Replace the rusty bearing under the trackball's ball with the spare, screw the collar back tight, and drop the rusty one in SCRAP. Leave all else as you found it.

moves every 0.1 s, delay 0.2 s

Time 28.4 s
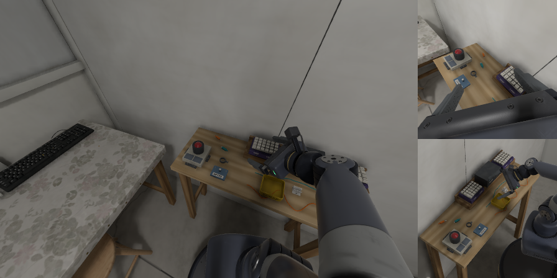C546 R543600334467556576575467557110e523530225

hold
R494503504498498496500
R485508511496494490493
R475512518494489484500
R467515523492485479490
R463516525491483478500
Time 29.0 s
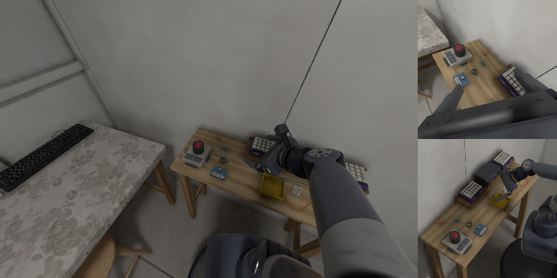C546 R538602337469563572568462563105e527530224

R462517526490481478496
R461517525489480479500
R462517524489479481495
R463517524489478483500
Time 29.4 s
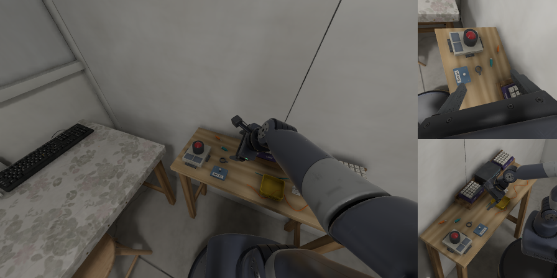C546 R522609348477581554533454583095e541525238

R464516524488478484496
R464516524487477485500
R463516524487476486496
R464516523487476488500
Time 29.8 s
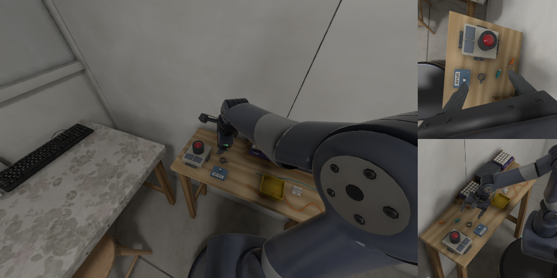C546 R505616358486594532492467594086e537524264

R464515523486476490500
R468513520487479493500
R475510516489483495500
R485505510493489497500
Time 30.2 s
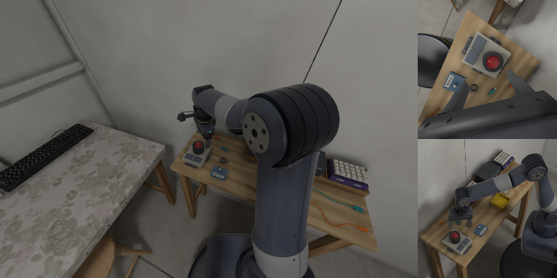C546 R489623368497600509455491589082e525532289

R494501503497495499497
hold
hold
hold
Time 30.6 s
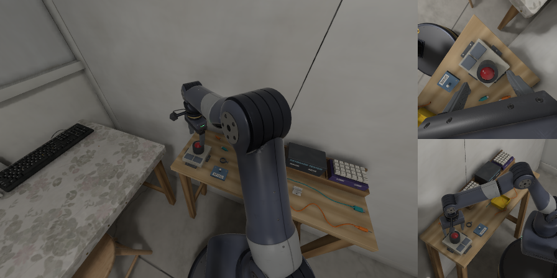C546 R483625371501600499442501582079e518540300

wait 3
R502499500
R502498500
hold
hold
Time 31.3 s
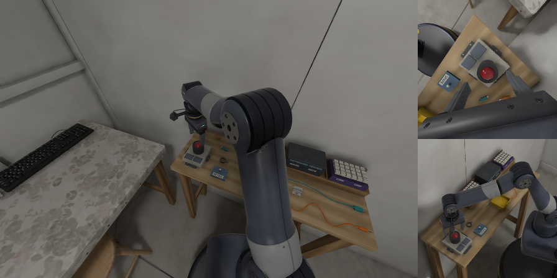C546 R483625371500600499443501582079e518540300

R501501499501500500497
R502512499
R502524499500500500495
R502531499
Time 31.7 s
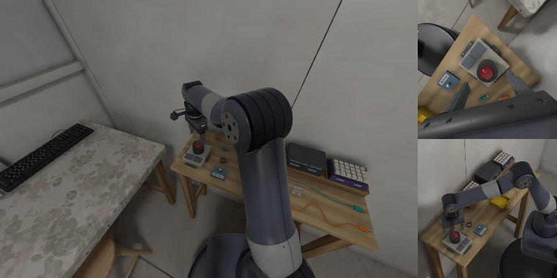C546 R483625371500600500443500582079e518540300

R502532499
R501528498
R501520499
R501509499
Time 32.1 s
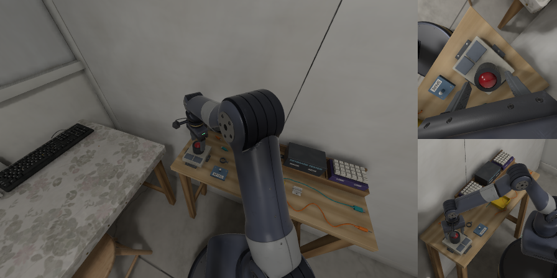C546 R484638371501600500443501582074e517543304

R501502499
hold
R501499499500500500470
hold
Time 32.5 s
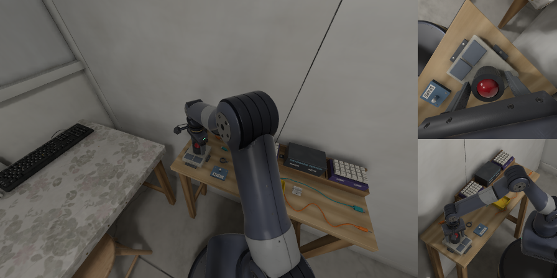C546 R484643371501600500443500582074e516544306

hold
hold
hold
hold
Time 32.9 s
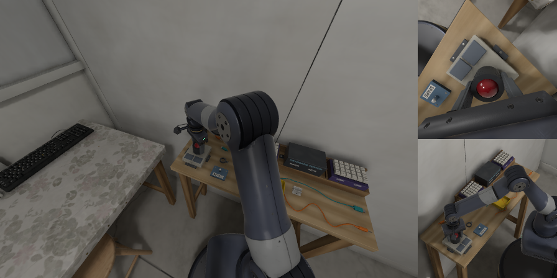C546 R484643371501600500443500582056e516544306

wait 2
R501499499500479501500
R501499499500457501500
R501499499500448500500
R501499500500447500500
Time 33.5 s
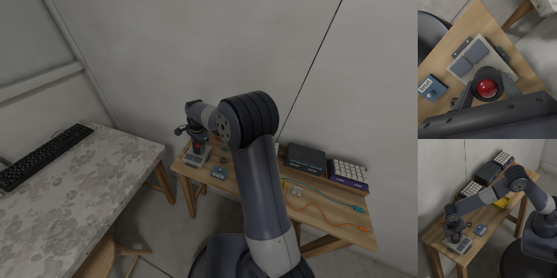C546 R484643371500600500427500568056e516544305

R500499500500448500500
R500499500500448500500
R500499499500449500500
R501499499500449500500
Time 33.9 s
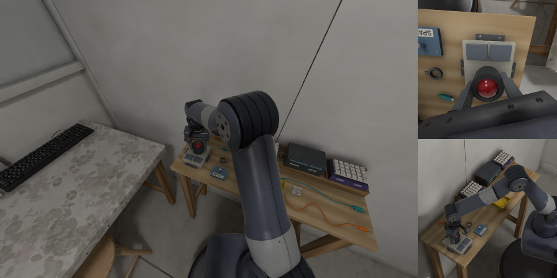C546 R484643371501600500400501495056e516544305

R501499499499448500500
R501499499499448500500
R500499499500447500500
R500499499500448500500
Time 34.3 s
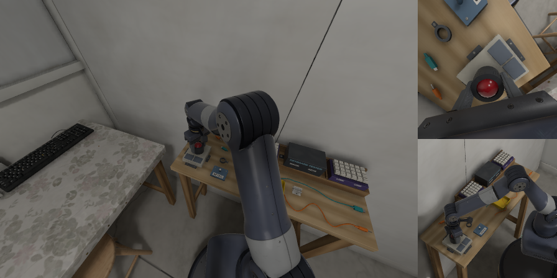C546 R484643371500600500433500426056e516544305

R500499499499449500500
R500499498499448500500
R500499498500448500500
R500499498500448500500
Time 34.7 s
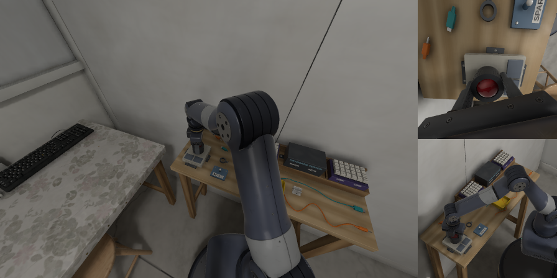C546 R484643372500600500505500400056e516544305

R500499498499448500500
R500499498499448500500
R500499498500448500500
R500499498500448500500
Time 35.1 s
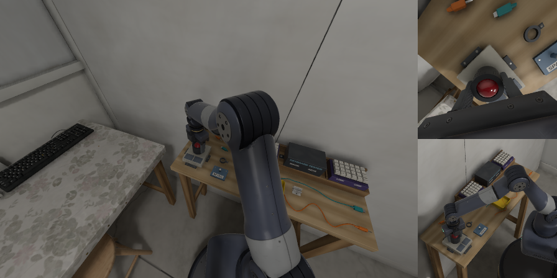C546 R484643372500600500574500433056e516544305

R500499498500448500500
R501499498500452500510
R501499498500470500500
R501499499500490500500
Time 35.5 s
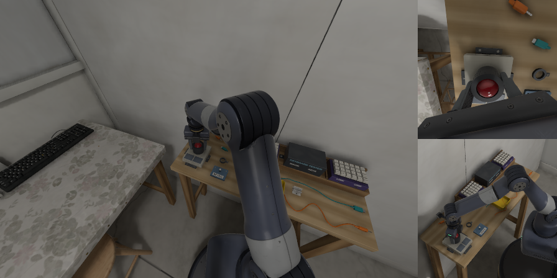C546 R484643372500600500600500505057e516544305

hold
R501499499500500500500
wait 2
R500500500500522500500
R500500500500543500500
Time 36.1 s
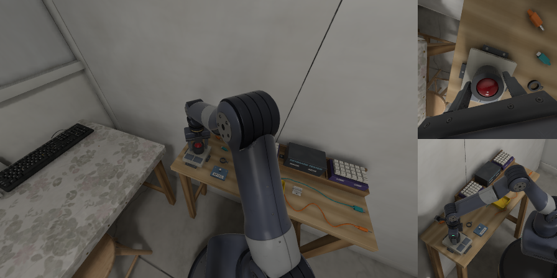C546 R484643371500600500597500522066e516544305

R501499499500551500500
R501499499500551500500
R501499499500551500500
R501499500500552500500
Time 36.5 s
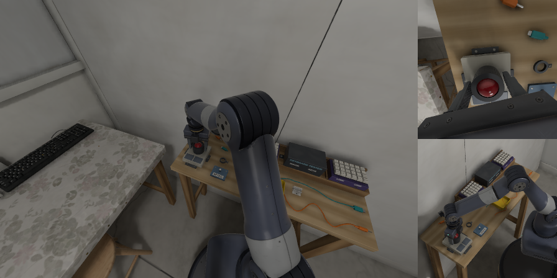C546 R484643371500600500596500471066e516544305

R501499500500551500500
R501500499500551500500
R501500499500551500500
R501499499500551500500
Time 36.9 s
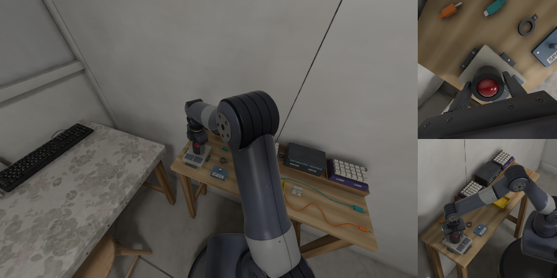C546 R484643372500600500548500412066e516544306

R501499499500551500500
R501499499500551500500
R501499500500551500500
R501499500500551500500
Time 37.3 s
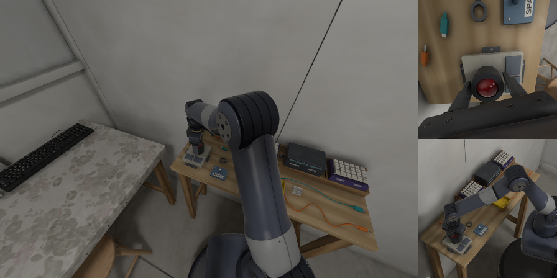C546 R484643371500600500473500404066e516544305

R501499499500551500500
R500499499500551500500
R500499499500551500500
R501500500500550500500
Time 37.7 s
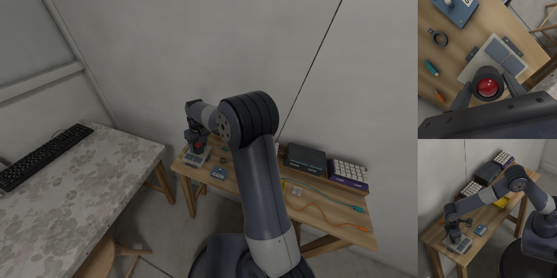C546 R484643372500600500413500450066e516544306

R501500500501551500500
R501499499501551500500
R501499499500551500500
R501499499500551500500
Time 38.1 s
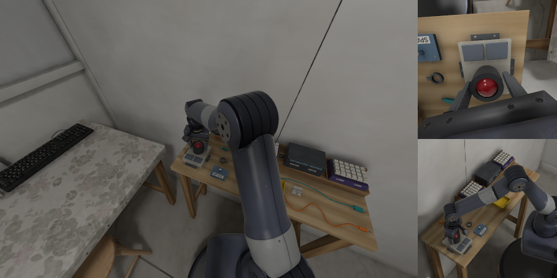C546 R484643372500600500403500526066e516544306

R501499499500551500500
R500499499500552500500
R501499500500551500500
R501499500501551500500
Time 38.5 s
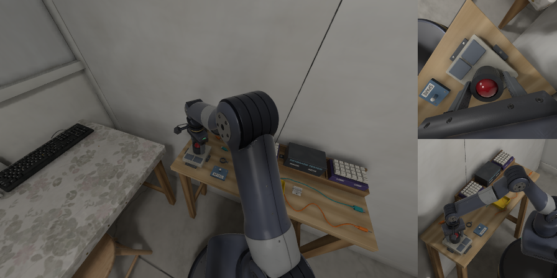C546 R484643372500600500449500586066e516544306

R501499500501551500500
R500499499500551500500
R501500499500550501500
R501500499500547500500
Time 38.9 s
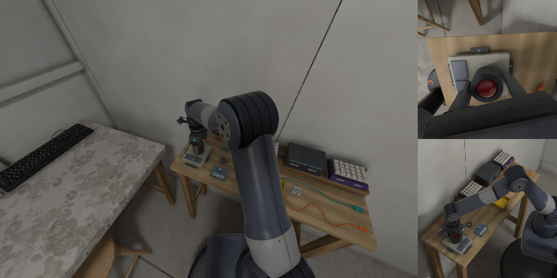C546 R484643372500600500525500597066e516544306

R501499499500529500500
R500499499500510500500
hold
R501499500500500500478
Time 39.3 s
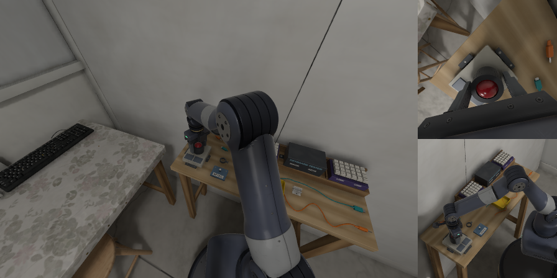C546 R484643372500600500577500564066e516545306

hold
hold
hold
hold
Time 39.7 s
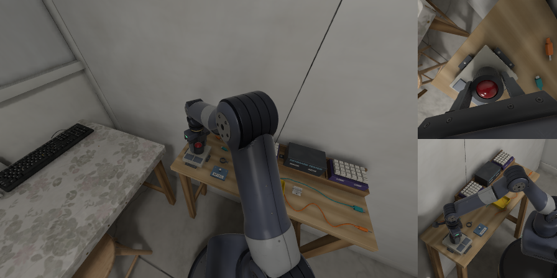C546 R484643372500600499578500562057e516545306

hold
R501499499501478500500
R501499499501457500500
R501499499500450500500
R501499499500449500500
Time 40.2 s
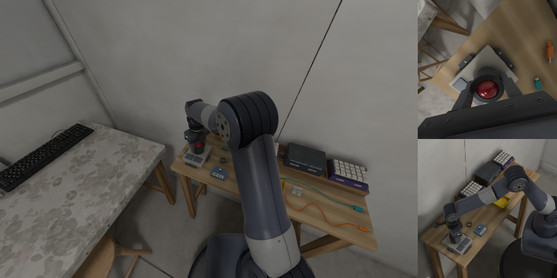C546 R484643372500600500569500572056e516545306

R501499499500449501500
R501499500500448501500
R501499500500449500500
R501499500500449500500
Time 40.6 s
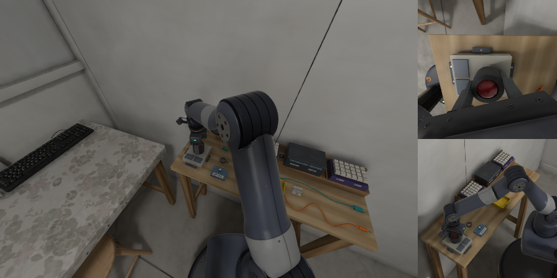C546 R484643372500600500499500600056e516544306

R501499500500449501500
R501499500500449501500
R501499500500449500500
R501499500500449500500
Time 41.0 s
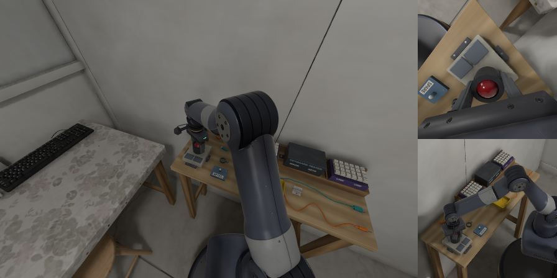C546 R484643372500600500429501571056e516544306

R500499501500449501500
R500499501500449501500
R500500501500449500500
R500500501501449500500
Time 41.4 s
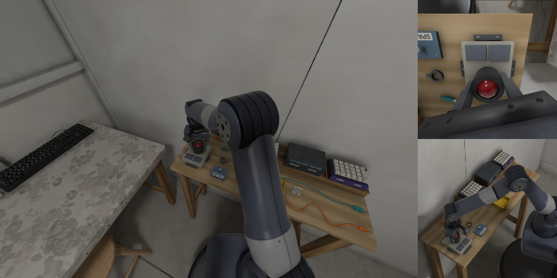C546 R484643372500600500400500501056e516544306

R500500500500449500500
R500500500500448500500
R500500500500449500500
R500500500500449500500
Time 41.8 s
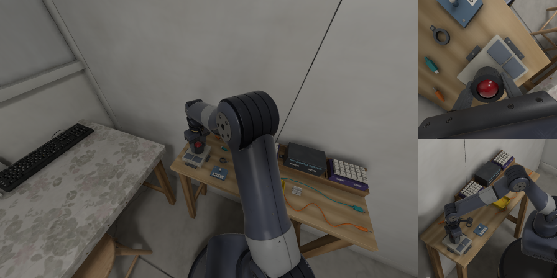C546 R484643372500600500428500431056e516544306

R500500500500449500500
R500499500500448500500
R500499499500449500500
R500499499500449500500
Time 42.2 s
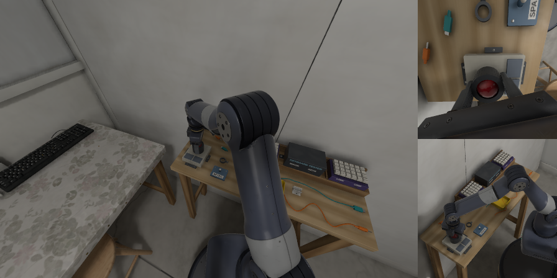C546 R484643372500600500497500400056e516544306

R500499499500449500500
R500499499500449500500
R500499498500449500500
R500499498500449500500
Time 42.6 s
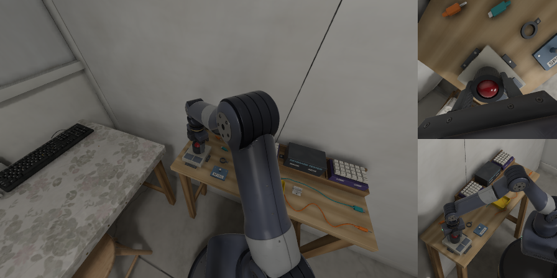C546 R484643372500600500568500427056e516544306

R500499499500448500500
R501498499500452500500
R501496499500470500500
R501494499
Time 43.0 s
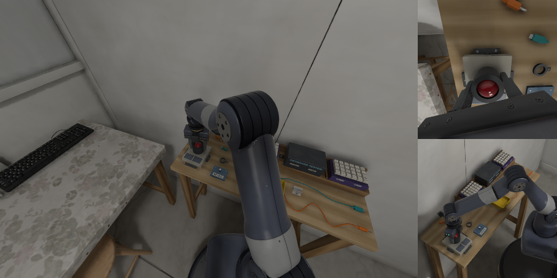C546 R484643372500600500600500496056e516544306

R501495499
hold
hold
R501488499
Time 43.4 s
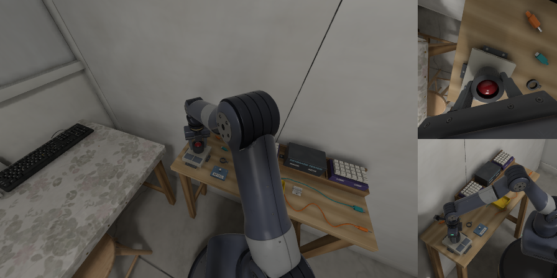C546 R484641372500600499598500522056e516544305

R501477499
R501467499
R503464498500501500500
R515471491500507500500
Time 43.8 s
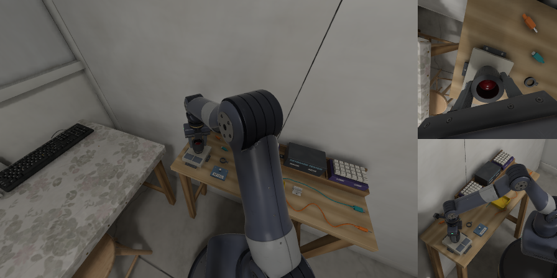C546 R484636372500600500598500522056e517542304

R529483482500514500500
R538495477500518500500
R540503475500519500500
R541507474500519500500
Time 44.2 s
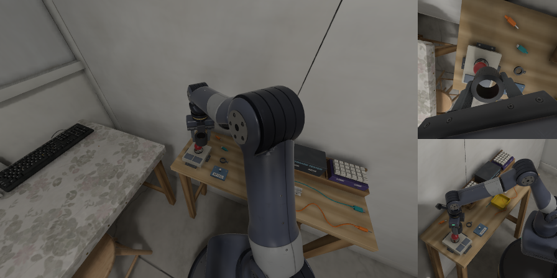C546 R490625368500600500599500511056e522537296

R542507474500520500500
R542506474500520500500
R541506474500519499500
R541507473500520499500
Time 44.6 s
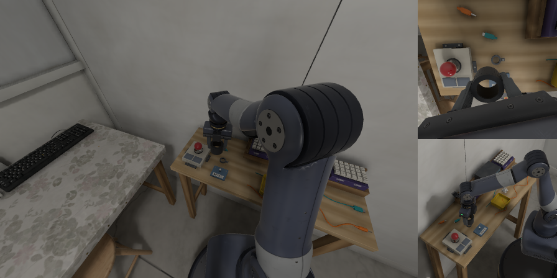C546 R508627357499600500598501481056e531530286

R540508475500520500500
R535515478500517500500
R527525483499513499500
R516534490499507499500
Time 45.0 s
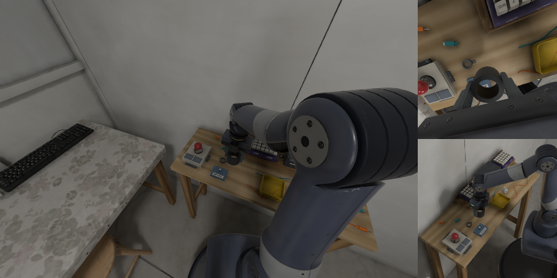C546 R526631347499600501588501452056e537527277

R506536497500502500500
R501528499
R500518499500500500516
R500508499
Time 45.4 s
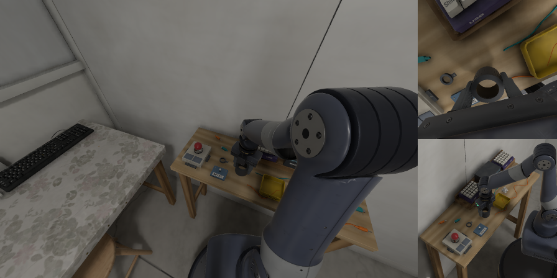C546 R534644342500600500581500442056e539528282

hold
hold
hold
hold
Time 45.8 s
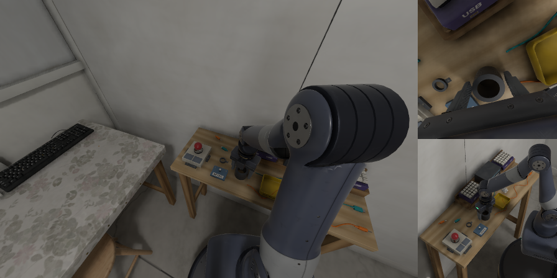C546 R534650342500600500581500442072e538530285

hold
R500500500
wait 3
R500488500
R499474500501499500500
R491467504505497500500
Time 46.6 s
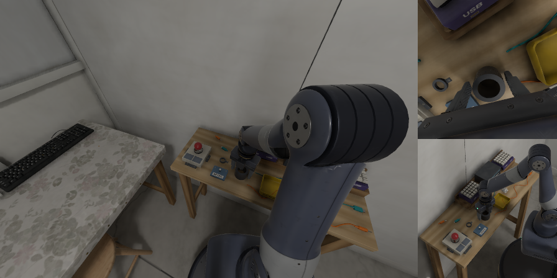C546 R534650342500600500581500442072e538530286

R481467510510494499500
R469475517516490498500
R460483522521487496500
R456489523522485495500
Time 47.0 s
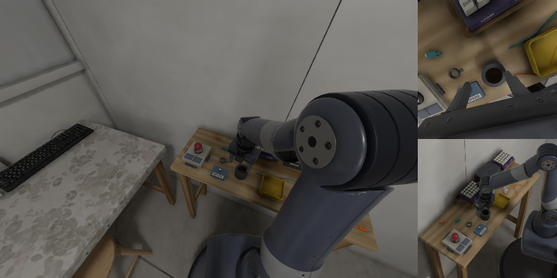C546 R529637344500600507584504446072e538526275

R456492523523485494496
R456496523523486493500
R456498523522487492496
R457500521521488491500
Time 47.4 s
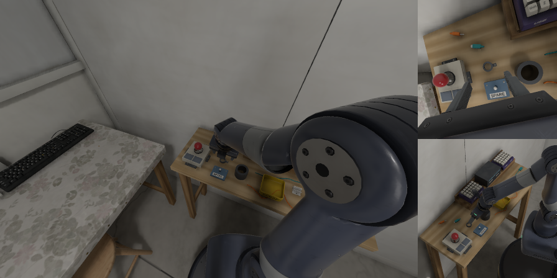C546 R511631354503592540594511468068e534526270

R459501519520489491500
R465501517518491492500
R473501514515493493500
R482500509510495496500
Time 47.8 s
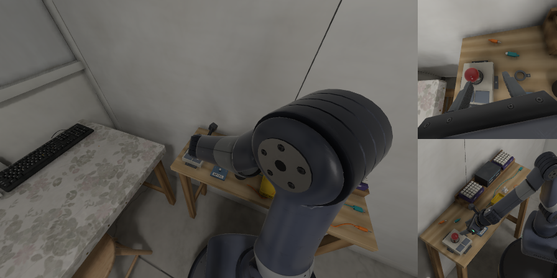C546 R492631363504574567599505488064e524528276

R494499503504498499497
R501499500501499500497
R502499500500500500500
hold
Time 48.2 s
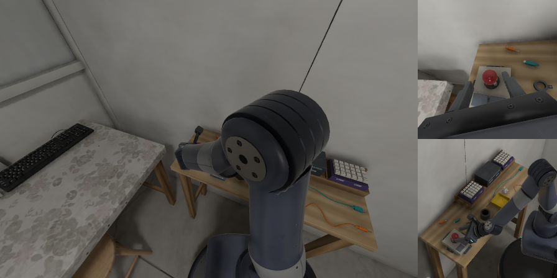C546 R483631367503563578600500496061e518531280

hold
hold
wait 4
R502505503
R503511507
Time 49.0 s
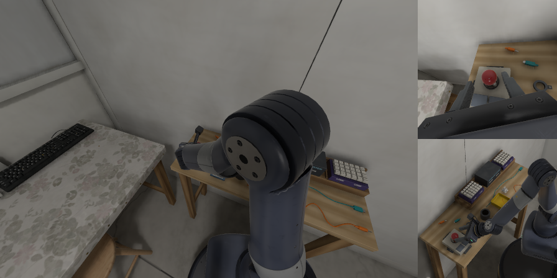C546 R483631367503563578600500496061e518531280

R503516511
R503517513500500500495
R502515512
R502510510
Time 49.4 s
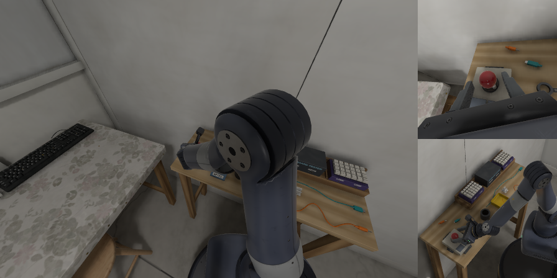C546 R484637371503563578600500496061e515533285

R501505505
R501501501
hold
R501499500500500500477
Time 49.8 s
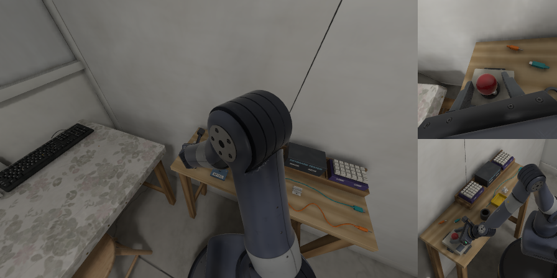C546 R484641375503563578600500496058e513536290

hold
hold
hold
hold
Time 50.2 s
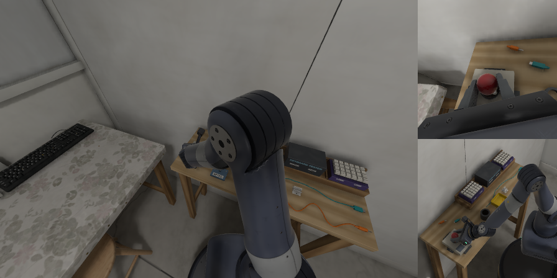C546 R484641375503563578600500496039e513536290

R501499499500500500491
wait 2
R501489499
R502478499
R507471497500501501500
R516472494500503501500
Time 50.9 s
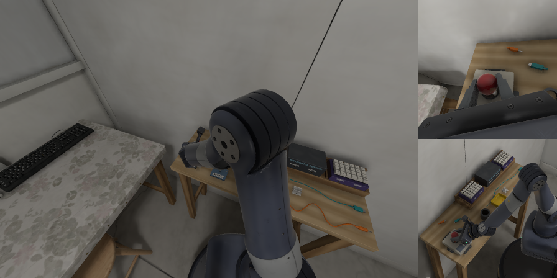C546 R485638374503563578600500496038e514535289

R530486489499506500500
R541501485498508500500
R546508483498509500500
R546510482498509500500
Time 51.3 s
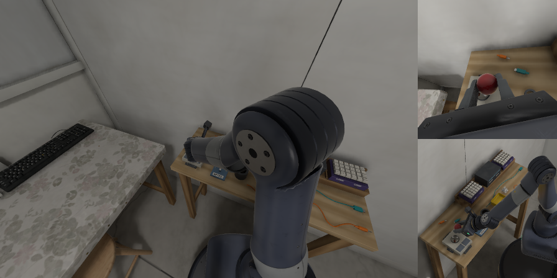C546 R494630371508564576599500490038e521530281

R540517484499508500500
R532523488499507500500
R518529493
R506531497
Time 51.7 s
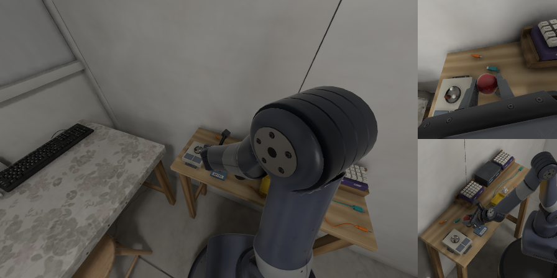C546 R512636365517566574597500478038e526529279

R502526499
R501516499500500500518
R500507499
hold
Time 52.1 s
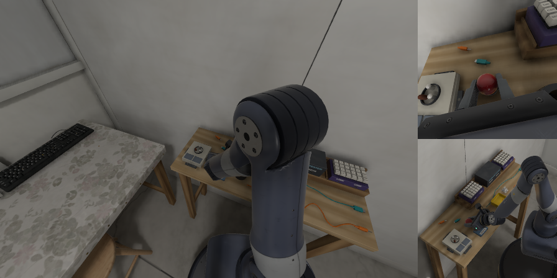C546 R515648364518566573597500476039e522533289

hold
hold
hold
R501486498
R499473497499501501496
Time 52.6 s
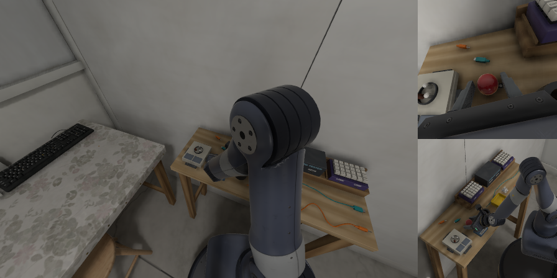C546 R515649364518566573597500476056e521534290

R493469497497505506500
R487469500494509511492
R481479503491514516500
R477493507488519519500
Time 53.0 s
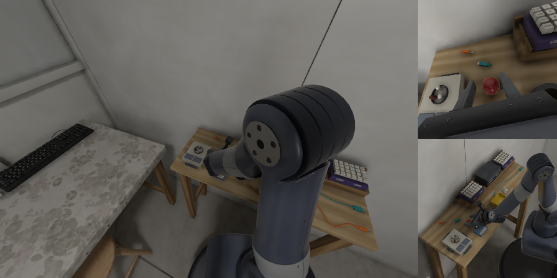C546 R514640363518568571596503472052e525530282

R474502509486522521492
R470504510483527522500
R466503510480532523492
R462503510478536521500
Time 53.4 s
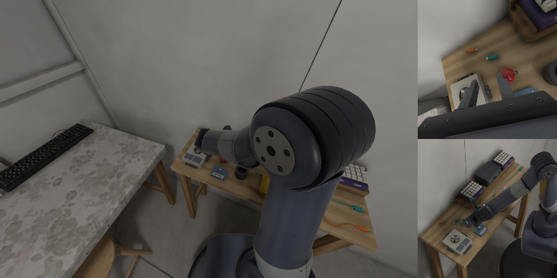C546 R504635365514583553582520446036e526529281

R462503510477537518496
R468502509479532513500
R476500507483525508500
R486499503491515504500
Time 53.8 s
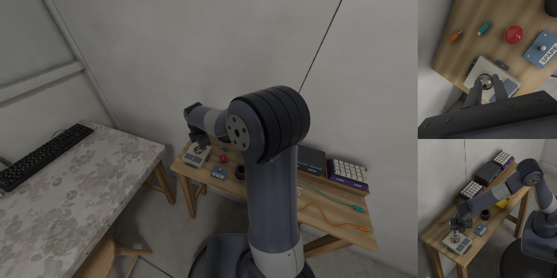C546 R488636369505598517537514408024e519537295

R496499501497506502500
R501499499
hold
R501500499
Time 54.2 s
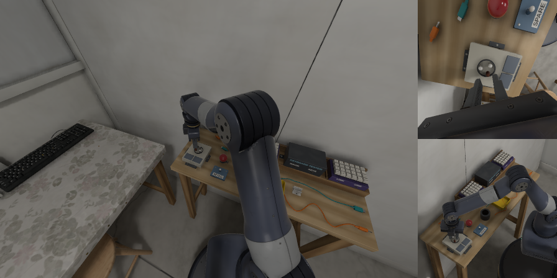C546 R480636371500600500512500401024e516543304

R501507499
R501517498500500500496
R501519498
R501515499
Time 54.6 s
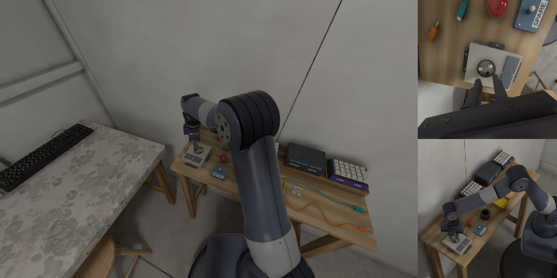C546 R481638371500600500512500401024e515543304

R501509499
hold
hold
R501499500500500500480
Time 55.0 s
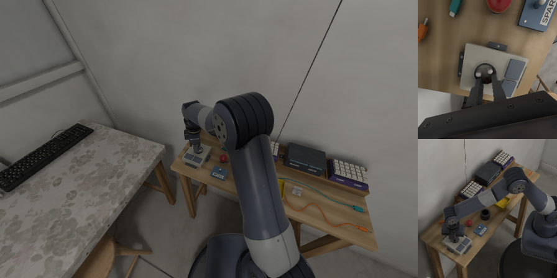C546 R481645371500600500512500401020e514545306

hold
hold
hold
hold
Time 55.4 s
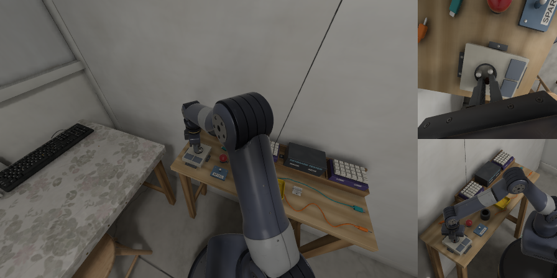C546 R481645371500600500512500401009e514546306

hold
R501490499
R502481499
R511474496
R522474493
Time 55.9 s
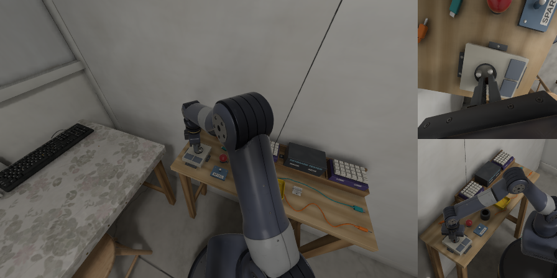C546 R481644371500600499512499401008e515545306

R536483489
R546494486
R550500484
R550500484
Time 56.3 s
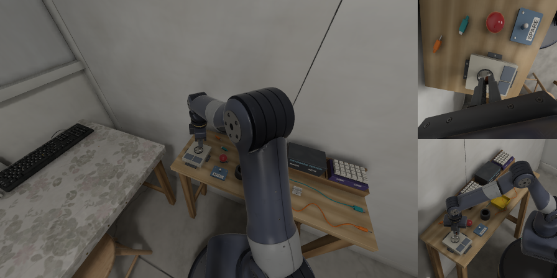C546 R490634369500600500512500401008e521539300

R551500484
R550501485
R548506486
R541512488
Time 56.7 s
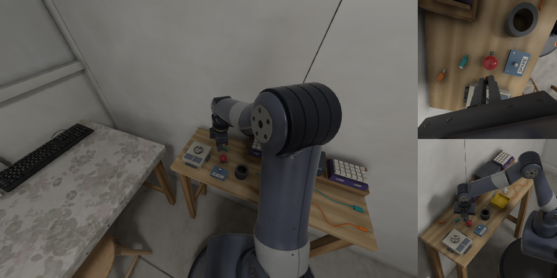C546 R511635363500600500512500401008e530533293

R524523492
R509531496
R501528499
R500517500501500500514
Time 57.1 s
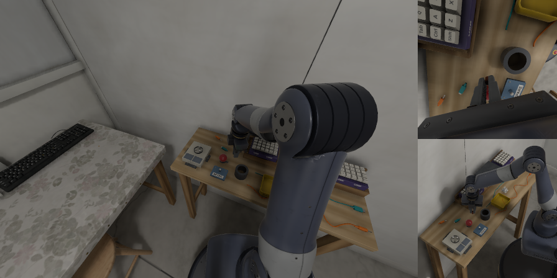C546 R528640358500600500512500401008e536532292

R500508499
hold
hold
hold
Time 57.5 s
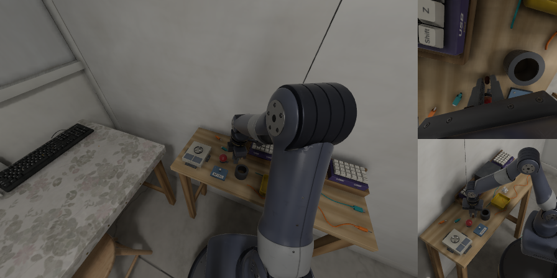C546 R528649358500600500512500401020e536535296

hold
hold
hold
R500499500
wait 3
R500487499
R499475498
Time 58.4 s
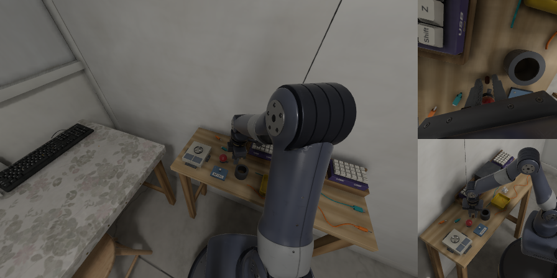C546 R528649358500600500512500401022e536535296

R491472492
R480477485
R470489478
R465500474
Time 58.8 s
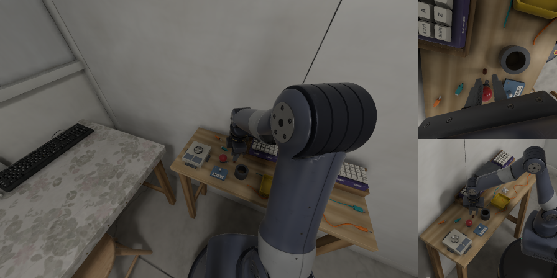C546 R525640356500600500512500401022e536532290

R469505476
R477504482
R488502491
R496500497
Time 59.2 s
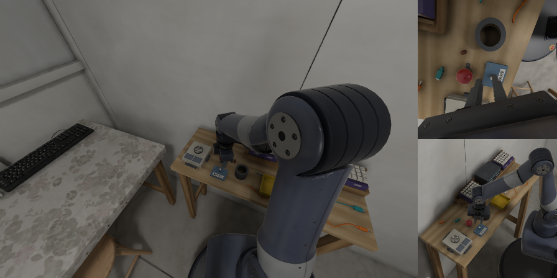C546 R512640346500600500512500401022e532529283

hold
hold
R502509500
R503518500500500500497
R503519499
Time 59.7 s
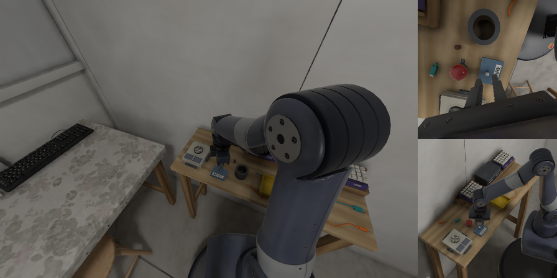C546 R510640344500600500512500401022e531529282

R502514499
R501507499
hold
hold
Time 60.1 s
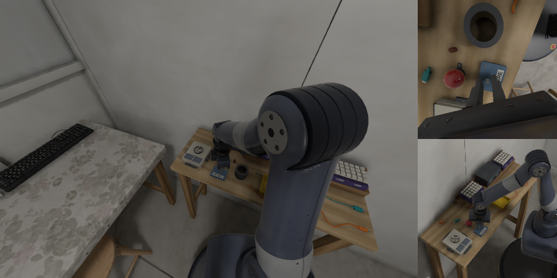C546 R511647344500600500512500401019e530531287

R500500500500500500481
hold
hold
hold
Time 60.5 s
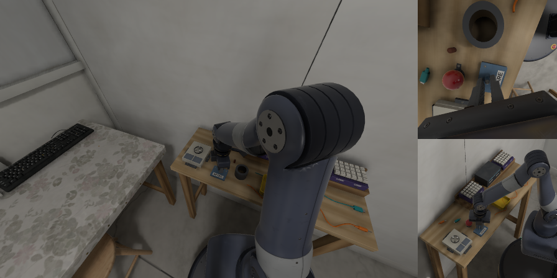C546 R510648344500600500512500401010e530531287

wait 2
R501491499
R501482500
R499472501
R495468504
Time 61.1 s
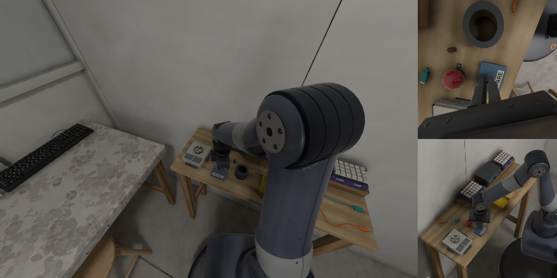C546 R510647344500600500512500401007e530531286

R485476514
R474488525
R468497530
R467501531
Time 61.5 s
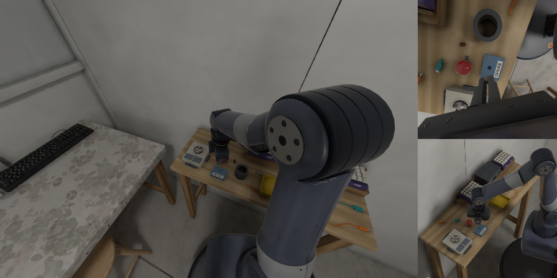C546 R507635347500600500512500401007e530529282

R467502531
R467502531
R470504528
R473507525
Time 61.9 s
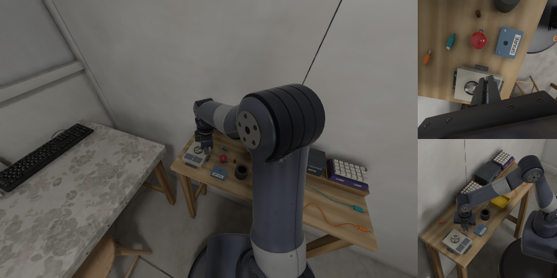C546 R492635361501600500512500401007e522535294

R484511515
R495513505
R500508501
hold
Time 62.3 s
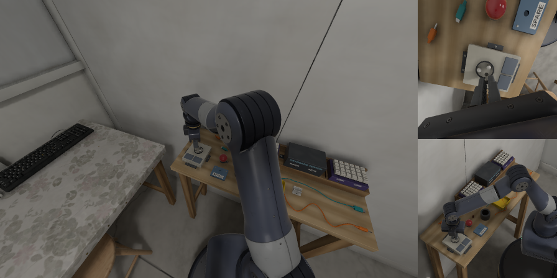C546 R481638371501600500512500401007e516543304

hold
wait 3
R501499498
hold
hold
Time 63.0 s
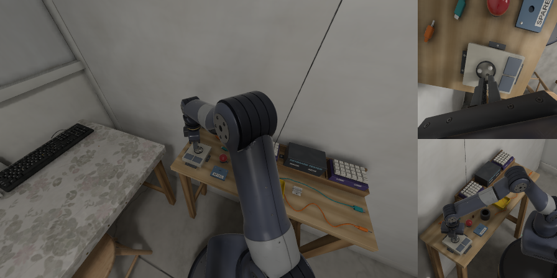C546 R481640371500600500512500401007e515544305

hold
R501502499
R501504500
R501505500
R501505499
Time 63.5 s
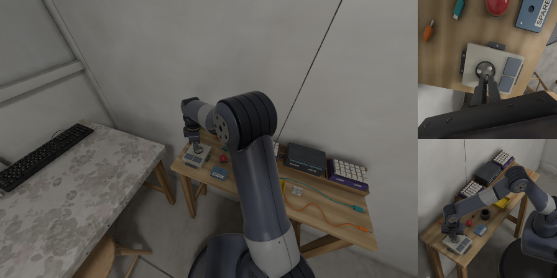C546 R481641371500600500512500401007e515544305

R501506499
R501506499
R501504499
hold
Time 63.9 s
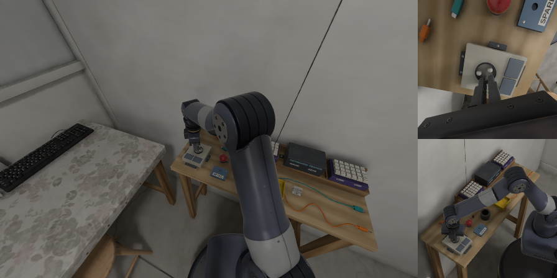C546 R481643371500600500512500401007e514545306

hold
R501507499
R501511499
R501513499
R501511499
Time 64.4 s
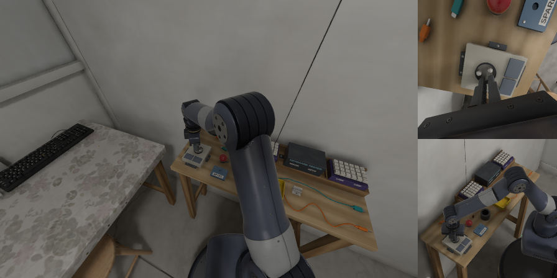C546 R480644371500600500512500401007e514545306

R501507499
R501503499499500500510
R501502499499500500509
R501501499500500500500
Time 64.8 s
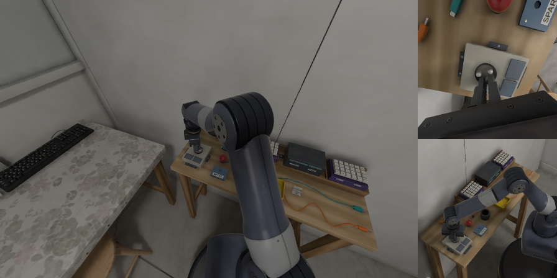C546 R480645371500600500512500401007e514545306

hold
R501497500
R501490500
R501484499
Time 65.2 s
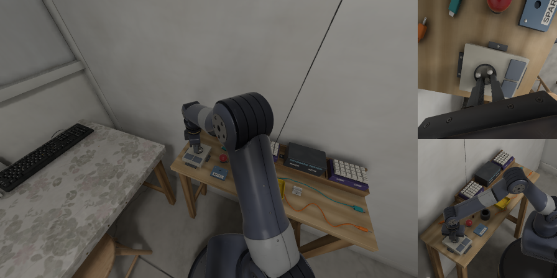C546 R481645371500600500512500401016e514545306

R501488499
hold
hold
R501499499500500500484
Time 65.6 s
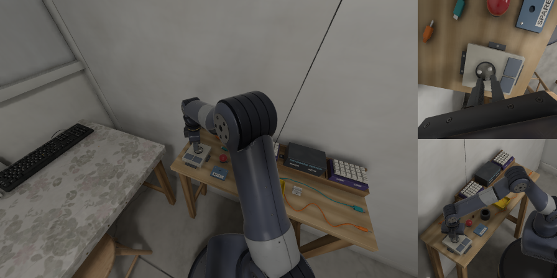C546 R481641371500600500512500401016e515544305

hold
hold
hold
R500501499
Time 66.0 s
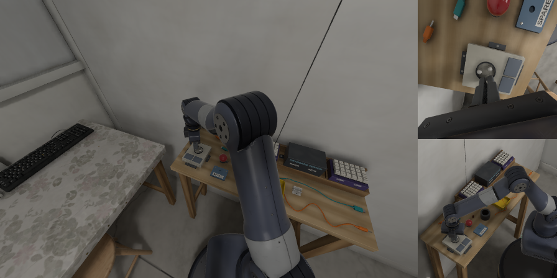C546 R481641371500600500512500401000e515544305

R500505499
R501509499
R501512499
R501514499
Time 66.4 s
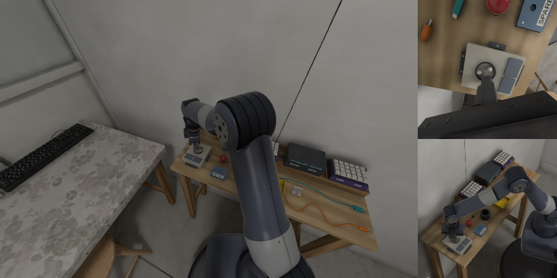C546 R481642371500600500512500401000e515544305

R501515499
hold
hold
R501502499
R503488498500498499500
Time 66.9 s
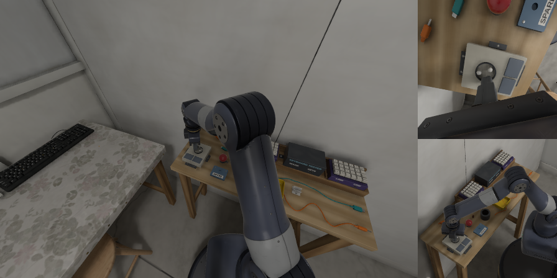C545 R480643372500600501512501401000e514545306

R510471495506490498500
R520460491513480495510
R529464486519470490507
R535475483523464485522
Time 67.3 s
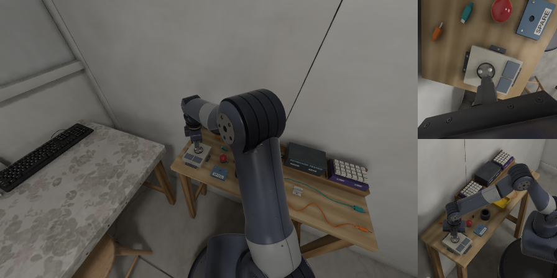C546 R484635370502600507522506403000e517541301

R538491482524463480500
R537505482522465478540
R530514484517472479534
R524517487513480481500
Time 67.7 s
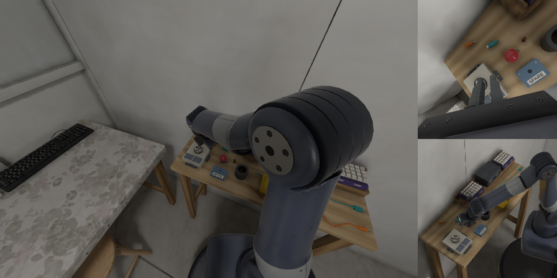C546 R499627363512589544572523434018e526529280

R521519489511482482530
R520518490510484483500
R518518491509487484500
R511512494506491489500
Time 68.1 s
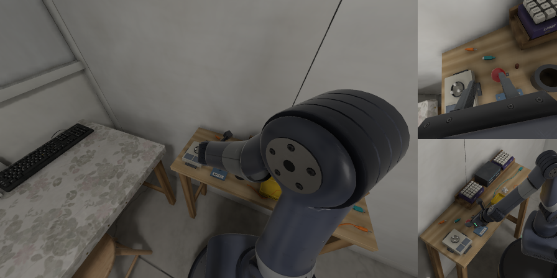C546 R509635358517574565593510465054e528527274

R504504498
hold
R501499500
hold
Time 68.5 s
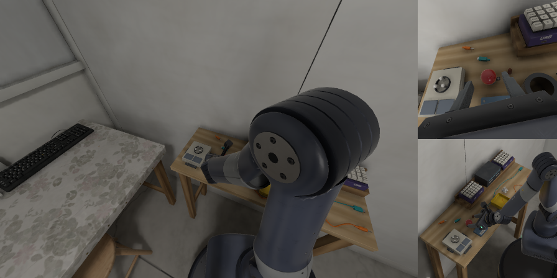C546 R513639356519566573597500475062e525528278

R502504503
R503510506
R504515510
R505518512500500500494
R505516512
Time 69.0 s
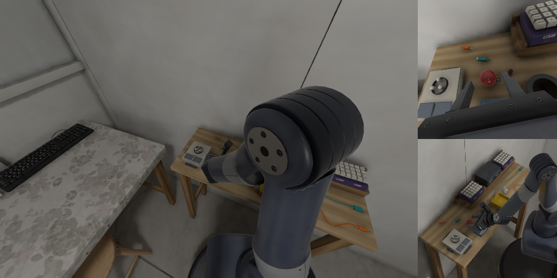C546 R514642358519566573597500475062e524529280

R504512511
R503507507
hold
hold
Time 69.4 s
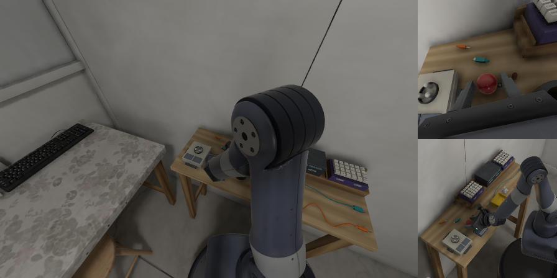C546 R515649363519566573597500475056e521533289

R500499499500500500477
hold
R501499500
hold
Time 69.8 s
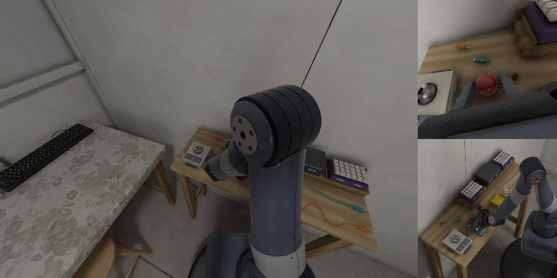C546 R515649363519566573597500475049e521534290

hold
hold
R501500500500500500492
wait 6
R500489499
R499477500
R494467502501498501500
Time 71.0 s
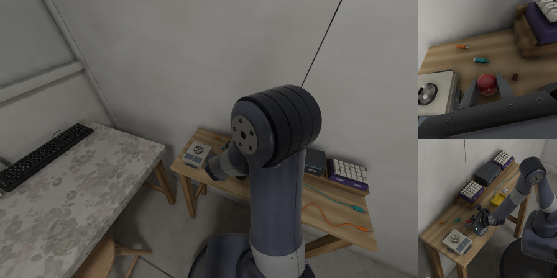C546 R515649364519566573597500475038e521534290

R486465506501497500500
R471474511502494500500
R457487516502491500500
R451493519502490500500
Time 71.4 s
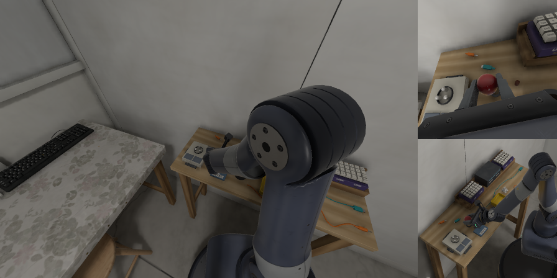C546 R512637365517566573597500477038e526529280

R453496518502491500500
R461506514502492500500
R473516509501494500500
R486518505
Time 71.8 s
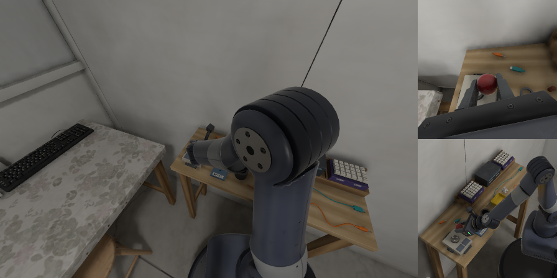C546 R492633372507564577600500491038e520531283

R497515501501499501518
R501508499
R502502499500500500500
hold
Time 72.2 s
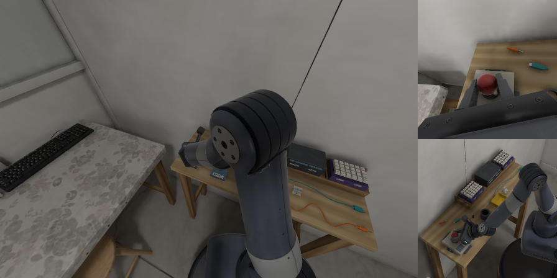C546 R484640375503563578600500496040e513536289

hold
hold
R500487497
R501473495
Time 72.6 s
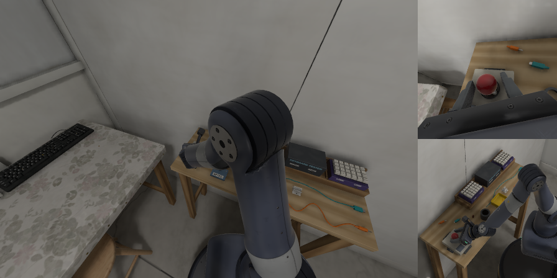C546 R484640374503563578600500496056e513536290

R508464490497502502500
R517466485492504505506
R529483480486507508500
R539501476480510510510
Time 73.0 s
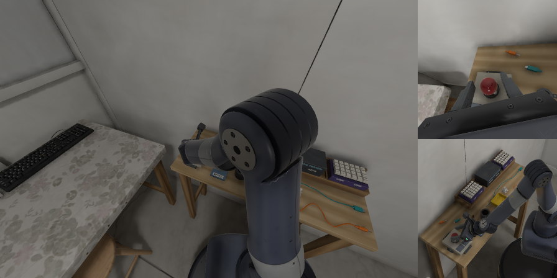C546 R486631372503564577600501495056e519531282

R544509473478512510500
R546510472477513510505
R546510471476514509500
R545510470477514507504
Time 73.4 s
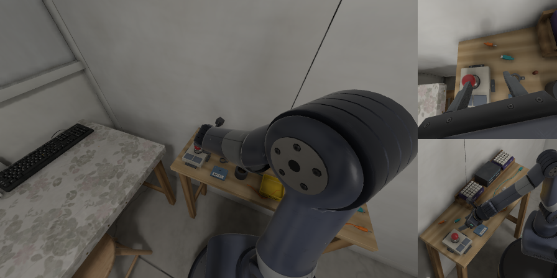C546 R501628362503583556597511479068e530526273

R545510470476514506500
R544508471476514505503
R538507475480513503500
R529505480485510501500
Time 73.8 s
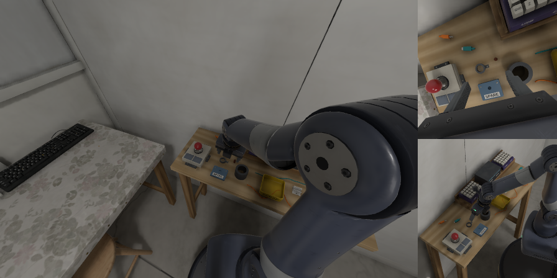C546 R521633350501597524589510456077e536526271

R517503488491506500500
hold
hold
hold
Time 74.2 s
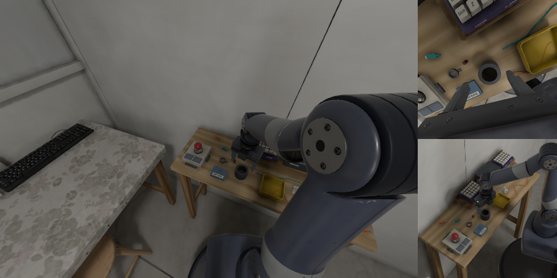C546 R534635342499600501581501442080e539526274

hold
R500500500499500500500
R500501500
R500501500500500500500
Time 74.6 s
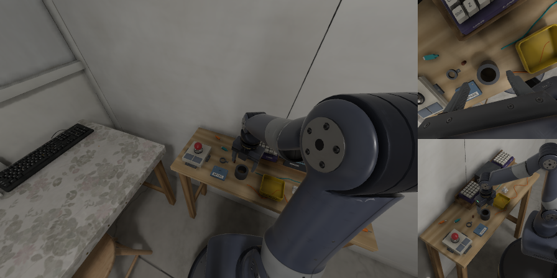C546 R534635342500600501581501442080e539526275

hold
hold
R501509499500500500496
R502519498500500500493
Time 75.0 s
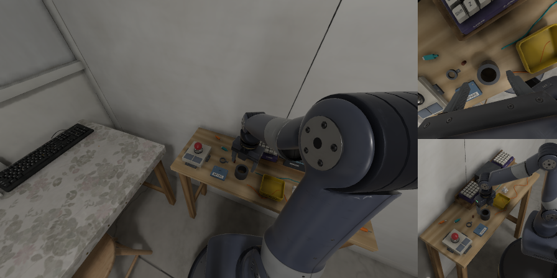C546 R534635342500600500581500442080e539526275

R502525498
R501526499
R500522499
R500516499
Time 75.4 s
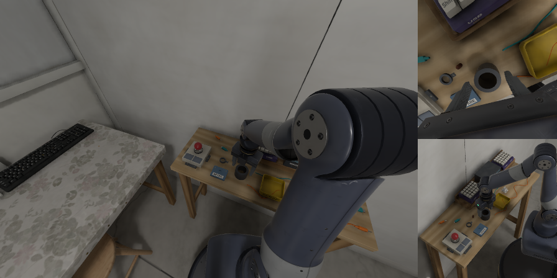C546 R534644342500600500581500442073e539528280

R501508499
hold
hold
R500499500500500500471
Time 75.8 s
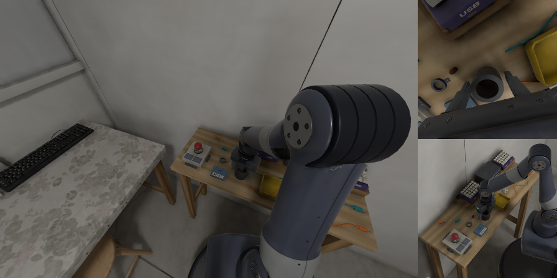C546 R534650342500600500581500442073e538530285

hold
hold
hold
hold
hold
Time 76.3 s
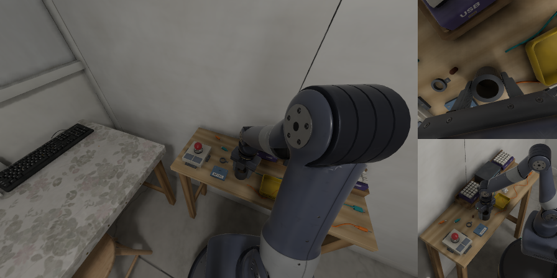C546 R534650342500600500581500442056e538530285

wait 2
R500487500
R500473500
R497461501500498500500
R492457505500496500500
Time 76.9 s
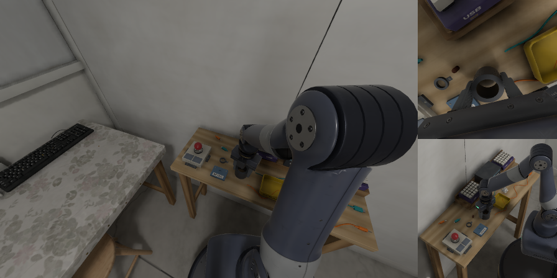C546 R534646342500600500581500442056e538529284

R480467513500490500500
R467479521500484500500
R461489524500481500500
R459493525500480501500
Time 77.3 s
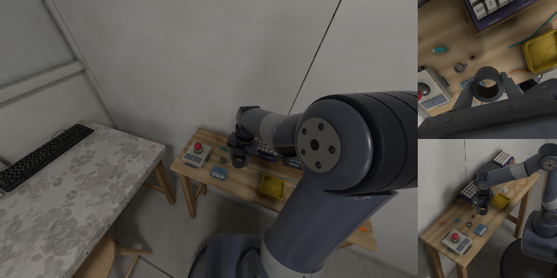C546 R527630346500600500587500451056e538526276

R458494526500479501500
R458494526500479501500
R459493525500480501500
R459493526500480500500
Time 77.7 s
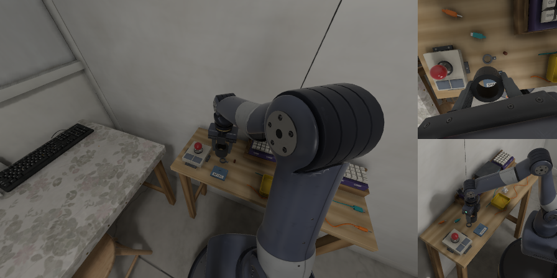C546 R509627357500600500598500480056e532530284

R459494526501480500500
R461496524501481501500
R473508517500487501500
R484521510500492500500
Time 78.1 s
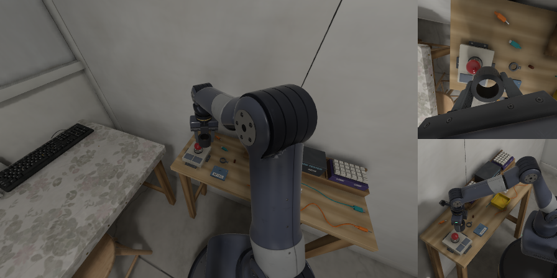C546 R490624368501600500599499511056e523536295

R494528504
R499529500501499501500
R501526499
R502522499
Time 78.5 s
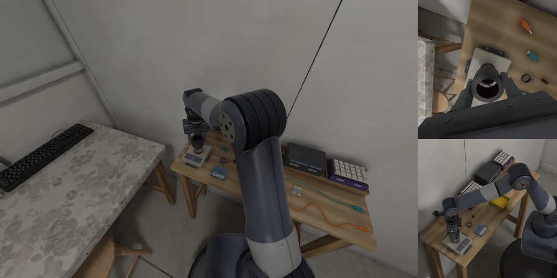C546 R484634372500600500598500522056e517542302

R501516499
R501510499500500500500
R501504499
hold
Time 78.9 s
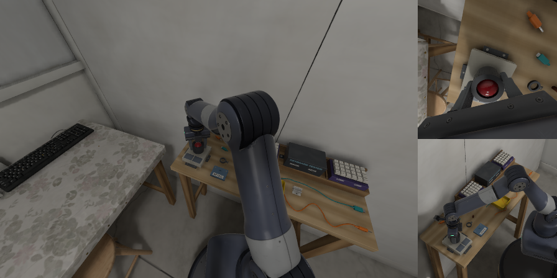C546 R484643372500600500598500522056e516544305

hold
R501503499500522500500
R500503499500543500500
R500503499500551500500
R500503499500552500500
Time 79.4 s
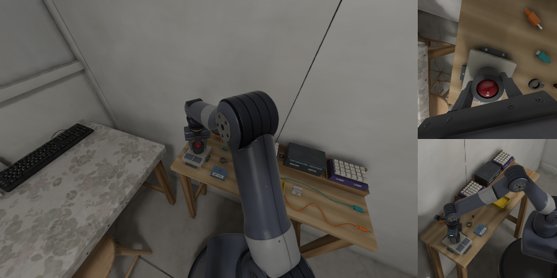C546 R484643372500600500600500509056e516544306

R500503499500552500500
R500503500500552500500
R500503500500552500500
R499503500500552500500
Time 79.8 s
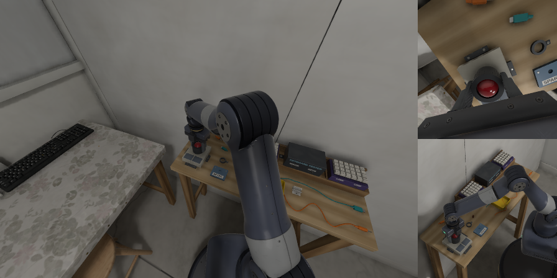C546 R484643372500600500578500438056e516544306

R499503500500552500500
R499503500500552500500
R499503500500552500500
R499503501500552500500
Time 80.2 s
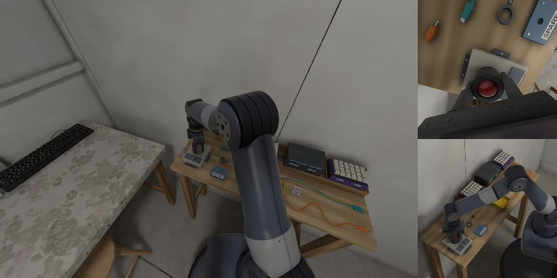C546 R484643372500600500512500401056e516544306

R499503501500551500500
R499503501500552500500
R499503501500552500500
R499503501500552500500
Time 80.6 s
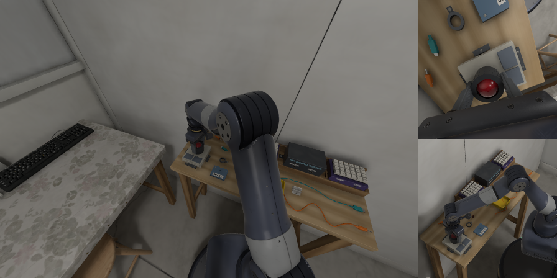C546 R484643372500600500439500421056e516544306

R500503502500552500500
R500503502500552500500
R500503501500551500500
R500503501500551500500
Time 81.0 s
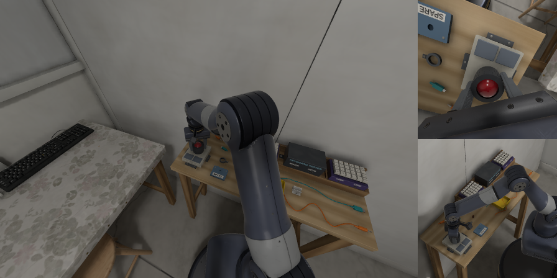C546 R484643372500600500401500487056e516544306

R500503501500552500500
R501503501500552500500
R501503501500552500500
R501503501500552500500
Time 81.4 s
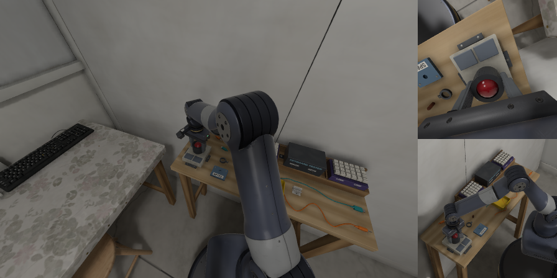C546 R483643372500600500420500560056e516544306

R501503500500552500500
R501503500500552500500
R501503500500552500500
R501503500500552500500
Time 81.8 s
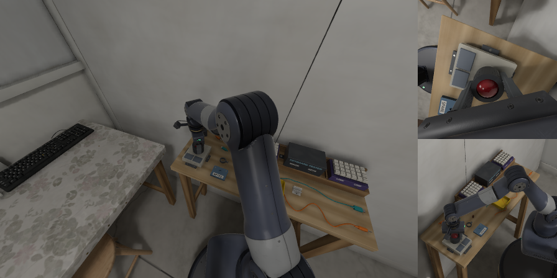C546 R483643372500600500485500599056e516544306

R501503499500552500500
R501503499500548500510
R501502499500530500500
hold
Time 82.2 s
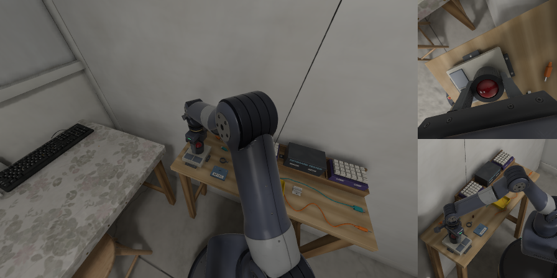C546 R483643372500600500559500581056e516545306

hold
hold
hold
hold
hold
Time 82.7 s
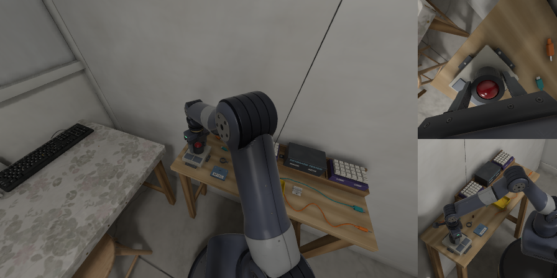C546 R484644372500600500578500563066e516545306

R501499499
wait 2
R501499499500478500500
R501499499500455500500
R501499499500447500500
R501499499500446500500
R501499499500446501500
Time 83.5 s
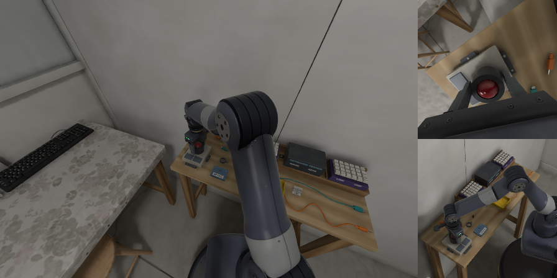C546 R484644372500600500553500585066e516545306

R501499499500446501500
R501499499500447500500
R501499499500446500500
R501499500500446500500
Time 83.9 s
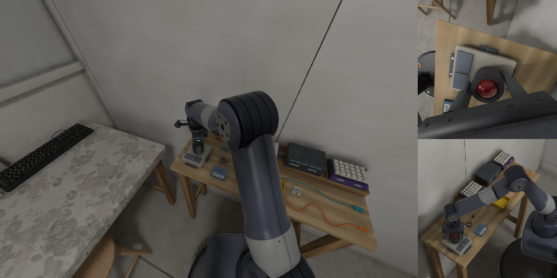C546 R484644372500600500474500597066e516544306

R501499500500446500500
R501500499500447500500
R501499499500446500500
R501499499500445500500
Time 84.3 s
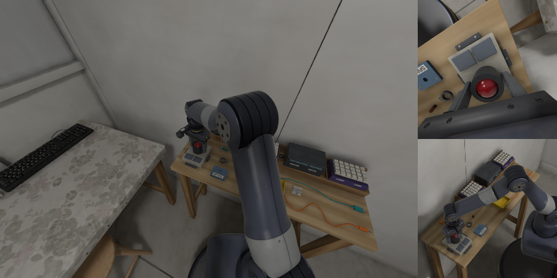C546 R484643372500600500412500548066e516545306

R500499499500446500500
R500499499500447500500
R501499500500447500500
R501499500500446500500
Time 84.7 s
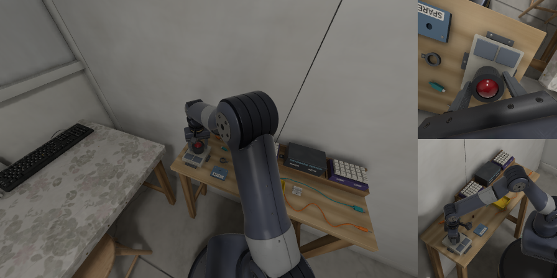C546 R484643372500600500405500468066e516545306

R501499499500446500500
R501499499500447500500
R501499499500446500500
R501499499500446500500
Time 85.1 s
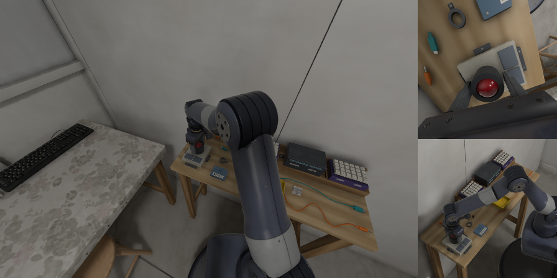C546 R484643372500600500459500409066e516545306

R501499499500450500500
R501499499500468501500
hold
R501499500500499500500
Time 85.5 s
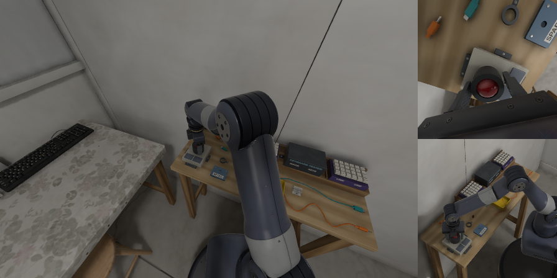C546 R484643372500600500536500407066e516545306

R500499500500500500478
hold
hold
R501499499501500500500
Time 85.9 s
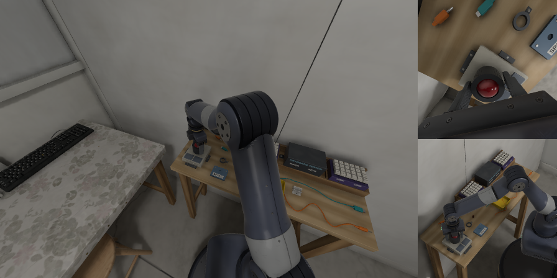C546 R484643372500600500545500411065e516545306

hold
hold
R501500499500522500500
R501500499500545500500
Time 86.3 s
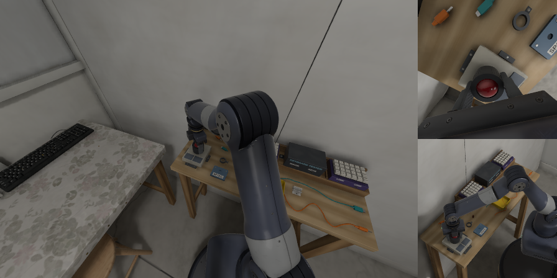C546 R484643372500600500545500411056e516544306

R501500499500553500500
R501500499500552499500
R501500499500553499500
R501500499500552500500
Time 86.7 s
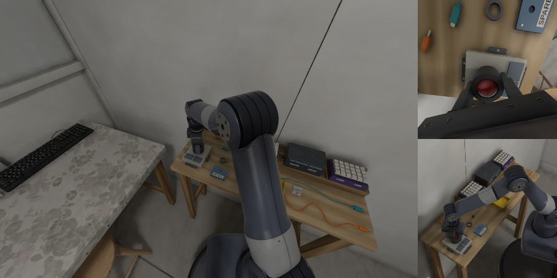C546 R484643372500600500494500400056e516545306

R501500499500552500500
R501500499500552499500
R501500499500552499500
R501500499500553500500
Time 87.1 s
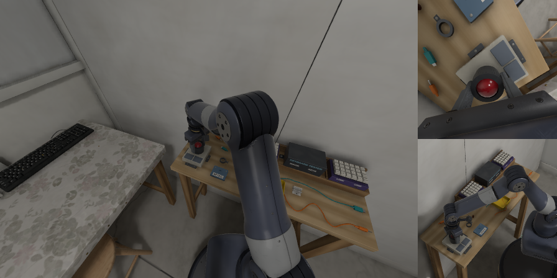C546 R484643372500600500424500435056e516544306

R501500499500552500500
R501500499499552500500
R501500499499552500500
R501500499499553500500
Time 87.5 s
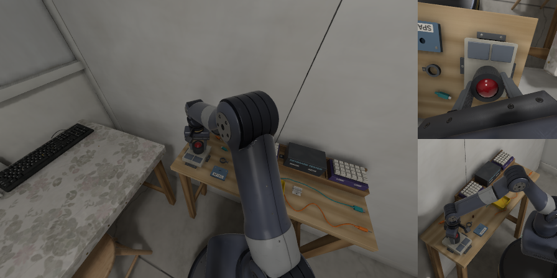C546 R484643372500600500400500509056e516544306

R500500499500553500500
R500500499499552500500
R500500499499553500500
R500500499500551500500
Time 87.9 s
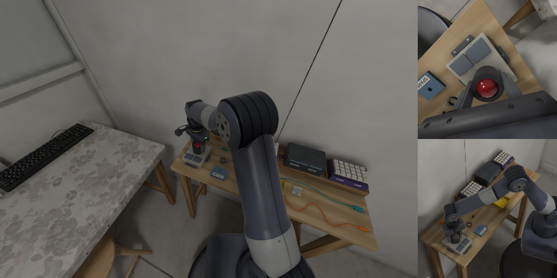C546 R484644372500600501437500578056e516544306

R500500499500544500500
R500500499499535500500
R500500499500528500500
R500500499500521501500
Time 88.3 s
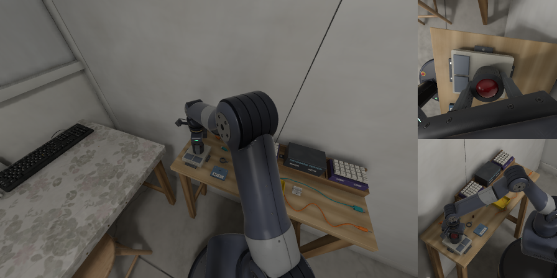C546 R484644372500600500505500600056e516545306

R500500500500514501500
hold
hold
R502500499500503500514
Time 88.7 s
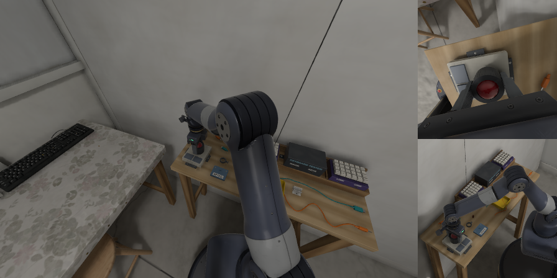C546 R483644372500600500533500594056e516545306

hold
R501500500
hold
R501497499
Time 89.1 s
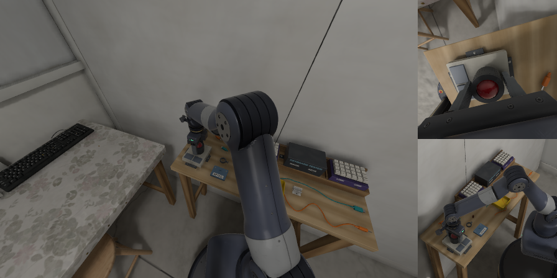C546 R484644372500600500535500594068e516545306

R501486499
R502474499501501501500
R510468496504504503500
R520471491508507506494
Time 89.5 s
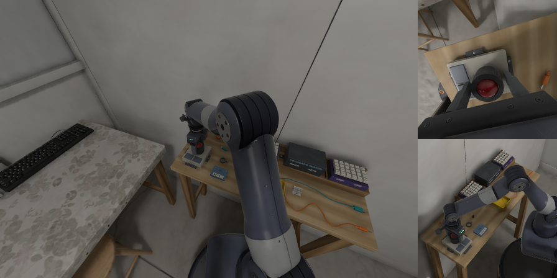C546 R484642372500600500536500593070e516544305

R532484487512510509500
R540497484515514513493
R543504482516515515500
R543505482515514516491
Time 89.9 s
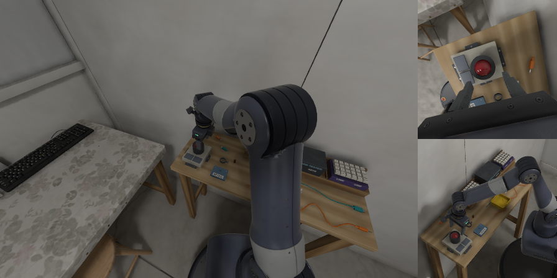C546 R492631369492599512546493589064e525534293

R540506483513513515500
R537508484512512514500
R534508486510510514489
R532508487509509513500
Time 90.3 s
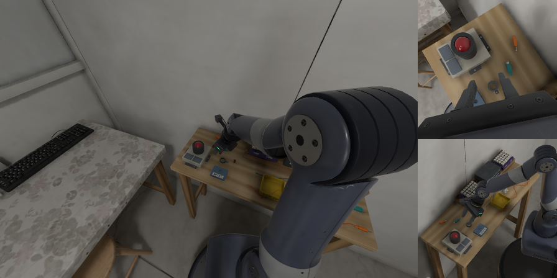C546 R510633362474589536566489575048e536527278

R529508488508508512500
R527507488508508512495
R525506489508507512500
R518504493506504508500
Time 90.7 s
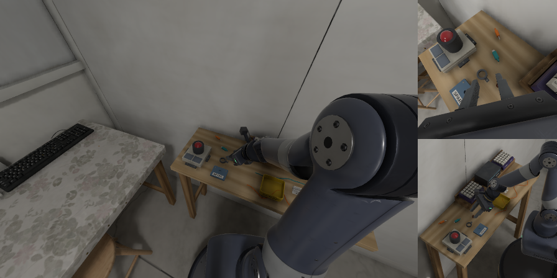C546 R524637356463577552577495563037e542526274

R509502498503502504500
hold
hold
hold
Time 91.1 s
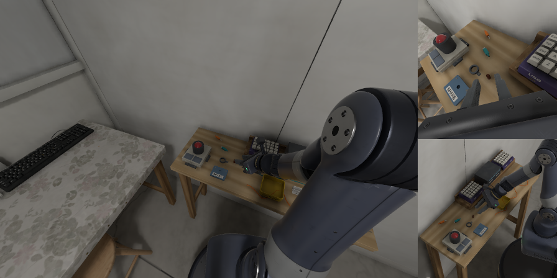C546 R532639353458567561582500557032e546527277

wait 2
R499499500
hold
R500500500
hold
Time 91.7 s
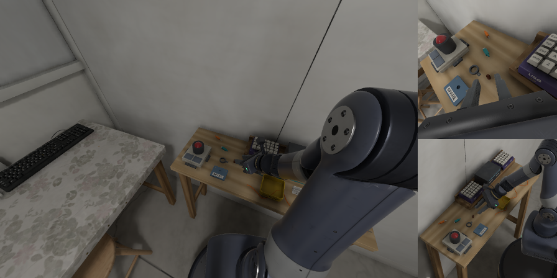C546 R531639353458567561582500557032e546527277

hold
R498506503500500500497
R495513507500500500494
R493518510
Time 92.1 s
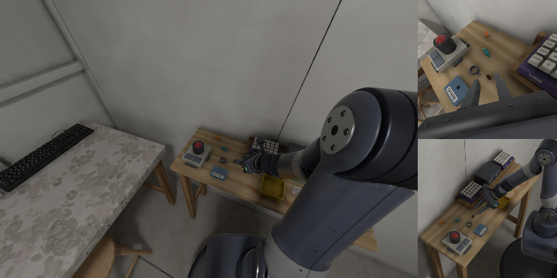C546 R531639354458567561582500557032e546527277

R492520511
R493517510
R495512508
R497506504
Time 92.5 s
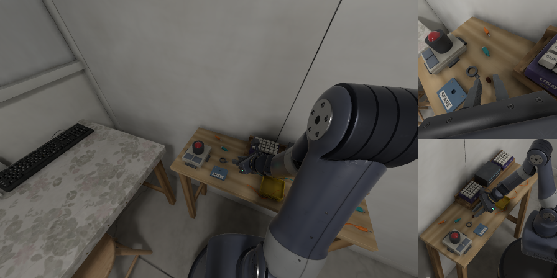C546 R528646358458567561582500557026e547531288

hold
hold
R500499499500500500474
hold
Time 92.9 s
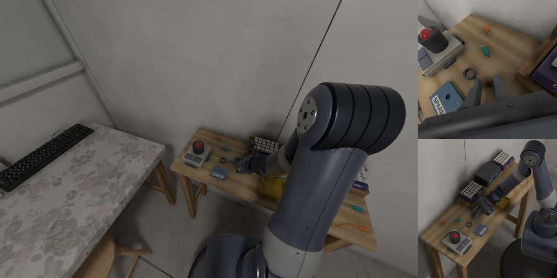C546 R527650360458567561582500557026e547533293

hold
hold
hold
hold
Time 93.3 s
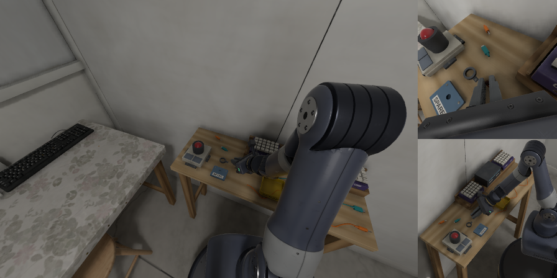C546 R527650360458567561582500557009e547533293

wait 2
R502487498
R505473496
R513468487499503500500
R523471479499508499500
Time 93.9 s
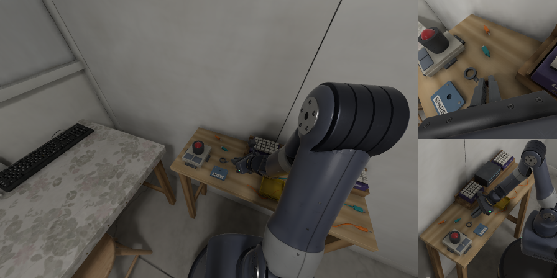C546 R527648359458567561582500557008e547532290

R532483471499511499500
R537497467498513499500
R540502465498514499500
R540503465498514499500
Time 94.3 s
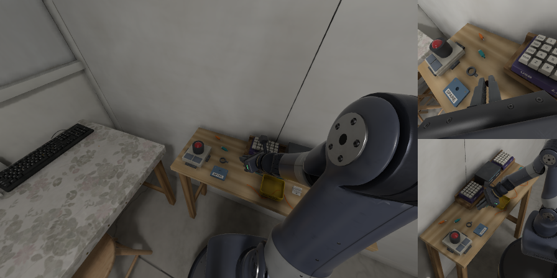C546 R536636351464568564587500549008e545526271

R541504464498515499500
R539504466498514499500
R533503471498512499500
R525503479498509500500
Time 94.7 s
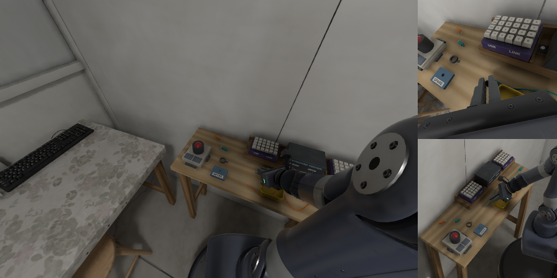C546 R554638336479570569596500529008e544524260

R514502488499505500500
hold
hold
hold
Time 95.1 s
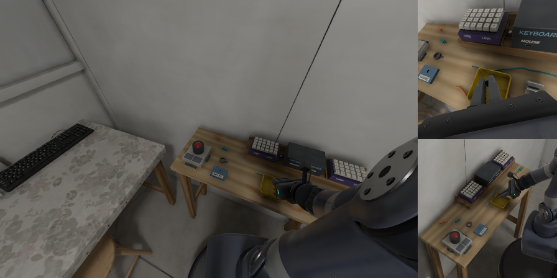C546 R565639327489571569599500516008e543524256

hold
hold
R499509500
R498518500
R498522500
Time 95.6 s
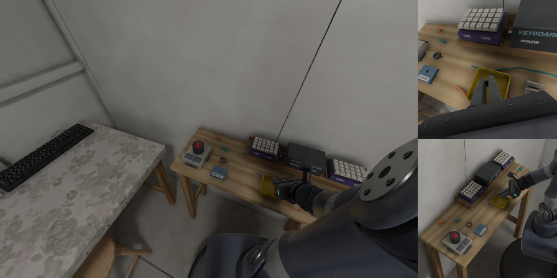C546 R565639327489571569599500515008e543524256

R497520499500500500522
R498512499
R500504499
hold
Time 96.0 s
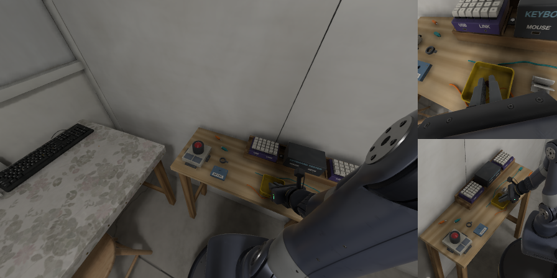C546 R563648327489571569599500515014e552526267

R500500500
hold
hold
hold
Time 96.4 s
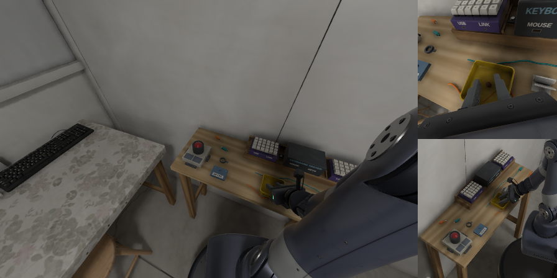C546 R564648327489571569599500515030e554526268

hold
R500488498500500500511
R501475496500500500530
R501464495
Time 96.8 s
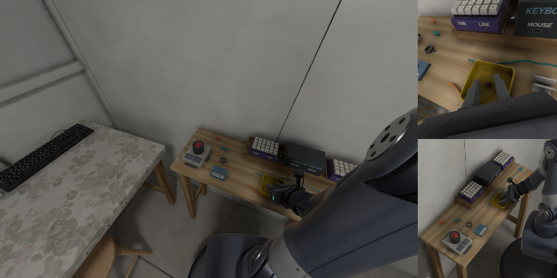C546 R563648327489571569599500515030e554526268

R502459494500500500529
R502464494
R501474496
R501486498
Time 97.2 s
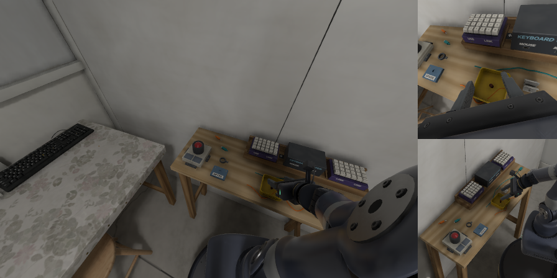C546 R564632325489571569599500516063e536524249

hold
hold
hold
hold
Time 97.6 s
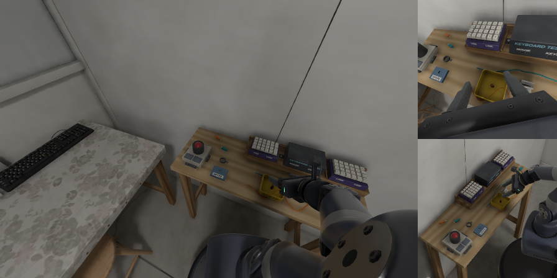C546 R564627324489571569599500516070e528525242

hold
R500500500
hold
hold
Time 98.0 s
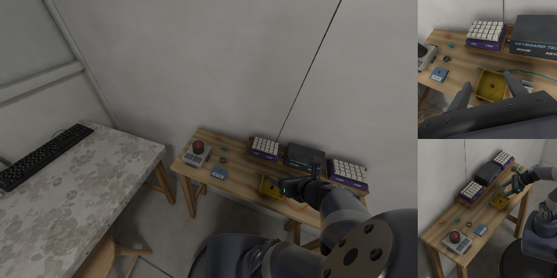C546 R564627324489571569599500516070e528525242

hold
hold
hold
hold
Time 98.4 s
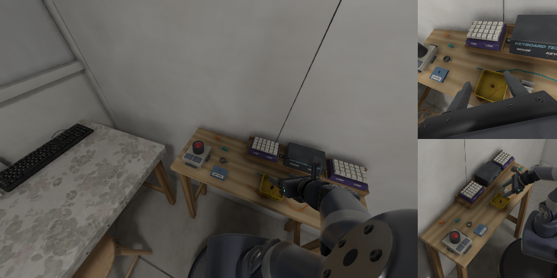C546 R564627324489571569599500516070e528525242

done
